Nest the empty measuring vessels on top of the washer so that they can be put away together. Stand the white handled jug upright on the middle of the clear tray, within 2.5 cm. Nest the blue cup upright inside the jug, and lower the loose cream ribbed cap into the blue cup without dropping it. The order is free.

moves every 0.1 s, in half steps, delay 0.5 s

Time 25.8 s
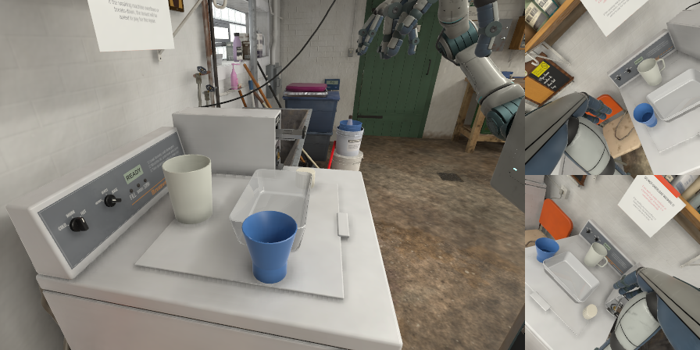C525 R574503430499600500400499508093t515490622i521603619m504605623r487605619l472601598e651499484 L552501341500600501600500493093t515510622i521397619m504395623r487394619l472398598e604517286

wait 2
Li501500500r500508502l500502501
Li502500500m501500500r500536501l501519507
Li502500500m502500500r501558485l504543503
Lr503560464l508560482
Lr504538462l509548467
Lr503516473l506525473
Lr501504488
Lr500501495l502502494
L498500500
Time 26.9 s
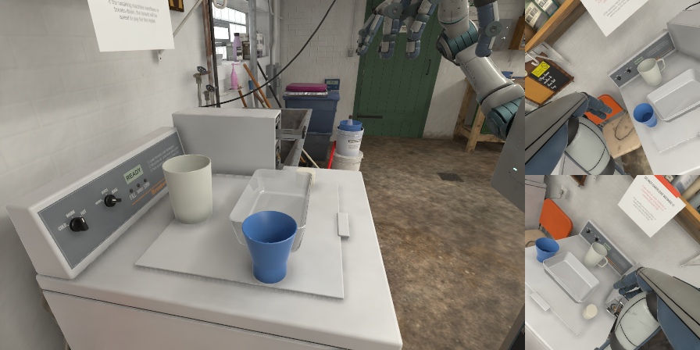C525 R574503430499600500400499508093t515490622i521603619m504605623r487605619l472601598e651499484 L552501341500600501600500493093t515510622i523397619m505395623r487430620l473419605e604517286

L492502500496504501500r500500498
L482506498487508503500
L470510497478514505500
L457512499472520506500
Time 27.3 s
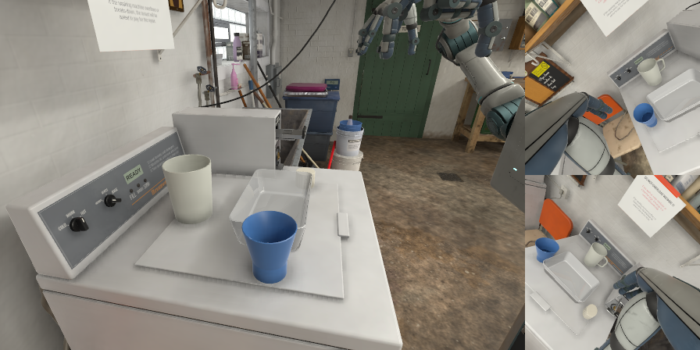C525 R574503430499600500400499508093t515490622i521603619m504605623r487605619l472601598e651499484 L552501341500600501600500493093t515510622i523397619m506395623r491468581l481467575e604517286

L445516498463526508500
L436518494453530510500
L426520494444536510500e487492522
L417518494439540509500e487492524
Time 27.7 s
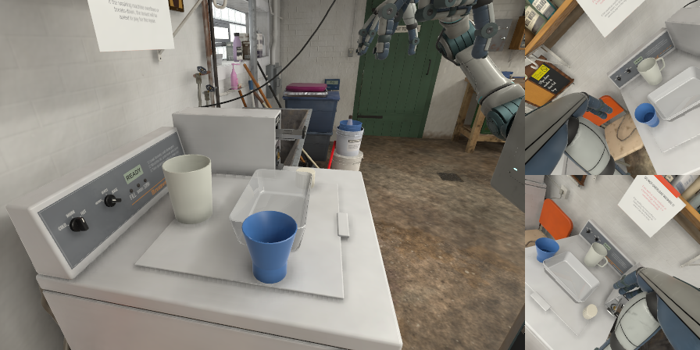C525 R574503430499600500400499508093t515490622i521603619m504605623r487605619l472601598e651499484 L550502341499600496600501490093t515510622i523397619m506395623r491468579l482468571e603517287

L409516494428544509500e483494529
L402514497418548509500e483496531
L396512500410552509500e481498533
L392506505403554505500e480500535
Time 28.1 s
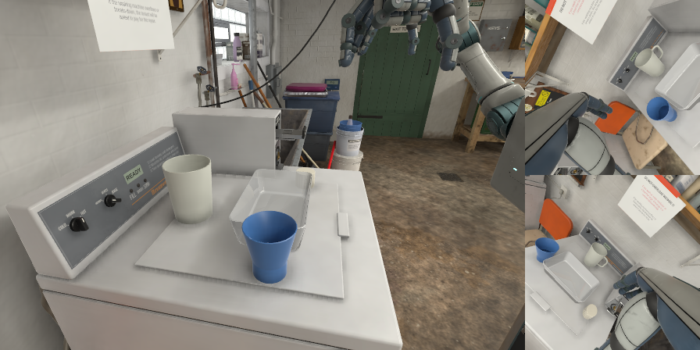C525 R574503430499600500400499508093t515490622i521603619m504605623r487605619l472601598e651499484 L538505339490595469596501471093t515510622i523397619m506395623r491468579l482468571e600516291

L391500513393554503500e481498539
L392496524385556503500e483498539
L395492538377556502500e483502539
L401492552371554500500e483502541
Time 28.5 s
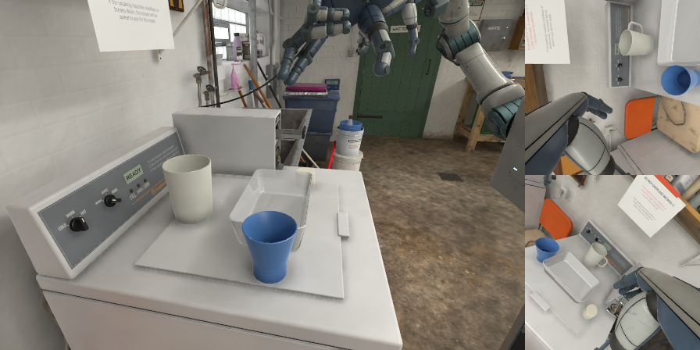C525 R574503430499600500400499508093t515490622i521603619m504605623r487605619l472601598e651499484 L518507337468566432582483445093t515510622i523397619m506395623r491468579l482468571e597514298

L410494566369550500500e485502542
L419498579363548501500e487502542
L431506591358546502500e489504543
L445516601357544506500e491504539
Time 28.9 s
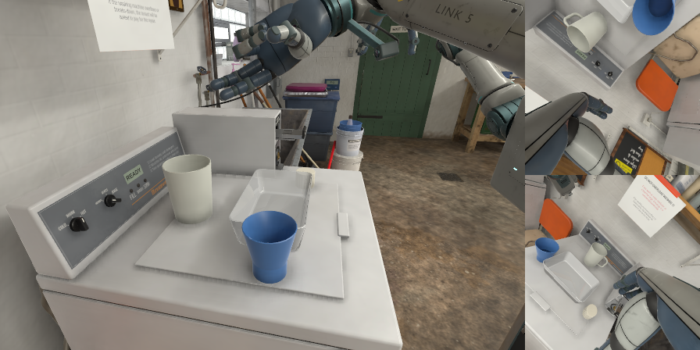C525 R574503430499600500400499508093t515490622i521603619m504605623r487605619l472601598e651499484 L493505339435503424559439448093t515510622i523397619m506395623r491468579l482468571e593514306

L459528604357542508500e493504540
L471542602359540510500e496502538
L483552595362538513500e496502538
L493560587368536516500e496504536
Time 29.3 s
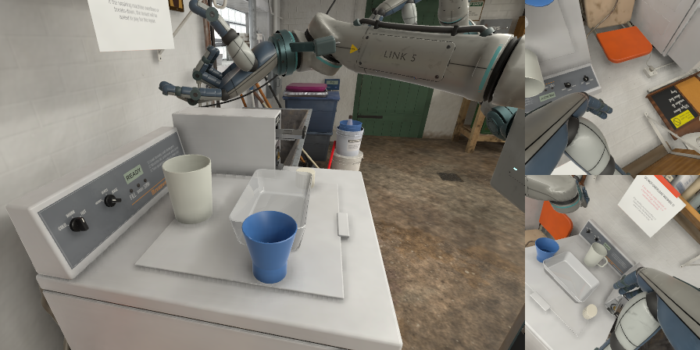C525 R574503430499600500400499508093t515490622i521603619m504605623r487605619l472601598e651499484 L472502356415450482549413508093t515510622i523397619m506395623r491468579l482468571e589514317

L501566572375536518500e497506534
L506568559381536519500e499504533
L511566543389534521500e499504531
L514562532397532520500e500504529
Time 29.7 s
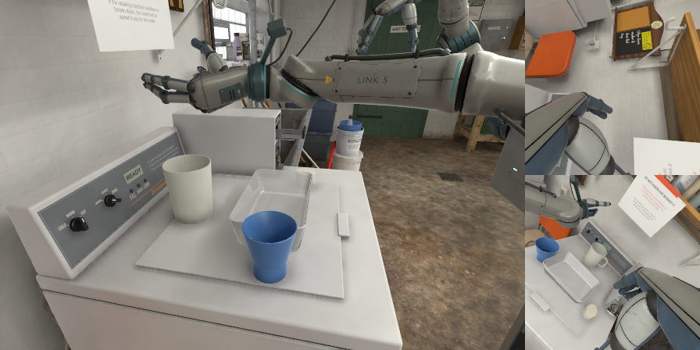C525 R574503430500600500400499508093t515490622i521603619m504605623r487605619l472601598e651499484 L463508381425468558566460564093t515510622i523397619m506395623r491468579l482468571e588515326

L514556521410530519500e500504527
L513548513420528517500e501502523
L513540507431526516500
L510532502442522512500
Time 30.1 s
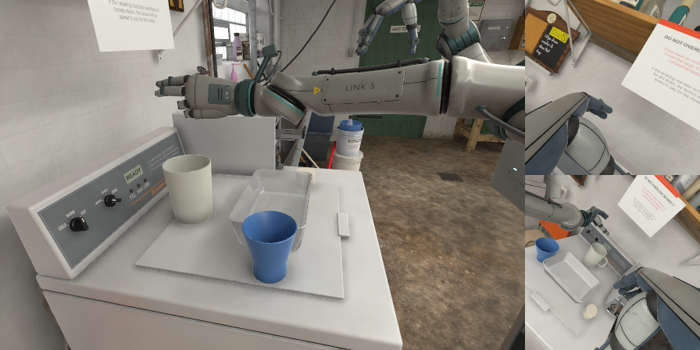C525 R574503430499600500400499508093t515490622i521603619m504605623r487605619l472601598e651499484 L463524398445529578583530547093t515510622i523397619m506395623r491468579l482468571e587516334

L508526500453518510500
L507516497466514507500
L505510497479508504500
L502506498489504502500
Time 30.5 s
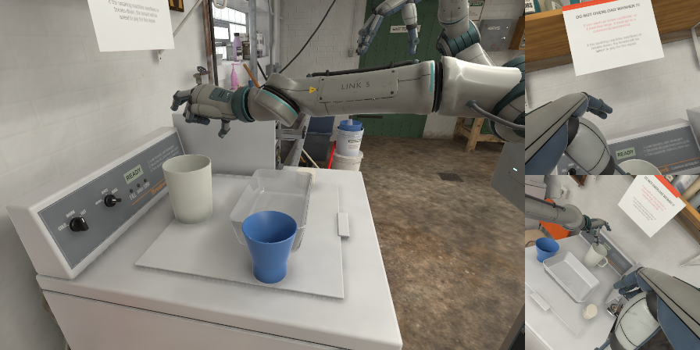C525 R574503430499600500400499508093t515490622i521603619m504605623r487605619l472601598e651499484 L467539403453570554580559493093t515510622i523397619m506395623r491468579l482468571e587517340

L500502500496502501500
hold
hold
R510500510 L500512502500496498500t500496500i500503501m500503500
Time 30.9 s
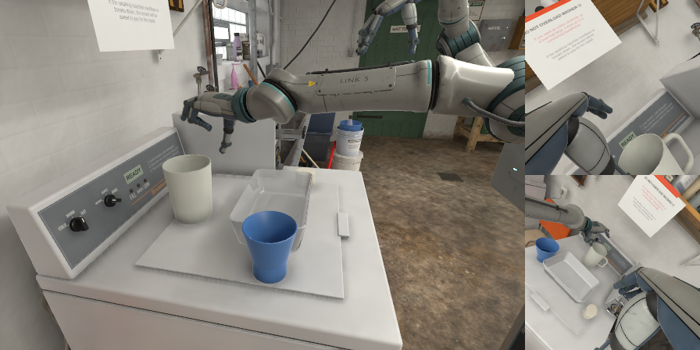C525 R574503430499600500400499508093t515490622i521603619m504605623r487605619l472601598e651499484 L468545402453582533572557460093t515510622i523397619m506395623r491468579l482468571e587518343

R522500523 L502522502499494496500t500488500i500511503m500512500
R537500537 L501526504497494495500t500488500m500512500
R545500547 L501526506497492495500t500489500m500512500
R547500547e530530531 L501528504497492495500t500488500i500511502m500512500
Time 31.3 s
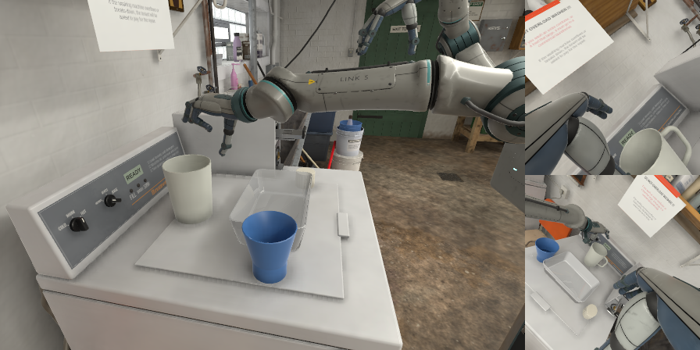C525 R574503430499600500400499508093t515490622i521603619m504605623r487605619l472601598e651499484 L469546402452583529570556456093t515510622i523397619m506395623r491468579l482468571e587518343

R544498544e518534529 L499528504497492495500t500489500i500518501m500512500
R532500534e514526521 L498528502497494493500t500492500m500512500
R520500521e512514513 L500524502497494495500t500494500i500508500m500512500
R510500508 L500514500498496498500t500495500i500506500m500505500
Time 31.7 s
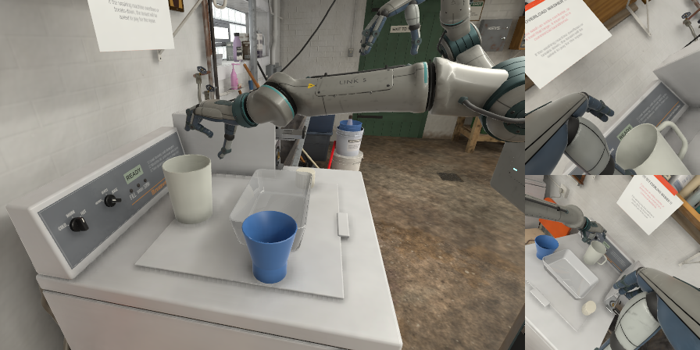C525 R579503435499600500400499508093t515490622i521603619m504605623r487605619l472602598e655502487 L469550402454584527573554458080t515500622i523405622m506405623r491468579l482468571e588518345

Lt500495500m500506500
Lt500493500
Lt500500499i500503499m500503499r500501499l501500499
Lt501489497i500508499m500508498r500501496l501500497
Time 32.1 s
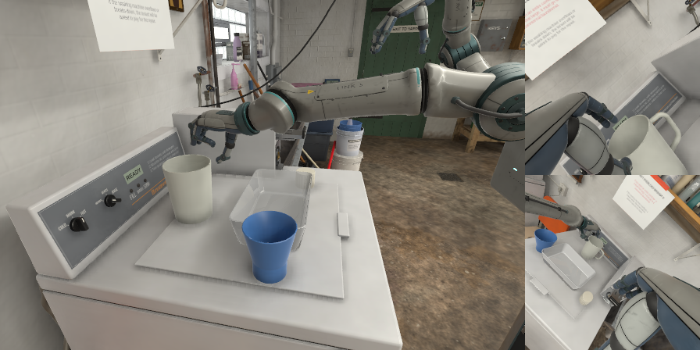C525 R588503444499600500400499508093t515490622i521603619m504605623r487605619l472601598e661508494 L469556403456587523578549461052t515488622i523422623m506419623r491468579l482468571e588520349

L500502500t500496500i500506500m500505500r500500499l501500500
L500514502i500503501
L500530502t499499501i500503500m500503501r500500501
L500542502t499496500i500506499m500504500
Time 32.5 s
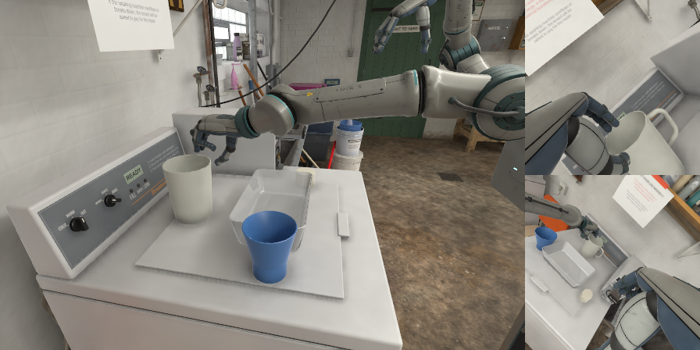C525 R590503445499600500400499508093t515490622i521603619m504605623r487605619l472601598e661509494 L469558403457588521579548462039t515481622i523428623m506428623r491468579l482468571e588520351

L500544502t500495500i500506499m500505500
L500538502t500495500m500505500
L500528500t500495500i500499500m500505500
L500520500t500495500i500497500m500505500
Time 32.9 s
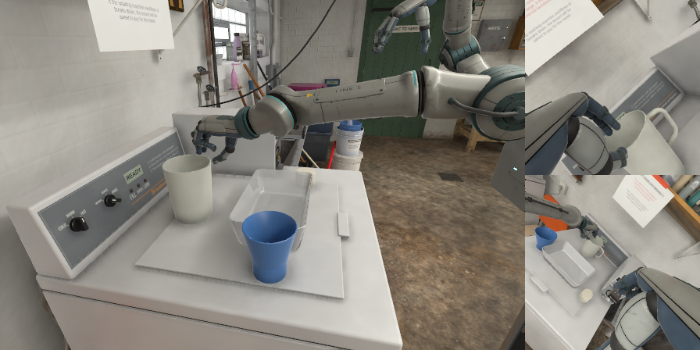C525 R590503445500600500400500508093t515490622i521603619m504605623r487605619l472601598e661509494 L469559403457588521579548462027t516475622i523434623m506434623r491468578l482468570e588520351

Lt500495500m500505500
Lt500495500i500497501m500505500
L502498500t500496500i500497501m500505500
Lt500496500i500498500m500504500
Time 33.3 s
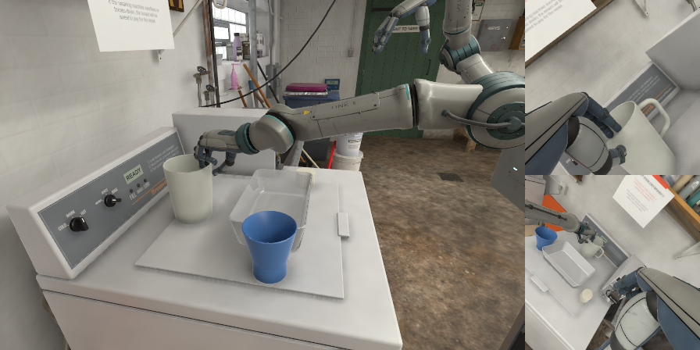C525 R590503445500600500400500508093t515490622i521603619m504605623r487605619l472601598e661509494 L469567403456587521579548462017t515471622i524439622m506439623r491469578l482468570e587523350

Lt500496500
Lt500498499i500503499m500502499
Lt501486494i499510499m500508496r500501497l501500498
Lt503475487i498516497m499514492r500501496l501501497
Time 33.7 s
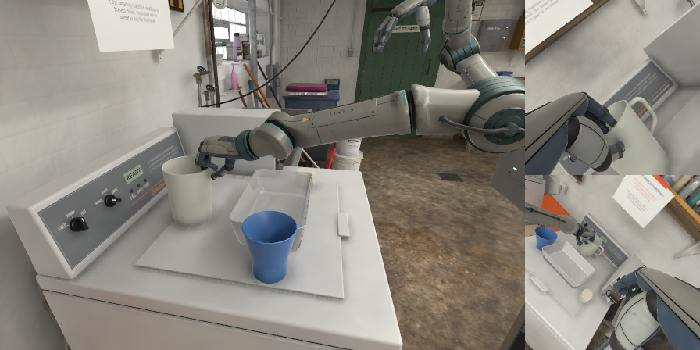C525 R589503445500600500400500508093t515490622i521603619m504605623r487605619l472601598e661509494 L469570403457588521579548462010t515465622i524436623m506445623r491469578l482468570e586524350

Lt504469482i498518495m498517489r500501496l502501496
Li498515495r500501496l502501496
Lt505469482m498518489r500501496l502500496
Li498510497r500501496l501501496
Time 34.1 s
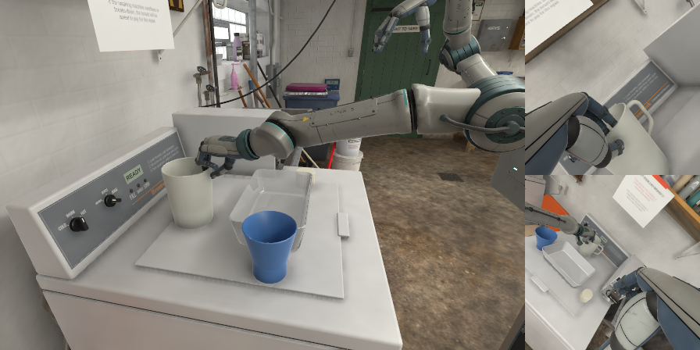C525 R590503445500600500400500508093t515490622i521603619m504605623r487605619l472601598e661509494 L469570403457588521579548462007t515463622i524435623m506447624r491469578l482468570e586524350

Lr500501496l501501496
Lr500501496l501500496
Lr500501496
L500496500r500501496
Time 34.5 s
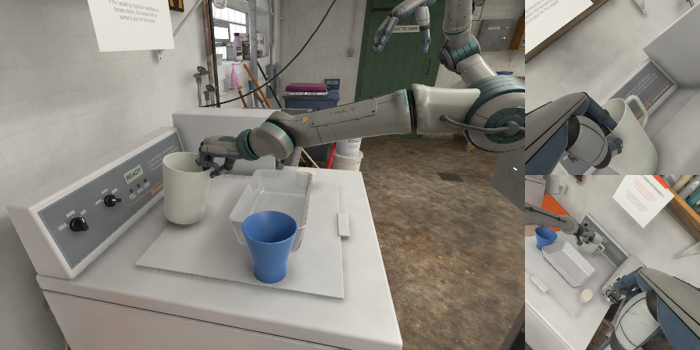C525 R590503445500600500400500508093t515490622i521603619m504605623r487605619l472601598e661509494 L469570403457588521579548462000t515460621i523443622m506449622r492470574l483469566e586524350

L502482500r500501496l500500498
L506462499500502500500
L513438499498504498500
L519418496497504495500
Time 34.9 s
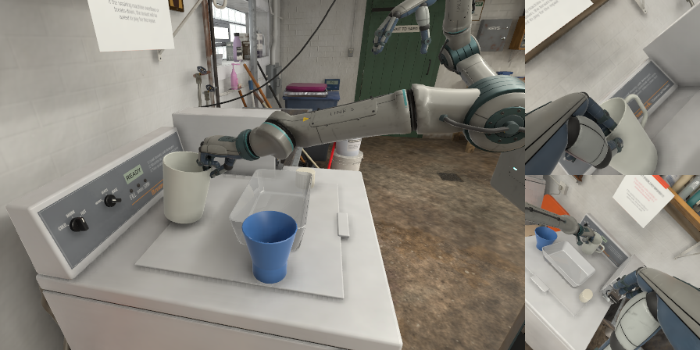C525 R590503445500600500400500508093t515490622i521603619m504605623r487605619l472601598e661509494 L469570403457588521579548462000t515460621i523443622m507449622r492471570l484470561e586524350

L536414494495506493500r500499498l500499500e531438497
L557422490494510490500e542422487
L577444486494512490500
L592466483492512488500m498518489r500499498
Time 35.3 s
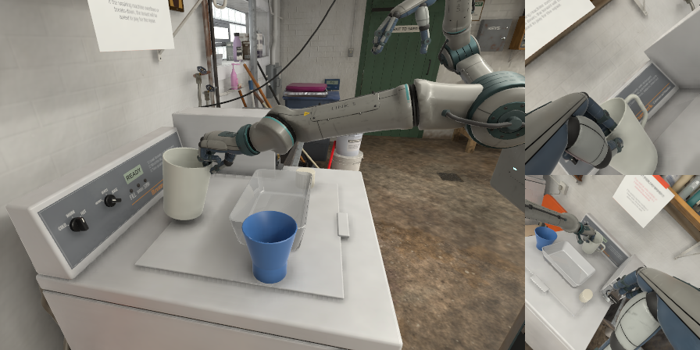C525 R589503445500600500400500508093t515490622i521603619m504605623r487605619l472601598e661509494 L469566403457588521579548462000t515460621i523443622m507449622r492472566l483470558e587521350

L598484483491514486500
L600496485493514486500
L599502487493514486500
L599502487491514486500
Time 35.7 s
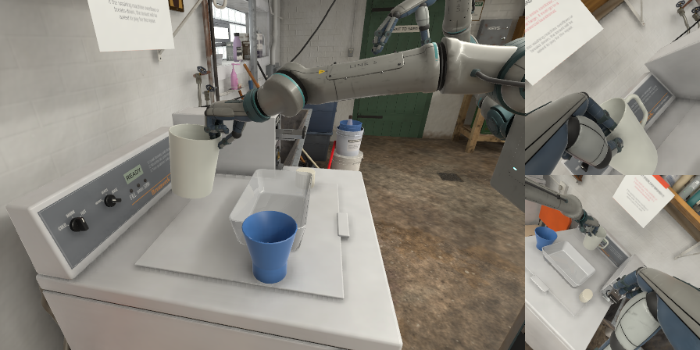C525 R589503445500600500400500508093t515490622i521603619m504605623r487605619l472601598e661509494 L477549402463590520579543456000t515460621i523443622m507449622r492472565l483469557e594508348

L591502485492512488500
L581506487494510489500
L551516493496508491500
L523524497497504495500
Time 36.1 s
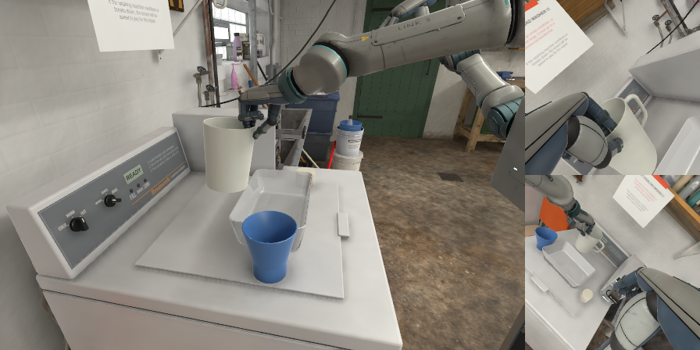C525 R590503445500600500400500508093t515490622i521603619m504605623r487605619l472601598e661509494 L499544398472594518577533446000t515460621i523443622m506449622r492471564l483469557e607491340

R498500502 L504520499
hold
hold
L502498500
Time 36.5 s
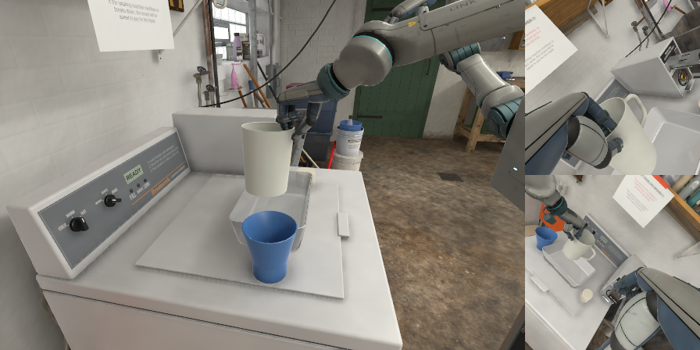C525 R590503445500600500400500508093t515490622i521603619m504605623r487605619l472601598e661509494 L519545395482597515575524438000t515460621i523443622m506449622r492471564l483469557e619483333

hold
hold
L496512501506500501500
L493526503510500500500
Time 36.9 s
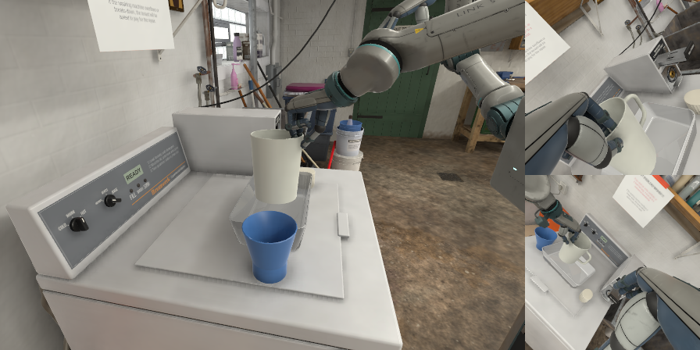C525 R589503445500600500400500508093t515490622i521603619m504605623r487605619l472601598e661509494 L522548395484598514574522436000t515460621i523443622m506449622r492471564l483469557e620483332

L491544502512502501500
L491558502514500501500
L494564501
L498558500
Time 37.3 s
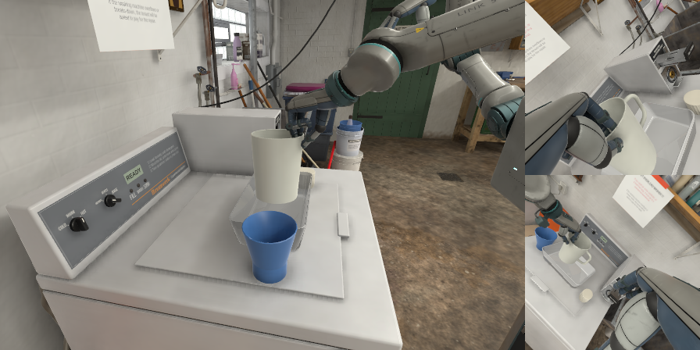C525 R590503445500600500400500508093t515490622i521603619m504605623r487605619l472601598e661509494 L522548395484598514574522437000t515460621i523443622m506449622r492471564l483469557e620483332

L502544502
L502528500
L502522500
L500518500
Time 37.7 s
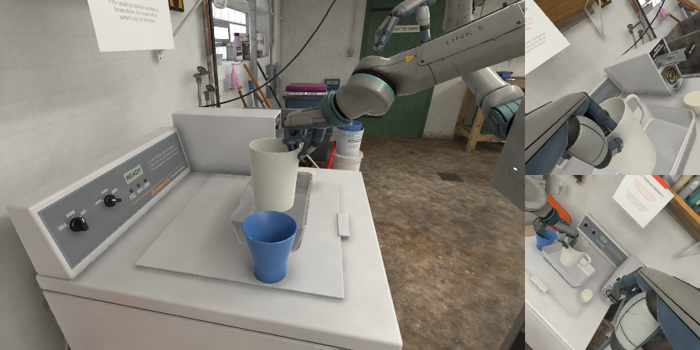C525 R590503445500600500400500508093t515490622i521603619m504605623r487605619l472601598e661509494 L520557396484596523574527439000t515460621i523443622m506449622r492471564l483469557e613487325

hold
hold
Lt503469482i499509497
hold
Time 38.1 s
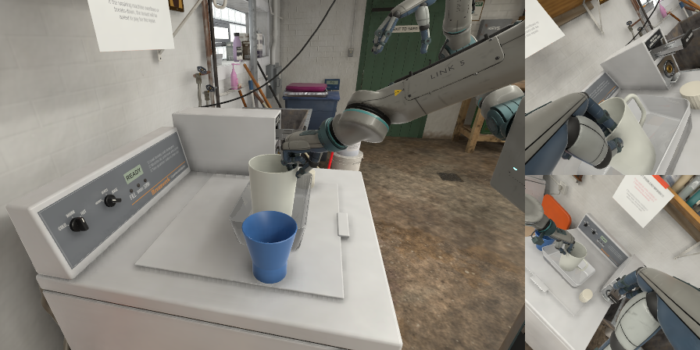C525 R590503445500600500400500508093t515490622i521603619m504605623r487605619l472601598e661509494 L520567396484596524574528439000t515460621i523443622m506449622r492471564l483469557e607491322

L498502500500500500500
hold
L498502502
hold
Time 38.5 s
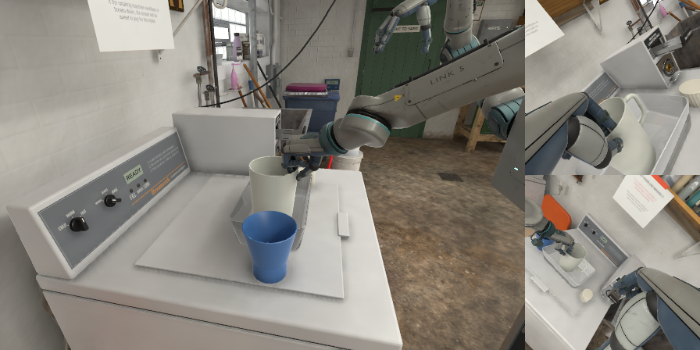C525 R590503445499600500400499508093t515490622i521603619m504605623r487605619l472601598e661509494 L520569396483596524574529439000t515460621i523443622m506449622r492471564l483469557e607492322

hold
L500502500
L500500500
hold
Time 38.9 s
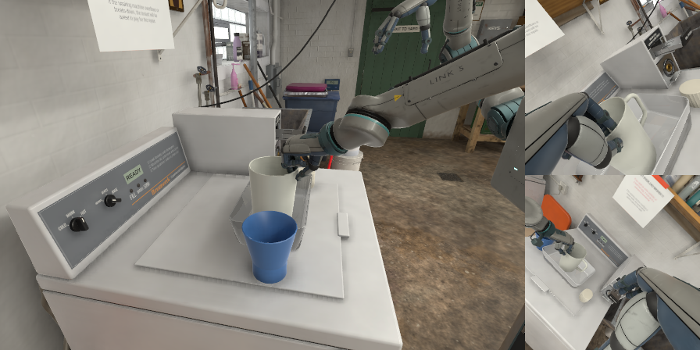C525 R590503445500600500400500508093t515490622i521603619m504605623r487605619l472601598e661509494 L520568396483596524574529439000t515460621i523443622m506449622r492471564l483469557e607492322

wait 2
Lt503473486i499508497m499516491
Lt501488495i500503499m500507497
Lt500501500i500499500m500499500r500500501
Lt500503500i500497501m500497500r500499500
Lt500504500i500496501m500496500r500500499
Lt500510500i500489501m500489499r499500503l500501504
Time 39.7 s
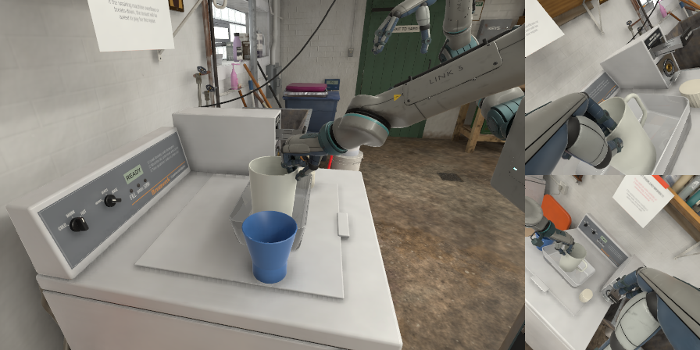C525 R590503445500600500400500508093t515490622i521603619m504605623r487605619l472601598e661509494 L520568396483596524574528439000t515460621i523443622m506449622r492471564l483469557e607492322

Lt500508500i500489500m500488500r499500503l500500505
Lt500505500i500496500r499499510l500499509
Li500501499l500499506
Li500503499r500499507l500500503
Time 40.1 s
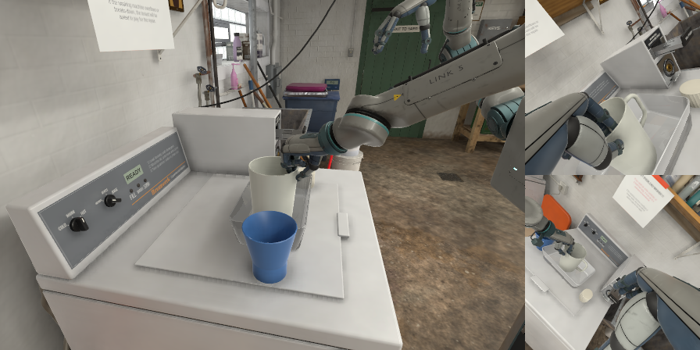C525 R590503445500600500400500508093t515490622i521603619m504605623r487605619l472601598e661509494 L520568396483596524574528439005t515463622i523441622m506447623r493471565l483469557e607492322

Lr500499503l500499502
Lr500499502l500499505
hold
Ll500499504
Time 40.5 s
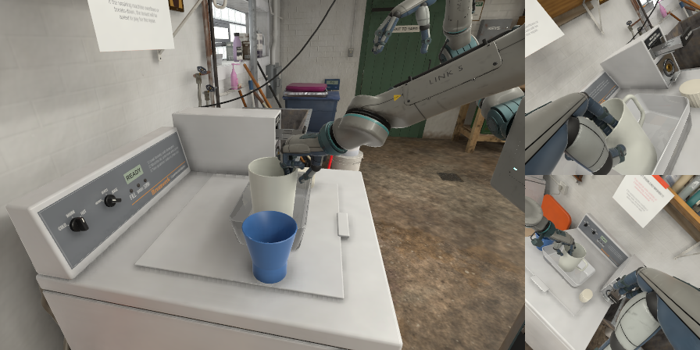C525 R590503445500600500400500508093t515490622i521603619m504605623r487605619l472601598e661509494 L520568396483596524574528439023t515471621i523432623m506435623r492470572l483469564e607492322

hold
Lt500504500i500496500m500496500
L500490500500502500500l500500501
L499474496498504500500
L496454479498508500500
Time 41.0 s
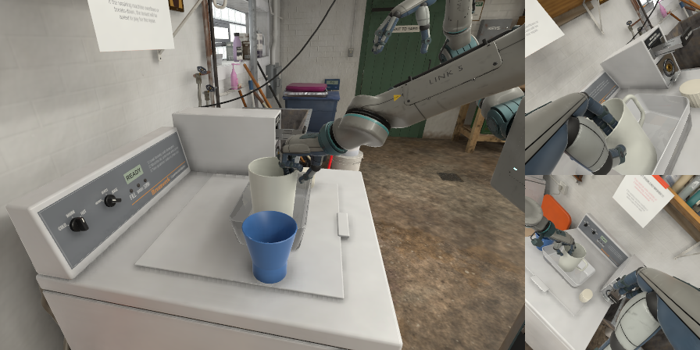C525 R590503445500600500400500508093t515490622i521603619m504605623r487605619l472601598e661509494 L520568396483596524574528439023t515471622i523434623m506434623r492469578l482468570e607492322

L493438458498512502500
L485448429496516501500
L480474405496520501500
L476492394496520501500
L474500394496520501500
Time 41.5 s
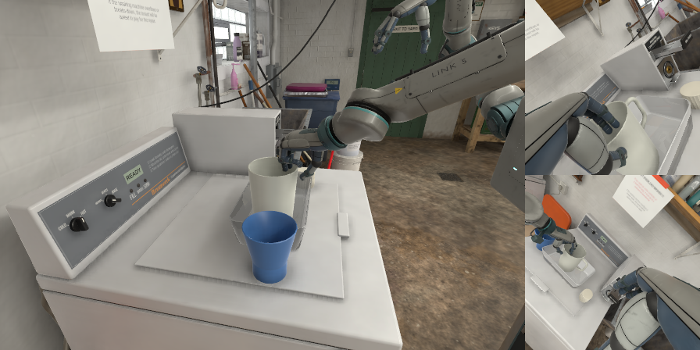C525 R590503445500600500400500508093t515490622i521603619m504605623r487605619l472601598e661509494 L520565395484596524573528437030t515475622i523430623m506430623r492469578l482468570e608491322

L476504396494520501500
L479512399494518501500
L480528412496514501500
L483548429498510502500
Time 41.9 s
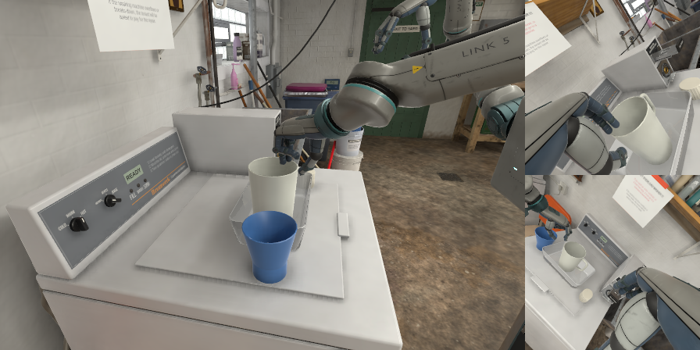C525 R590503445500600500400500508093t515490622i521603619m504605623r487605619l472601598e661509494 L516555378485596523564527428030t515475622i523430623m506430623r492469578l482468570e610492310

L488550452498506500500
L493538474
L498520489
hold
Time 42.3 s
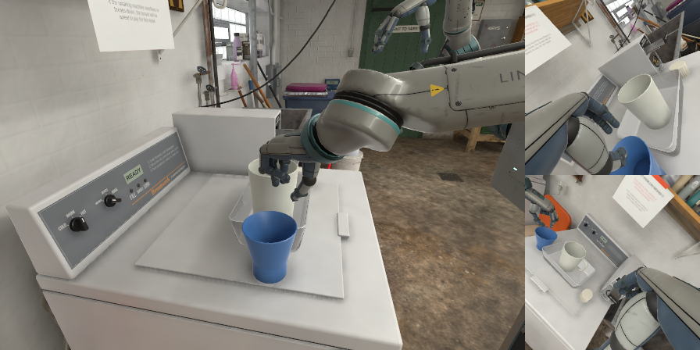C525 R590503445500600500400500508093t515490622i521603619m504605623r487605619l472601598e661509494 L511557355487597522552525419030t515475622i523430623m506430623r492469578l482468570e608501297

hold
hold
L500512498t500497500i500501500m500504500
L503524497t500496500i500503500m500505500
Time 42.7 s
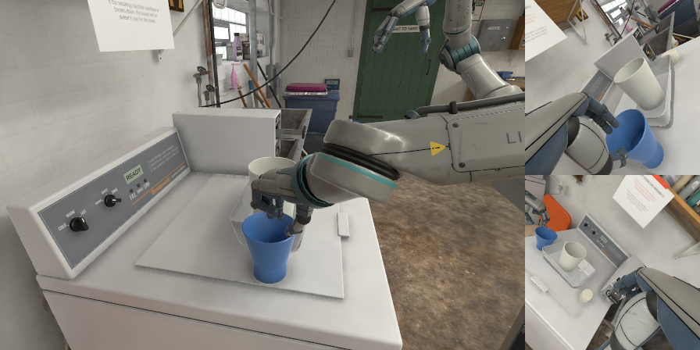C525 R589503445500600500400500508093t515490622i521603619m504605623r487605619l472601598e661509494 L509567346488597521549524416030t515475622i523430623m506430623r492469578l482468570e605509292

L505532497m500505500
L505534497t500496500i500503500m500505500
L502530498i500503500m500505500
L500522498t500497500i500503500m500505500
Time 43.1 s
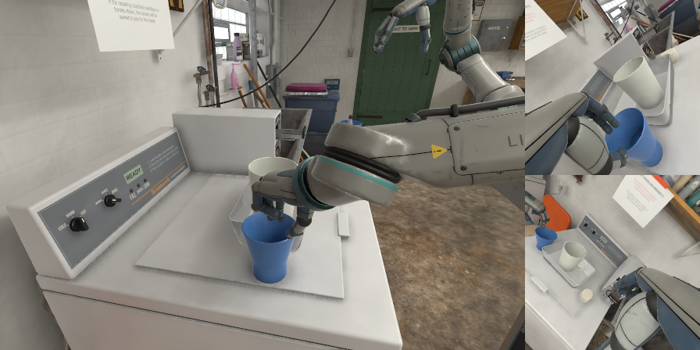C525 R590503445500600500400500508093t515490622i521603619m504605623r487605619l472601598e661509494 L509567345488597521549524416030t515475622i523430623m506430623r492469578l482468570e605509291

L500512500t500497500i500503500m500505500
Lt500497500i500503500m500505500
Lt500497501i500503500m500505500
L500500500t500496501i500503500m500505500
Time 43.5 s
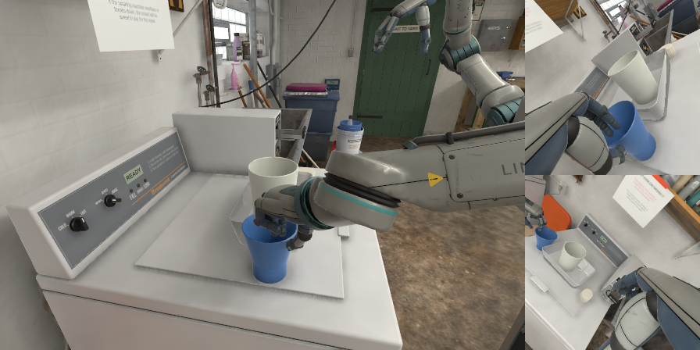C525 R590503445500600500400500508093t515490622i521603619m504605623r487605619l472601598e661509494 L510574345488597521549524416020t515470622i523433623m506437623r492469578l482468570e604511290

Lt500496500i500504499m500505499
Lt500495499i500504499
Lt500494500m500502500
Lt500497500i500499500m501500500
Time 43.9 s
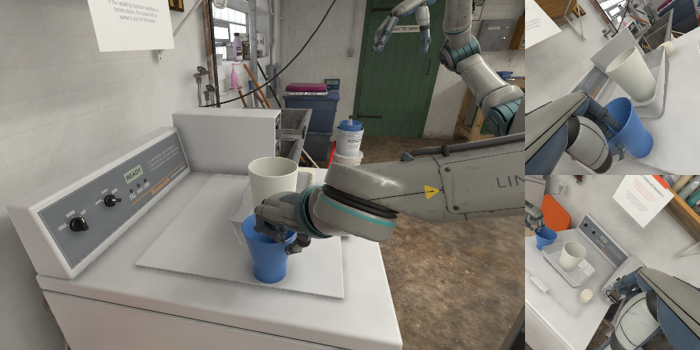C525 R590503445500600500400500508093t515490622i521603619m504605623r487605619l472601598e661509494 L510576345488597521549524417012t515467622i523437623m506443623r492469578l482468570e604512289

Lt500501500
Lm500501499
hold
Lt499498500i500497501
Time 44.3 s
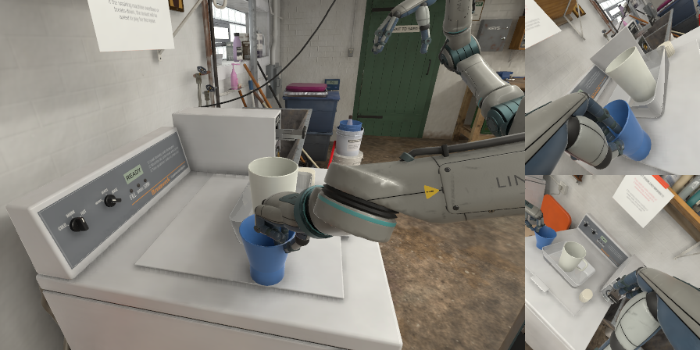C525 R590503445500600500400500508093t515490622i521603619m504605623r487605619l472602598e661509494 L510576345488597521549524416003t515463622i523442622m506447623r492469578l482468570e604512289

Lt501486495i499501500m499506497r500501498l501500499
Lt503474488i499508498m498512494r500501496l501501497
Lt505468482i498514495m498518490l502501496
Lt504472483i498514495m500518489r500501496l502501496
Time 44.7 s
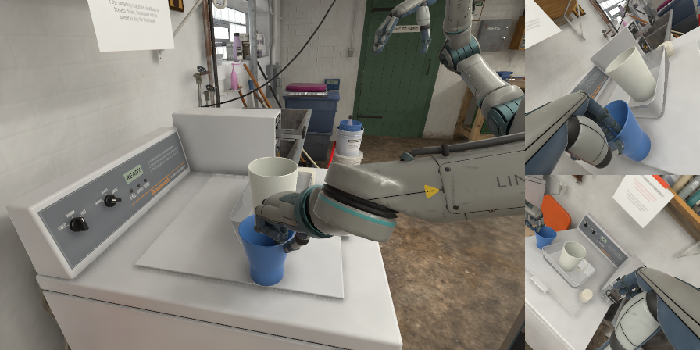C525 R590503445500600500400500508093t515490622i521603619m504605623r487605619l472601598e661509494 L510576345488597521549524416005t516463622i523440622m507447623r492469578l482468570e604512289

L500498500t503473484r500501496l502501496
L500482500r500501496l501501496
L500460500r500501496l501501496
L500434500t501474485r500501496l501500497
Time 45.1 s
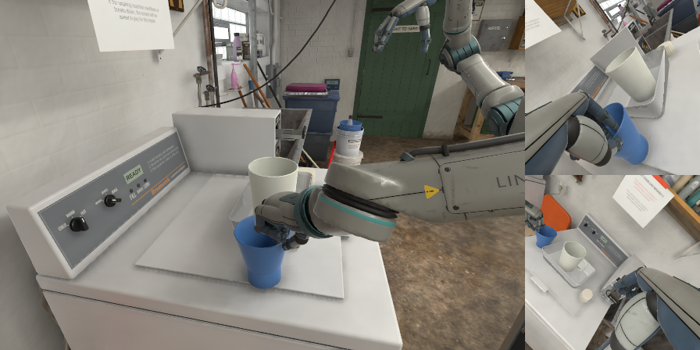C525 R590503445500600500400500508093t515490622i521603619m504605623r487605619l472601598e661509494 L510576345488597521549524416000t516457621i523440622m503448622r492469576l482469568e604512289

L500416500r500501496l500500497
L502402500r500501496e516464520
L501398504t500475485r500501496l500499498e513464523
L502398517e510468527
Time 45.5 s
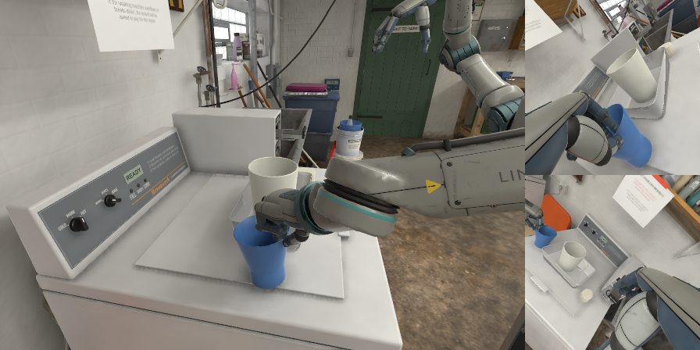C525 R589503445500600500400500508093t515490622i521603619m504605623r487605619l472601598e661509494 L510574345488597521549524416000t517456620i522441622m505449622r492471572l484470563e604512290

L503404531m499518489r500500497l500499499e508470530
L506416555500498500500e506468538
L510436576500496500500
L510460592500496500500t499475486r500499498
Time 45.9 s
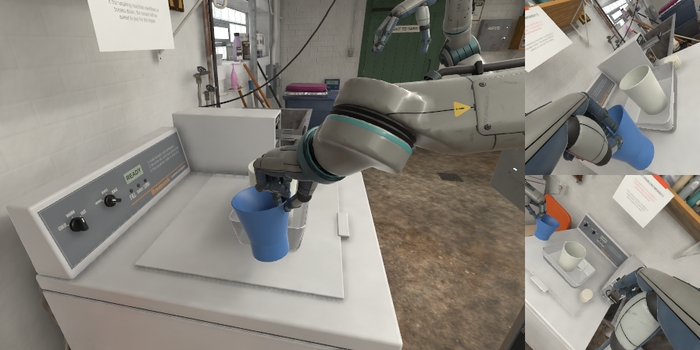C525 R590503445500600500400500508093t515490622i521603619m504605623r487605619l472601598e661509494 L510555345488597521549524416000t517456620i522441622m505449622r492472568l483470559e607505292

L511480601500496500500
L512492603502496500500
L513498599502496502500
L512500595500496502500t498475486r499500498l501500500
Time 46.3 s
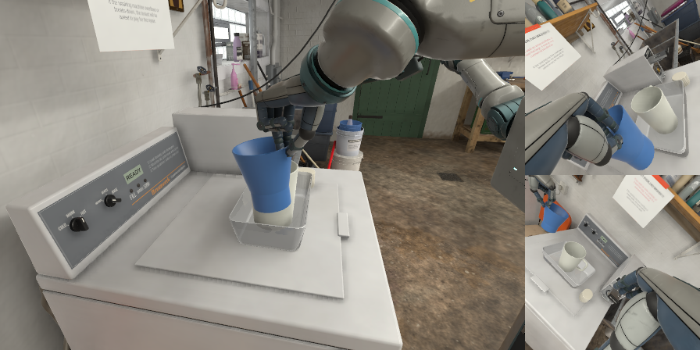C525 R590503445500600500400500508093t515490622i521603619m504605623r487605619l472601598e661509494 L511535354488597521550524417000t517456620i522441622m506448622r492472565l483469557e609498299

L510500584500496500500
L507500563502496500500
L506500540t497476486
L502500517
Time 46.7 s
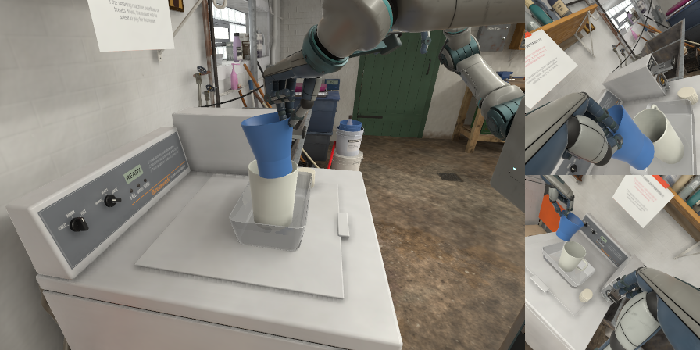C525 R590503445500600500400500508093t515490622i521603619m504605623r487605619l472601598e661509494 L514531376487597521553524419000t517456620i522441622m506448622r492471565l483469557e609493310

hold
L500500500
hold
hold
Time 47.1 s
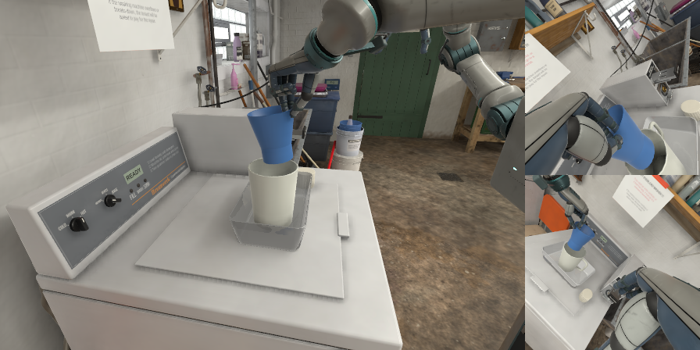C525 R590503446500600500400500508093t515490622i521603619m504605623r487605619l472601598e661509494 L516531393487597520555524420000t517456620i522441622m506448622r492471564l483469556e609490321

Lt496476487
L500508498500500502500
L502524498499500506500
L504540501498500510500
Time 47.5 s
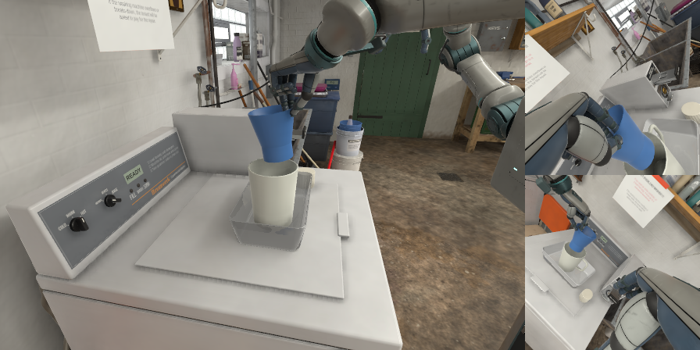C525 R590503445500600500400500508093t515490622i521603619m504605623r487605619l472601598e661509494 L516531394486597520555525420000t517456620i522442622m506448622r492471564l483469556e609490322

L504556501497500512500
L504564501499500512500t495476487
L502562498
L503558497499500504500
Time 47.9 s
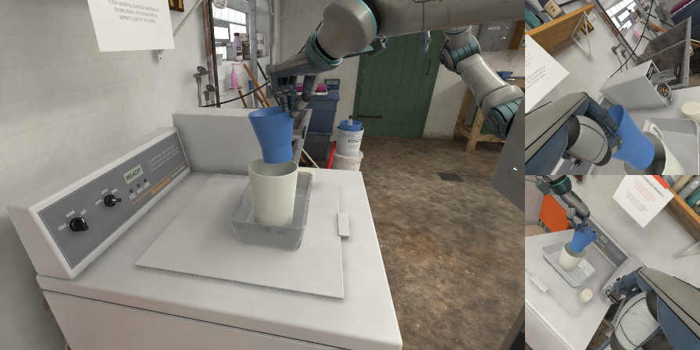C525 R590503445500600500400500508093t515490622i521603619m504605623r487605619l472601598e661509494 L516532394485597520555525420000t517457621i522442622m506448622r492471564l483469556e609490322

L503552497
L502544498
L502532500
L500524500
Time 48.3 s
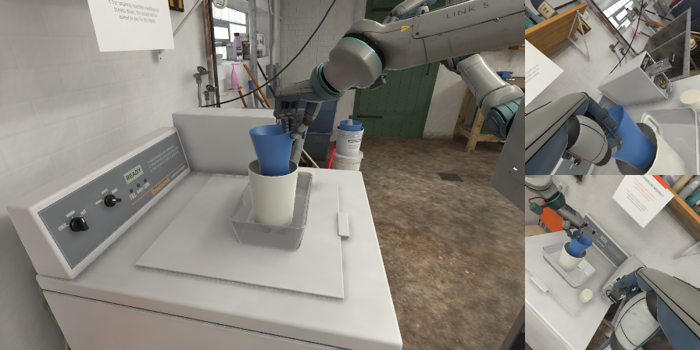C525 R590503445500600500400500508093t515490622i521603619m504605623r487605619l472601598e661509494 L517545394478596519553529420000t516457621i522442622m506448622r492471564l483469556e610490319

L500522500t494476487i499512496m498519488
L500514500
L500506500
hold
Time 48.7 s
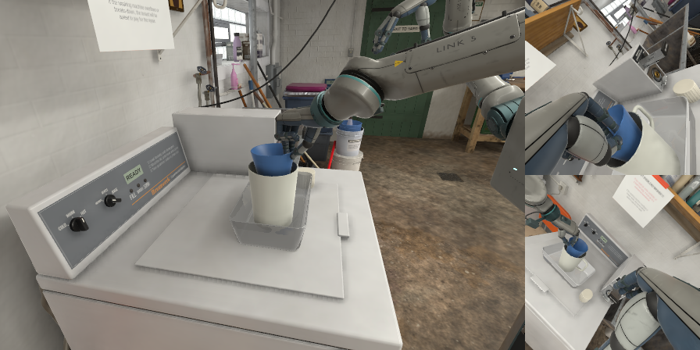C525 R590503445500600500400500508093t515490622i521603619m504605623r487605619l472601598e661509494 L517555393477595519552529420000t516457621i522442622m506448622r492471564l483469556e607493316

hold
hold
Lt496487494i500505498m499510495r500500499l500500501
Lt500499500i500499500m499500500r500500501l500500501
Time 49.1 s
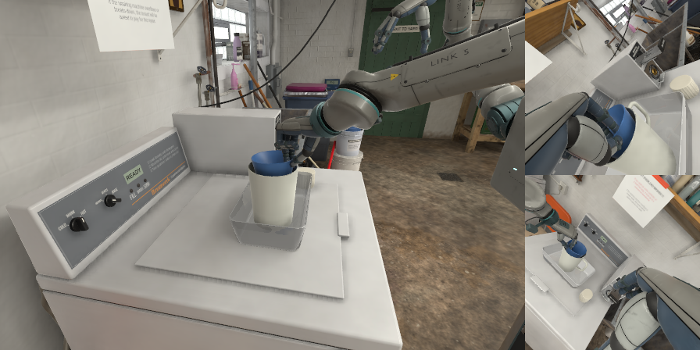C525 R590503445500600500400500508093t515490622i521603619m504605623r487605619l472601598e661509494 L517559394477595519552529420000t516457621i522442622m506448622r492471564l483469556e605494316

Lt500502500i500498500m500498500r499500500l501500500
Lt499504500i500496500m500496499r500500499l501500500
Lt499504500r500500499
hold
Lt499504500m500495500r500500503l500501504
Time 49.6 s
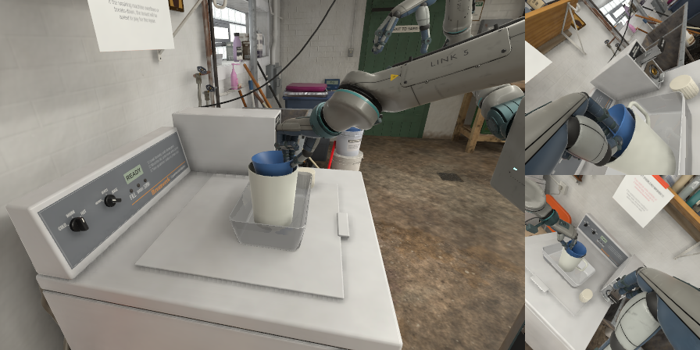C525 R590503445500600500400500508093t515490622i521603619m504605623r487605619l472601598e661509494 L517560394477595519552529420000t517457621i523442622m507448623r492471564l483469557e605494316

Lt499504501i500501501m500495501r499499509l500500509
L500498500i500505500l500500507
L500496500t499503500i501502500l500498509
L500490500i501499500r500499503
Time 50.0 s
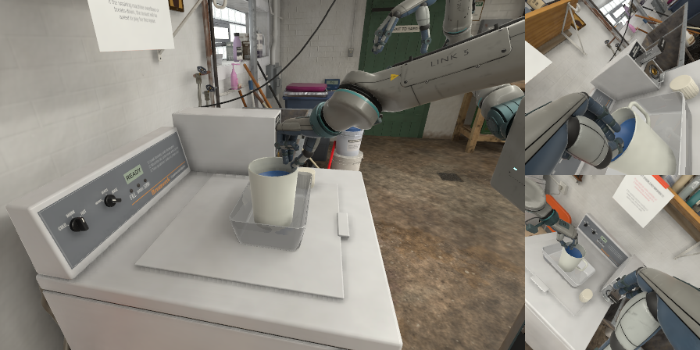C525 R590503445500600500400500508093t515490622i521603619m504605623r487605619l472601598e661509494 L517559394477595519552529420006t516462621i523438622m507444622r492472564l483469556e605494316

L500484498r500499503l500499505
L500486500r500499502
L500494500m500499500r500499502l500499502
Ll500499502
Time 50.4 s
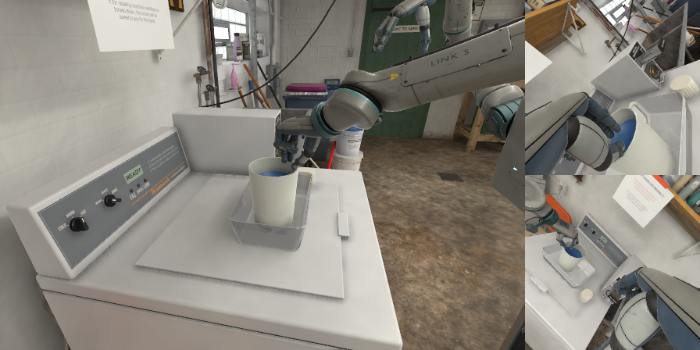C525 R590503445500600500400500508093t515490622i521603619m504605623r487605619l472601598e661509494 L517559394477595519552529420011t515466622i523440622m507439623r491471573l482470564e605494316

L500500500
hold
Lt500501501i500498501
Lt500510503i499487502m499507496
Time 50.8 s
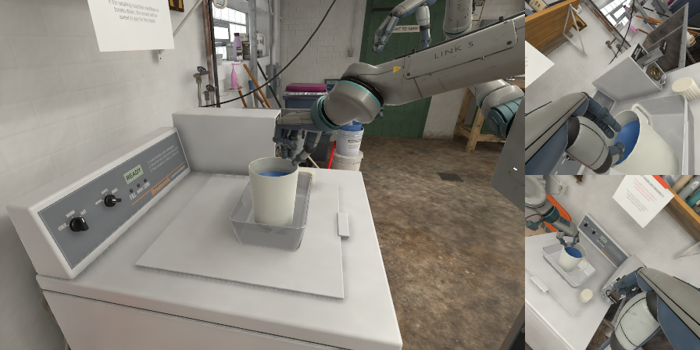C525 R590503445500600500400500508093t515490622i521603619m504605623r487605619l472601598e661509494 L517557393476595519552529420014t515467622i524438622m507439623r491469577l482469569e606493316

Lt499525503i497474500m498517486
Lt500534501i494466497m499521477
Lt500532498i495472495m501517471
Lt501521497i495484495m501510478
hold
Li498498499m500501495
hold
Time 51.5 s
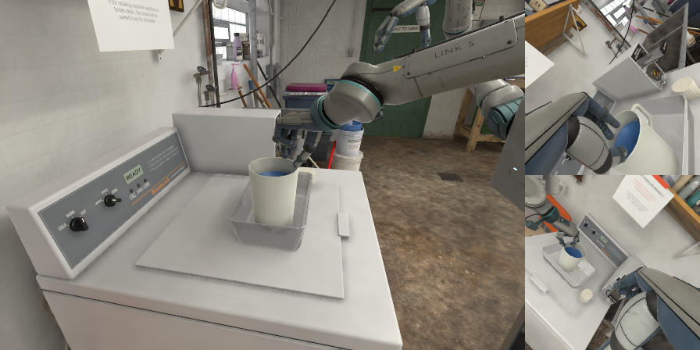C525 R590503445500600500400500508093t515490622i521603619m504605623r487605619l472601598e661509494 L517556393476595519552529420027t515477624i523425624m505446618r491469578l482468570e606493316

hold
Le493510486
Le489518475
L500500500e487520475
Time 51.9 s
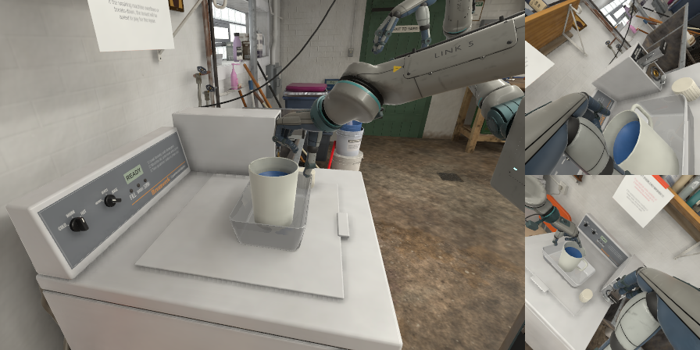C525 R590503445500600500400500508093t515490622i521603619m504605623r487605619l472601598e661509494 L517556393477595519552529420064t515509622i517397619m506463589r491469578l482468570e606493316

Le487522475
Le485524474
Le485526474
L502500502e485528474
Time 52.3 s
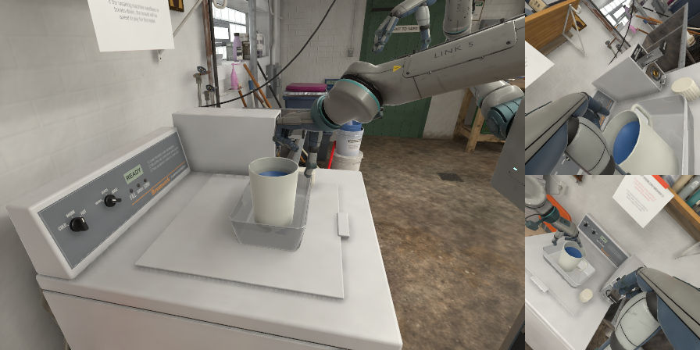C525 R590503445500600500400500508093t515490622i521603619m504605623r487605619l472601598e661509494 L517556393476595519552529420065t515510622i516397619m506463587r491469578l482468570e606494315

Le485532474
Le483534476
L500500500500502498500e483538476
L501492504498502500500t500488500i500511503e487528487
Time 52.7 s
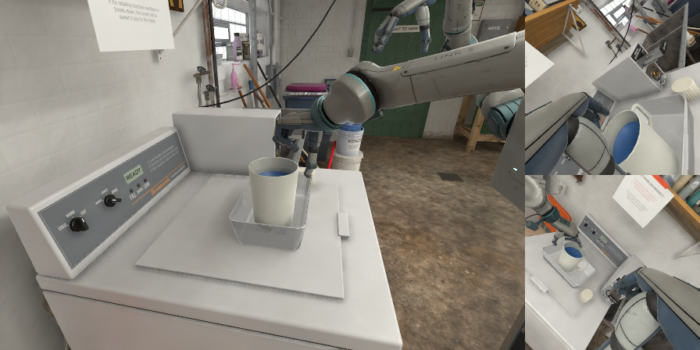C525 R590503445500600500400500508093t515490622i521603619m504605623r487605619l472601598e661509494 L517556393476595519553529420065t515510622i516397619m506463587r491469578l482468570e603499309

L502480511494502499500
L509476533490504498500t500489500i500510503
L517484561486506499500t500497500i500503500m500501499r500500498l501500500
L523494583484506499500t499498500i499501500m501500500r500500499l500500501
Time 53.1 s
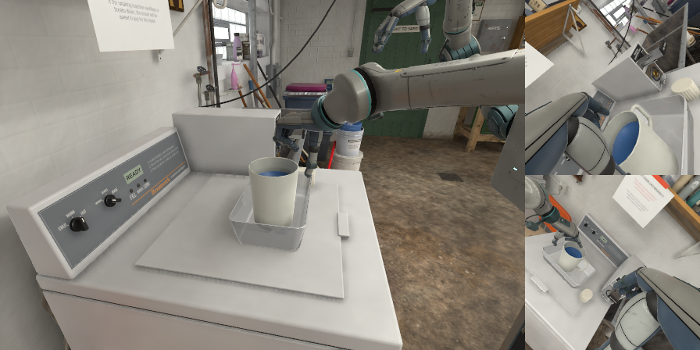C525 R590503445500600500400500508093t515490622i521603619m504605623r487605619l472601598e661509494 L517557393477595518553528420065t515510622i516397619m506463587r491469578l482468570e600505303

L527500594484506497500t500496500i500503500m500501499r500500499l501500500
L528500596484506497500t500499500i500501500m500500501r499500500l500500501
L528500594484506499500t500498500i500503500m500500499r500501499l501500500e492494590
L528502596486506499500t500501500i500499500m500499500r500501500l500499501
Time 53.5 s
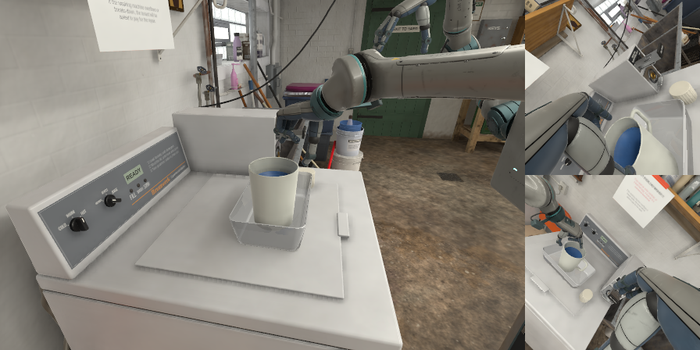C525 R590503445500600500400500508093t515490622i521603619m504605623r487605619l472601598e661509494 L518553398478597514551523417048t515498622i516408622m506463587r491469578l482468570e598507305

L528504596486506499500r501500500
L527518594486506499500i500498500m500500501
L524534585488504499500
L520556570490504498500r499500499
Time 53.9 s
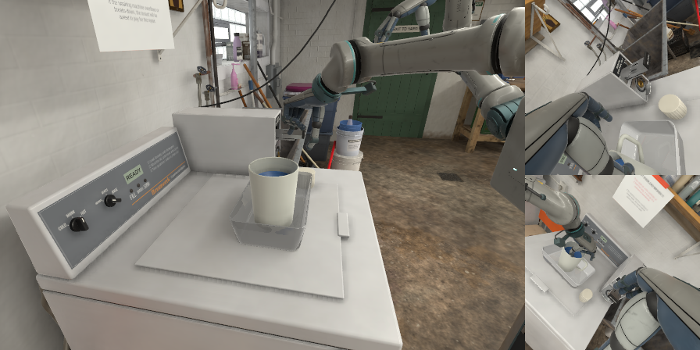C525 R590503445500600500400500508093t515490622i521603619m504605623r487605619l472602598e661509494 L525553418481598503547512413044t515496622i516410622m506464587r491469578l482468570e596502323

L516576550494502499500e490540547
L509584533e488536528
L505580522e492528519
L503564513
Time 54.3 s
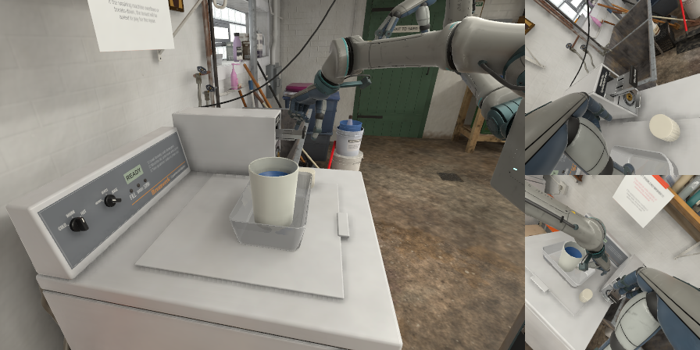C525 R590503445500600500400500508093t515490622i521603619m504605623r487605619l472601598e661509494 L531556439482598493543501410046t515496622i515409622m506463587r492469578l482467571e596504345

L503544507l501500500
L501526504
hold
hold
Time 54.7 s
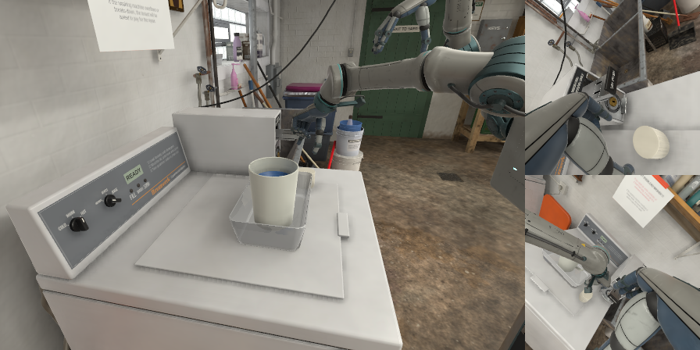C525 R590503445500600500400500508093t515490622i521603619m504605623r487605619l472601598e661509494 L534572449483598488542497410046t515497622i515409622m506464587r491469578l481467571e594512357

L500500498
hold
hold
L500512498t500496500i500503501
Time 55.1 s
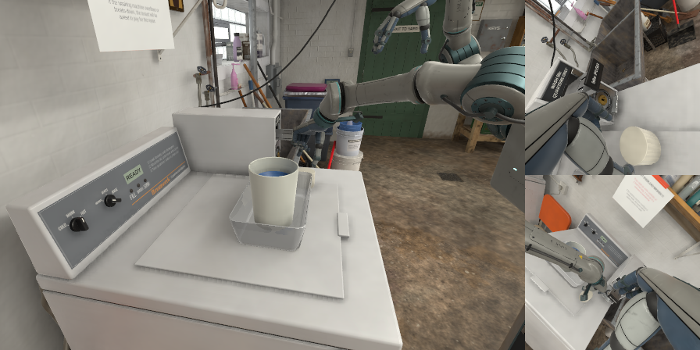C525 R590503445500600500400500508093t515490622i521603619m504605623r487605619l472601598e661509494 L535581450483598489542497409046t515497622i515409622m506464587r491469578l482467570e594516359

L501524496
L501532496t500496500i500503501
L501532496i500505501
L502530498t500498500
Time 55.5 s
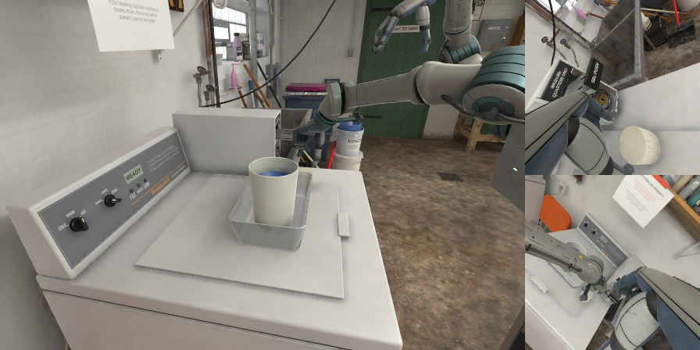C525 R590503445500600500400500508093t515490622i521603619m504605623r487605619l472601598e661509494 L535581450483598489542497409046t515497622i515409622m506464587r491469578l482468570e594516359

L500522500t500503500i499505501
L500514500i499505500
hold
Li500503500
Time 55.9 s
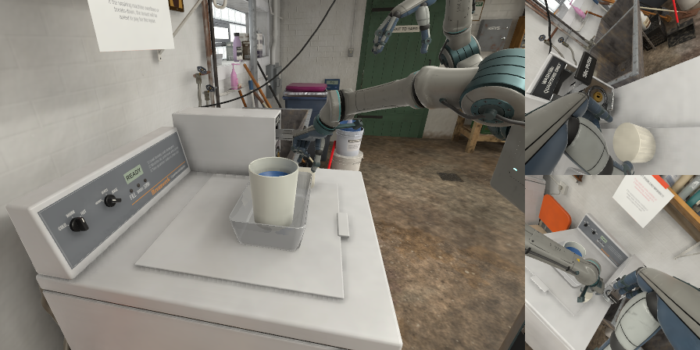C525 R590503445500600500400500508093t515490622i521603619m504605623r487605619l472601598e661509494 L535586449483598489542497410040t515493622i516412622m506464587r491469578l482468570e593517359

L500498500i500504500
Li500505500
hold
Li500505500
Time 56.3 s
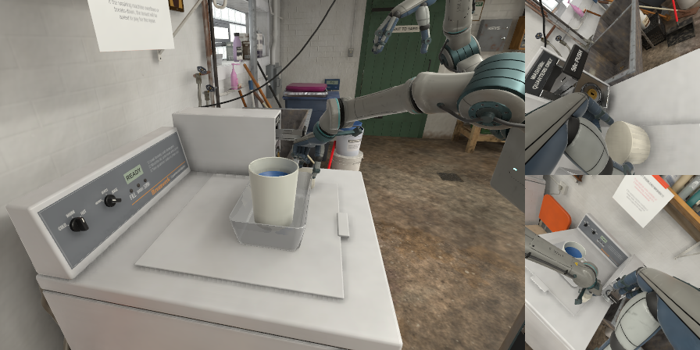C525 R590503445500600500400500508093t515490622i521603619m504605623r487605619l472601598e661509494 L535590449483598489542497409039t515495622i515419623m506464587r491469578l482468570e593518360

Lt500492500i500506500m500500499l501500500
Lt500484499i501512499m500502496r500501496l501501497
Lt501478498i502518498l502501496
Lt501481498i502519497m500502496r500501496
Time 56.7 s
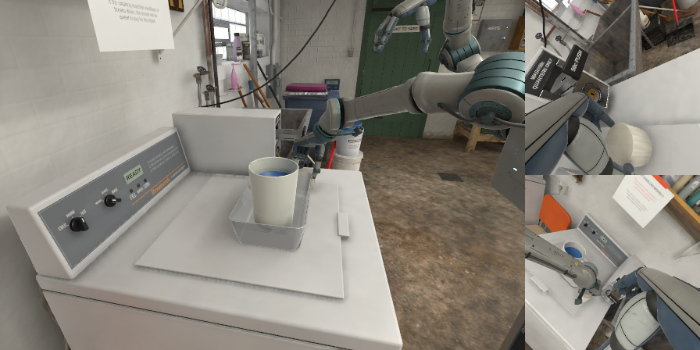C525 R590503445500600500400500508093t515490622i521603619m504605623r487605619l472601598e661509494 L535590449483598489542497409038t515496622i515423623m506464587r491469578l482468570e593518360

Lt502478497i503524496m500502496r500501496l502500496
Lt501484498i502518498m500501497l501500498
Lt500494500i500505500m500500501r501500500l500500501
L500504500500502500500t500501500i500498500m500499503r500499502
Lt500504500i500497500
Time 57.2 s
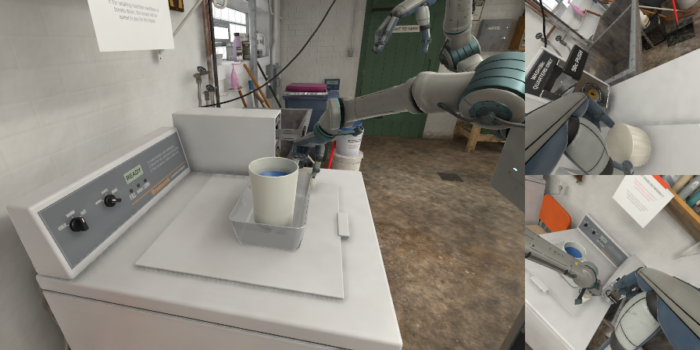C525 R590503445500600500400500508093t515490622i521603619m504605623r487605619l472601598e661509494 L535590449483598489542497409033t515492623i515424623m506465584r491469576l482468568e593518360

Lt500506499i500496499
Lt500510499i500486498m500499502r500500501l500499502
Lt500505499i500489499m500499502r500500502
Lt500498500i500494500m500498502l500499502
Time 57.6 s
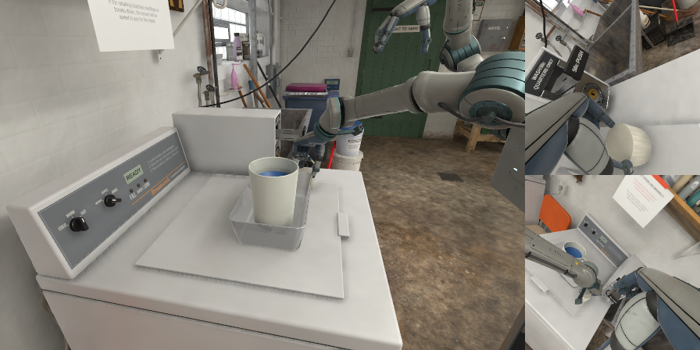C525 R590503445500600500400500508093t515490622i521603619m504605623r487605619l472601598e661509494 L535590449483598489542497410032t515491623i515423623m506467581r492470573l483469564e593518360

Lt500493500l500499502
Lm500499501l500500502
Li500501500l500500502
hold
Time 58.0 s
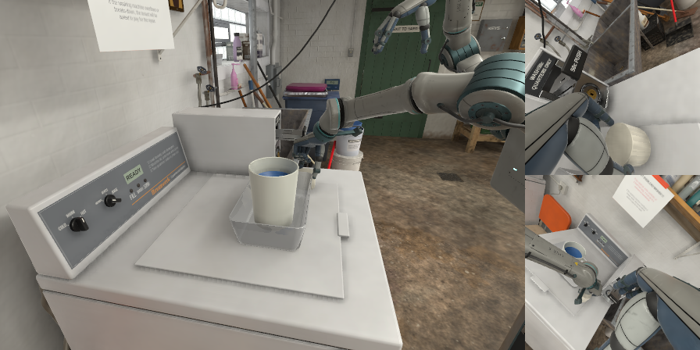C525 R590503445500600500400500508093t515490622i521603619m504605623r487605619l472601598e661509494 L535590449483598489542497409042t515498622i515417623m506465584r491469576l483469566e593518359

hold
L500506500t500497500i500503501l500500501
L500510502i500513501
Li500511501
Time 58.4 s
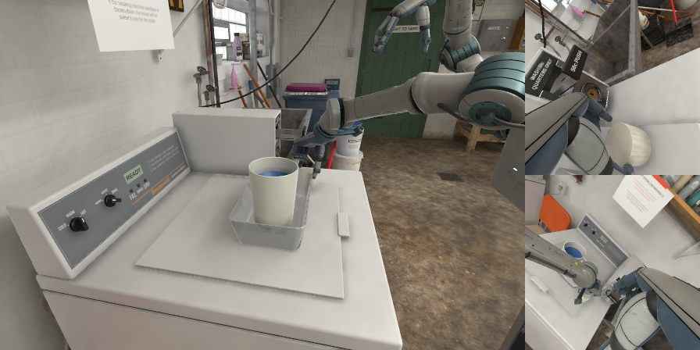C525 R590503445500600500400500508093t515490622i521603619m504605623r487605619l472601598e661509494 L535590449483598489542497409043t515494622i515411622m506464586r491469578l482468569e593518359

Lt501498500i500506500
L500500500t500497500i500503500
Lt501482498i501516499m500501497r500500497l501500498
Lt502470494i503529495m500502496r500501496l501501496
Lt503467493i504534493m500502496r500501496l502501496
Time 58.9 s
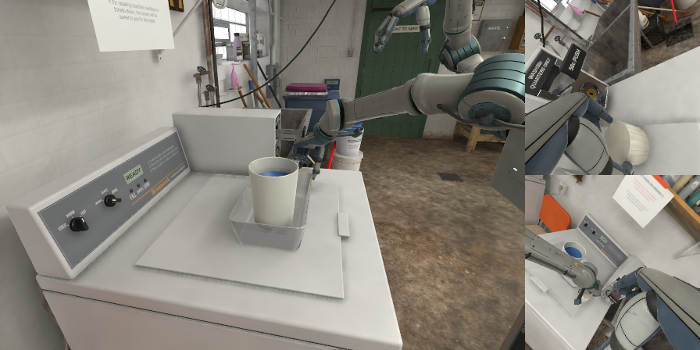C525 R590503445500600500400500508093t515490622i521603619m504605623r487605619l472601598e661509494 L535591449483598489542497409038t515492622i515415623m506464586r491469578l482468570e593518360

Lt503465491i505537491m500502496r500501496l502500496
Li504537491m500502496r500501496l502500496
Lm500501496r500501496l501501496
Lt505466491m500501496r500501496l500501496
Lt506466490m500501496r500501496l500501497
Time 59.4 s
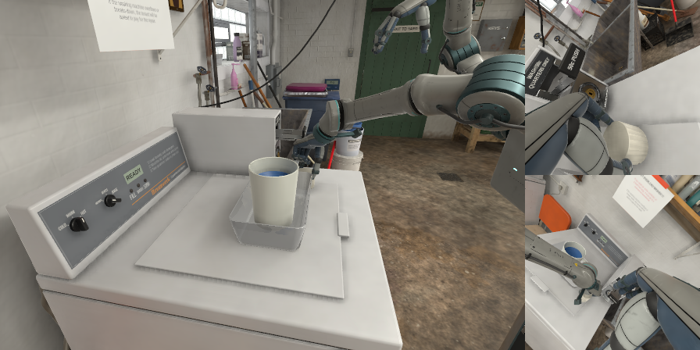C525 R590503445500600500400500508093t515490622i521603619m504605623r487605619l472601598e661509494 L535591449483598489542497409032t515489622i515421623m506465584r491469576l482468568e593519360

Lt507466490m500501496r500501496l500500497
Lm500501496r500501496
hold
L500498500t505466490m500500497r500500497l500499499
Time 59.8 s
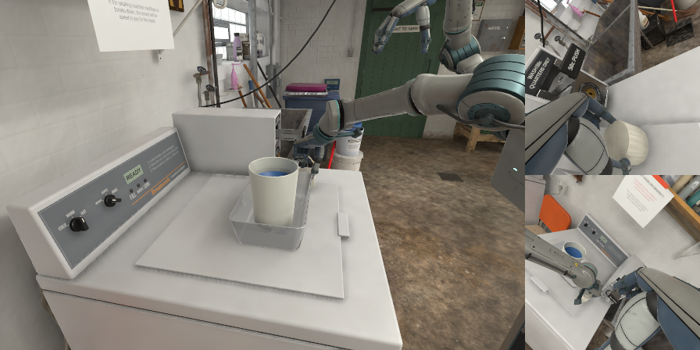C525 R590503445500600500400500508093t515490622i521603619m504605623r487605619l472601598e661509494 L535591449483598489542497409029t513488622i521422624m507467579r492471572l484469562e593518360

L500484500
L500464500
L498440500m500499498r500499498
L500422498e505478489
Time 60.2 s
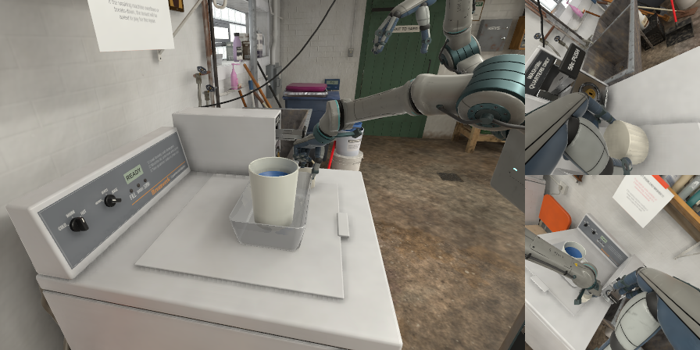C525 R590503445500600500400500508093t515490622i521603619m504605623r487605619l472601598e661509494 L535591449483598489542497409029t515488623i520422624m507468574r492472568l483470558e593518360

L500410498e506478489
L498404498e511478496
L495402493t505466490r500500498e511480496
L490404481498500500500e508482492
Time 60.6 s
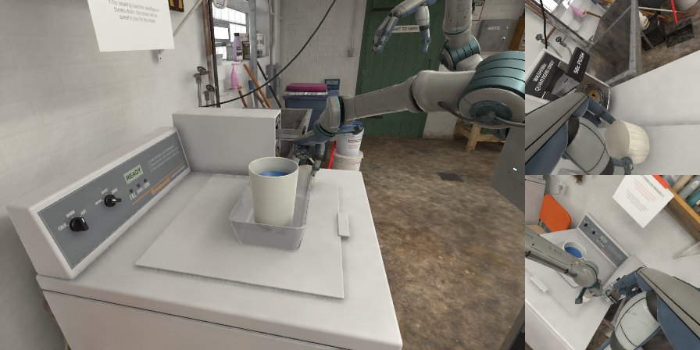C525 R590503445500600500400500508093t515490622i521603619m504605623r487605619l472601598e661509494 L535587450483598489542497409029t517488623i520422624m507468571r492472565l483469557e593517359

L478418460
L468434442
L457454427498500500500
L452476418497500497500
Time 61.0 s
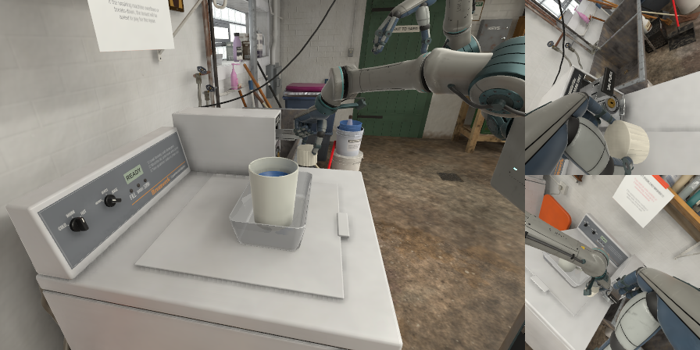C525 R590503445500600500400500508093t515490622i521603619m504605623r487605619l472601598e661509494 L535568449483598489542497409029t517488623i520422624m507467570r492471565l483469557e595512357

L451492416497500497500
L451500416
L451504414496500499500
L453504416e484516460
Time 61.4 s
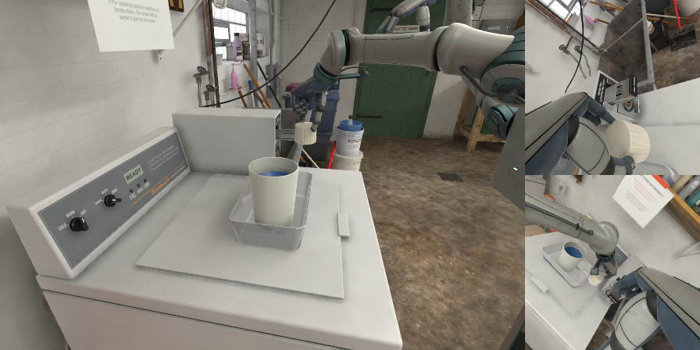C525 R590503445500600500400500508093t515490622i521603619m504605623r487605619l472601598e661509494 L530550441483598488542497409029t519489623i520422624m507467570r492471564l483469557e596508353

L457502423e483516466
L460502432496498499500e490516473
L470500450
L482502469
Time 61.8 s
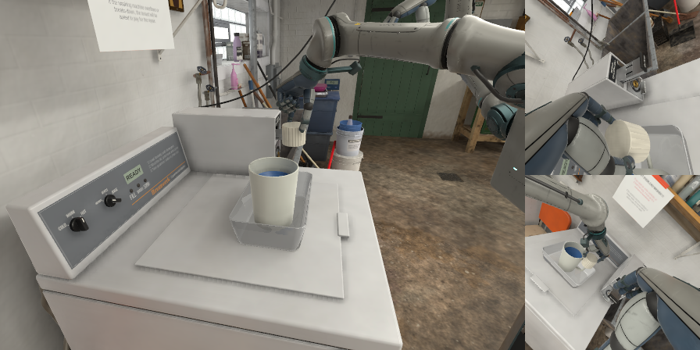C525 R590503445500600500400500508093t515490622i521603619m504605623r487605619l472601598e661509494 L519547423484598487541494409029t519489623i520422624m507467570r492471564l483469557e593508342

L493500486
hold
hold
L500500500
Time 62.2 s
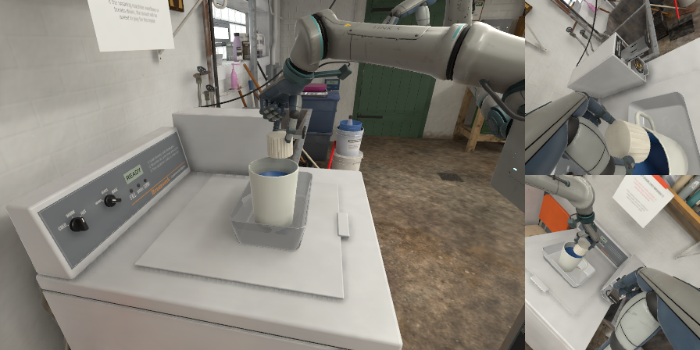C525 R590503445500600500400500508093t515490622i521603619m504605623r487605619l472601598e661509494 L510547405484598484542492409029t519489623i520422624m507467570r492471564l483469557e590511335

L500502500
L498516498
L499534494
L499550494
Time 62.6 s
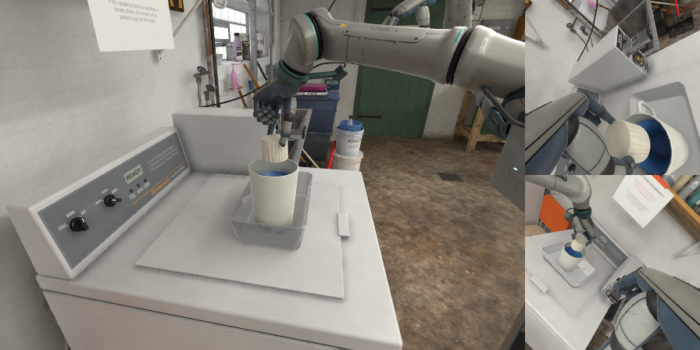C525 R590503445500600500400500508093t515490622i521603619m504605623r487605619l472601598e661509494 L507548401485597484542492410029t519489623i520422624m507467570r492471564l483469557e589512333

L499558496
L498560498
L500558500500502498500
L500550500
L500542500
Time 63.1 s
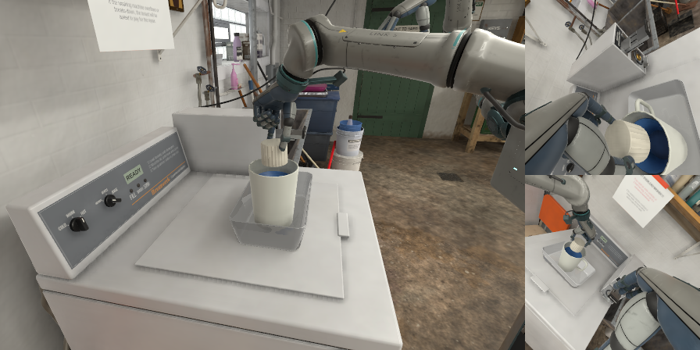C525 R590503445500600500400500508093t515490622i521603619m504605623r487605619l472601598e661509494 L507551400484597483542491410029t519489623i520422624m507467570r492471564l483469557e589513332

L500532500
L500524500
L502520500
L500518500
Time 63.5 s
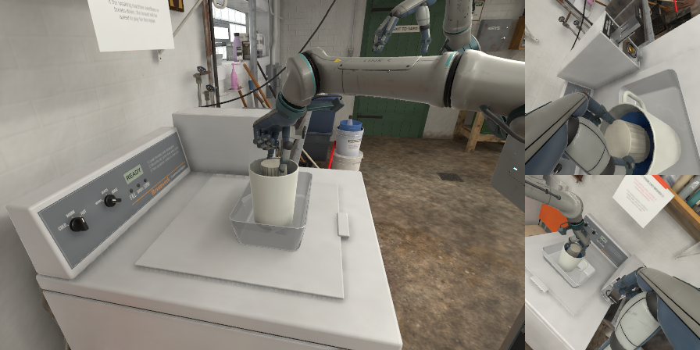C525 R590503445500600500400500508093t515490622i521603619m504605623r487605619l472601598e661509494 L507564400485598484541491409029t519489623i520422624m507467570r492471564l483469557e587515329

L500510500
L500504500
hold
hold
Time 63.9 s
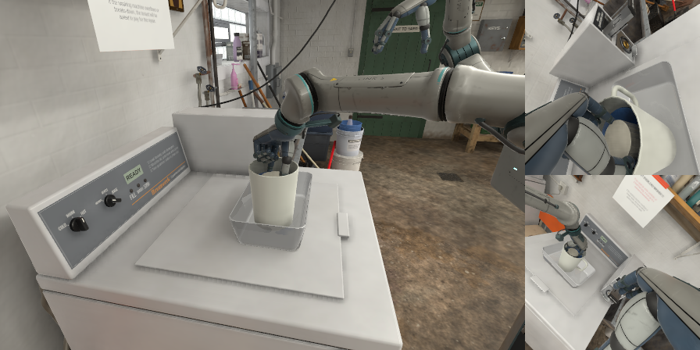C525 R590503445500600500400500508093t515490622i521603619m504605623r487605619l472601598e661509494 L507572400485598484541491409029t519489623i520422624m507467570r492471564l483469557e586518328

Lt501473495i499530494
Lt500491499i499510499r500500499
Lt500501500i501499500r500500501
Lt500503499i501496500r499500500
Lt500503500i501497500r500500499
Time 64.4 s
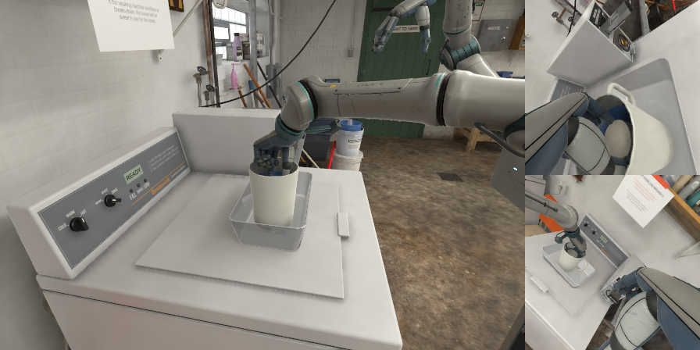C525 R590503445500600500400500508093t515490622i521603619m504605623r487605619l472601598e661509494 L507574400485598484541491409029t519489623i520422624m507467570r492471564l483469557e586518328

Li501499500r500500499
hold
Li501501500
hold
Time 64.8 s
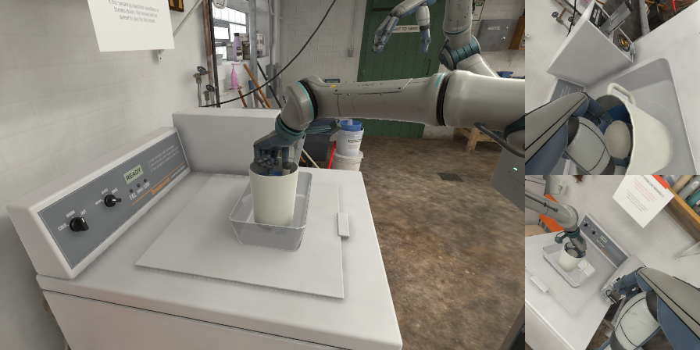C525 R590503445500600500400500508093t515490622i521603619m504605623r487605619l472601598e661509494 L507574400485598484541491409031t519490623i518421623m507467570r492471564l483469557e586518328

hold
L500494500
L500488500t501500499
L500478500
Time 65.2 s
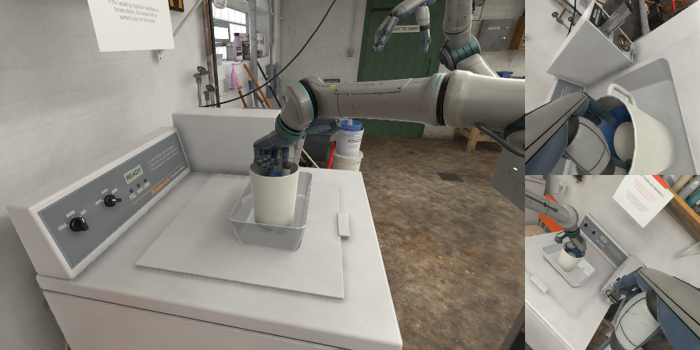C525 R590503445500600500400500508093t515490622i521603619m504605623r487605619l472601598e661509494 L507574400485598484541491409035t519493623i520419623m507467570r492471565l483469557e586518328

L500466500e504494501
L500448500t500501500e506492501
L500434498t498500500i498499500m500500505r500500503l500500504
L500418500t497499500i497498500m500499510r499499506
L502408500t496498500i496497500m500498511l500500509
L503400497502498500500t497498500m500497510
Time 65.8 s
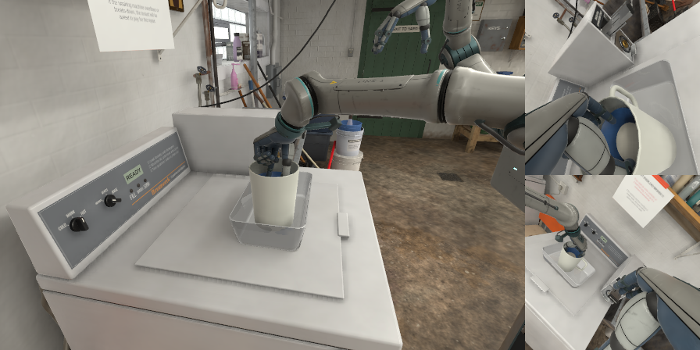C525 R590503445500600500400500508093t515490622i521603619m504605623r487605619l472601598e661509494 L507572400485598484541491409034t520492622i520419623m507467570r492471565l483469557e586517328

L507406487504498499500t498498500m500498507r500499503l500499507
L515424470509500496500m500498505r500499503l500499506
L520446455514500493500i499500500r500499503
L520468457514500491500r500499503
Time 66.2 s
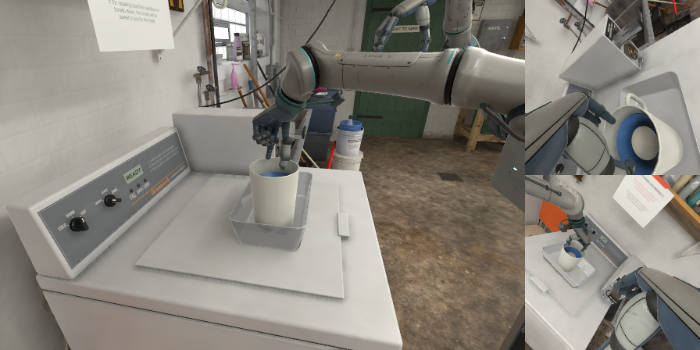C525 R590503445500600500400500508093t515490622i521603619m504605623r487605619l472601598e661509494 L507558400485598484541491409035t518492622i518418623m507467575r492471568l483469559e588514330

L515486469511500494500r500499502l500499502
L507496485507500497500l500499502
Le498506491
hold
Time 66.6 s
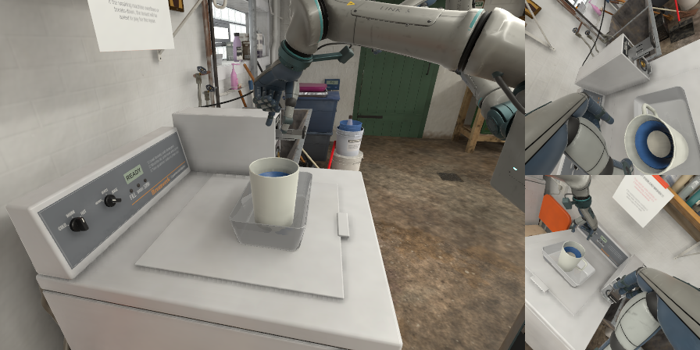C525 R590503446500600500400500508093t515490622i521603619m504605623r487605619l472601598e661509494 L509538397486598488542495409035t515490622i516416623m507464585r492470574l482469567e591509331

hold
hold
hold
hold
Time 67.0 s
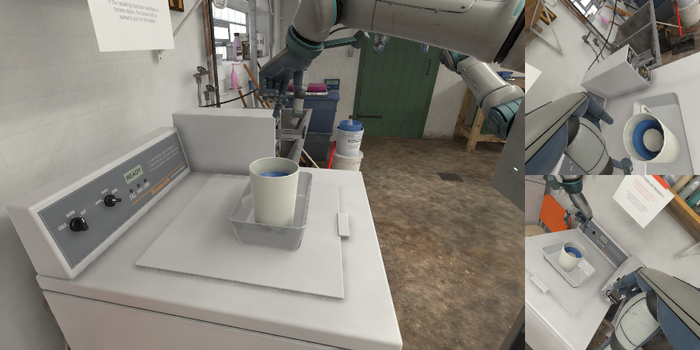C525 R590503445500600500400500508093t515490622i521603619m504605623r487605619l472601598e661509494 L512533390490599496542501409035t515490622i515416623m507464586r492468578l482468570e592507321

hold
hold
hold
hold
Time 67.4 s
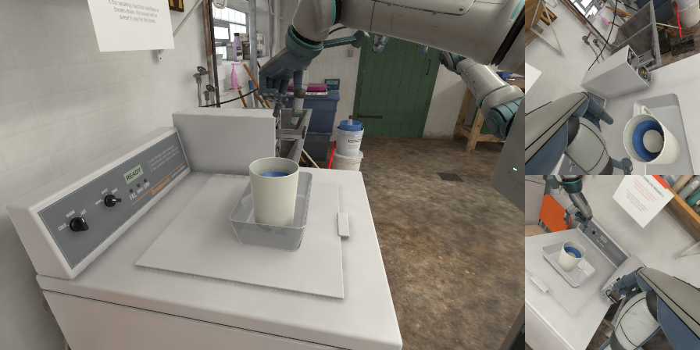C525 R590503445500600500400500508093t515490622i521603619m504605623r487605619l472601598e661509494 L512533390490599496542501409035t515490622i515416623m507464586r492468578l482468570e592508321

hold
hold
hold
hold
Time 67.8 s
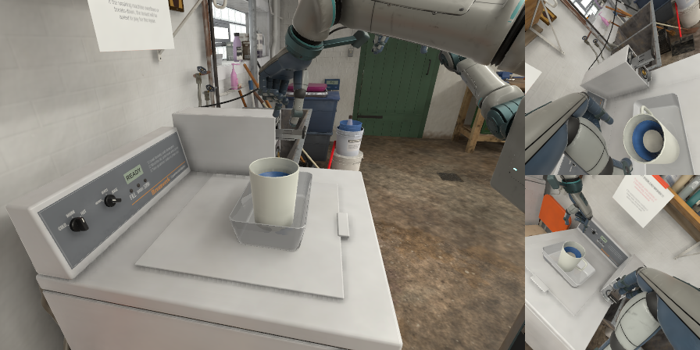C525 R590503445500600500400500508093t515490622i521603619m504605623r487605619l472601598e661509494 L512533390490599496542501409035t515490622i515416623m507464586r492468578l482468570e592508321

hold
hold
hold
hold
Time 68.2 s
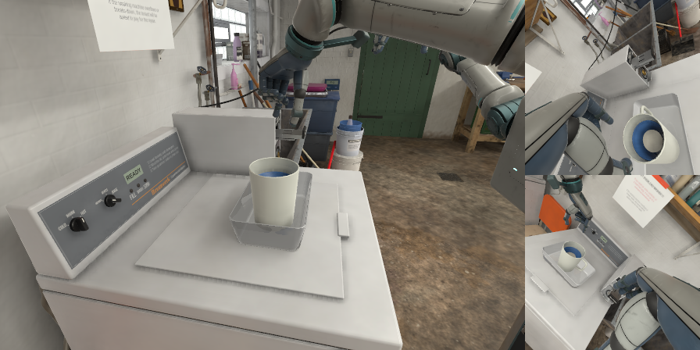C525 R590503445500600500400500508093t515490622i521603619m504605623r487605619l472601598e661509494 L512533390490599496542501409035t515490622i515416623m507464586r492468578l482468570e592508321

hold
hold
hold
hold
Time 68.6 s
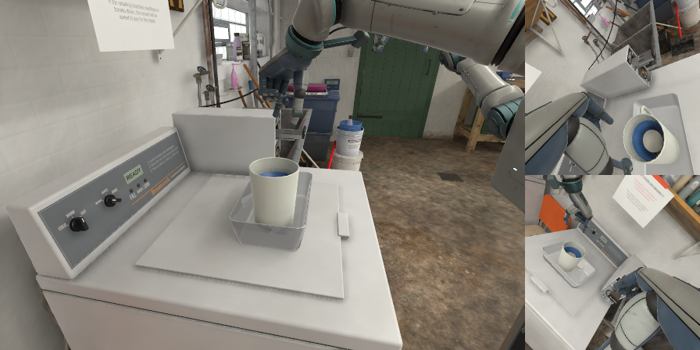C525 R590503445500600500400500508093t515490622i521603619m504605623r487605619l472601598e661509494 L512533390490599496542501409035t515490622i515416623m507464586r492468578l482468570e592508321

done
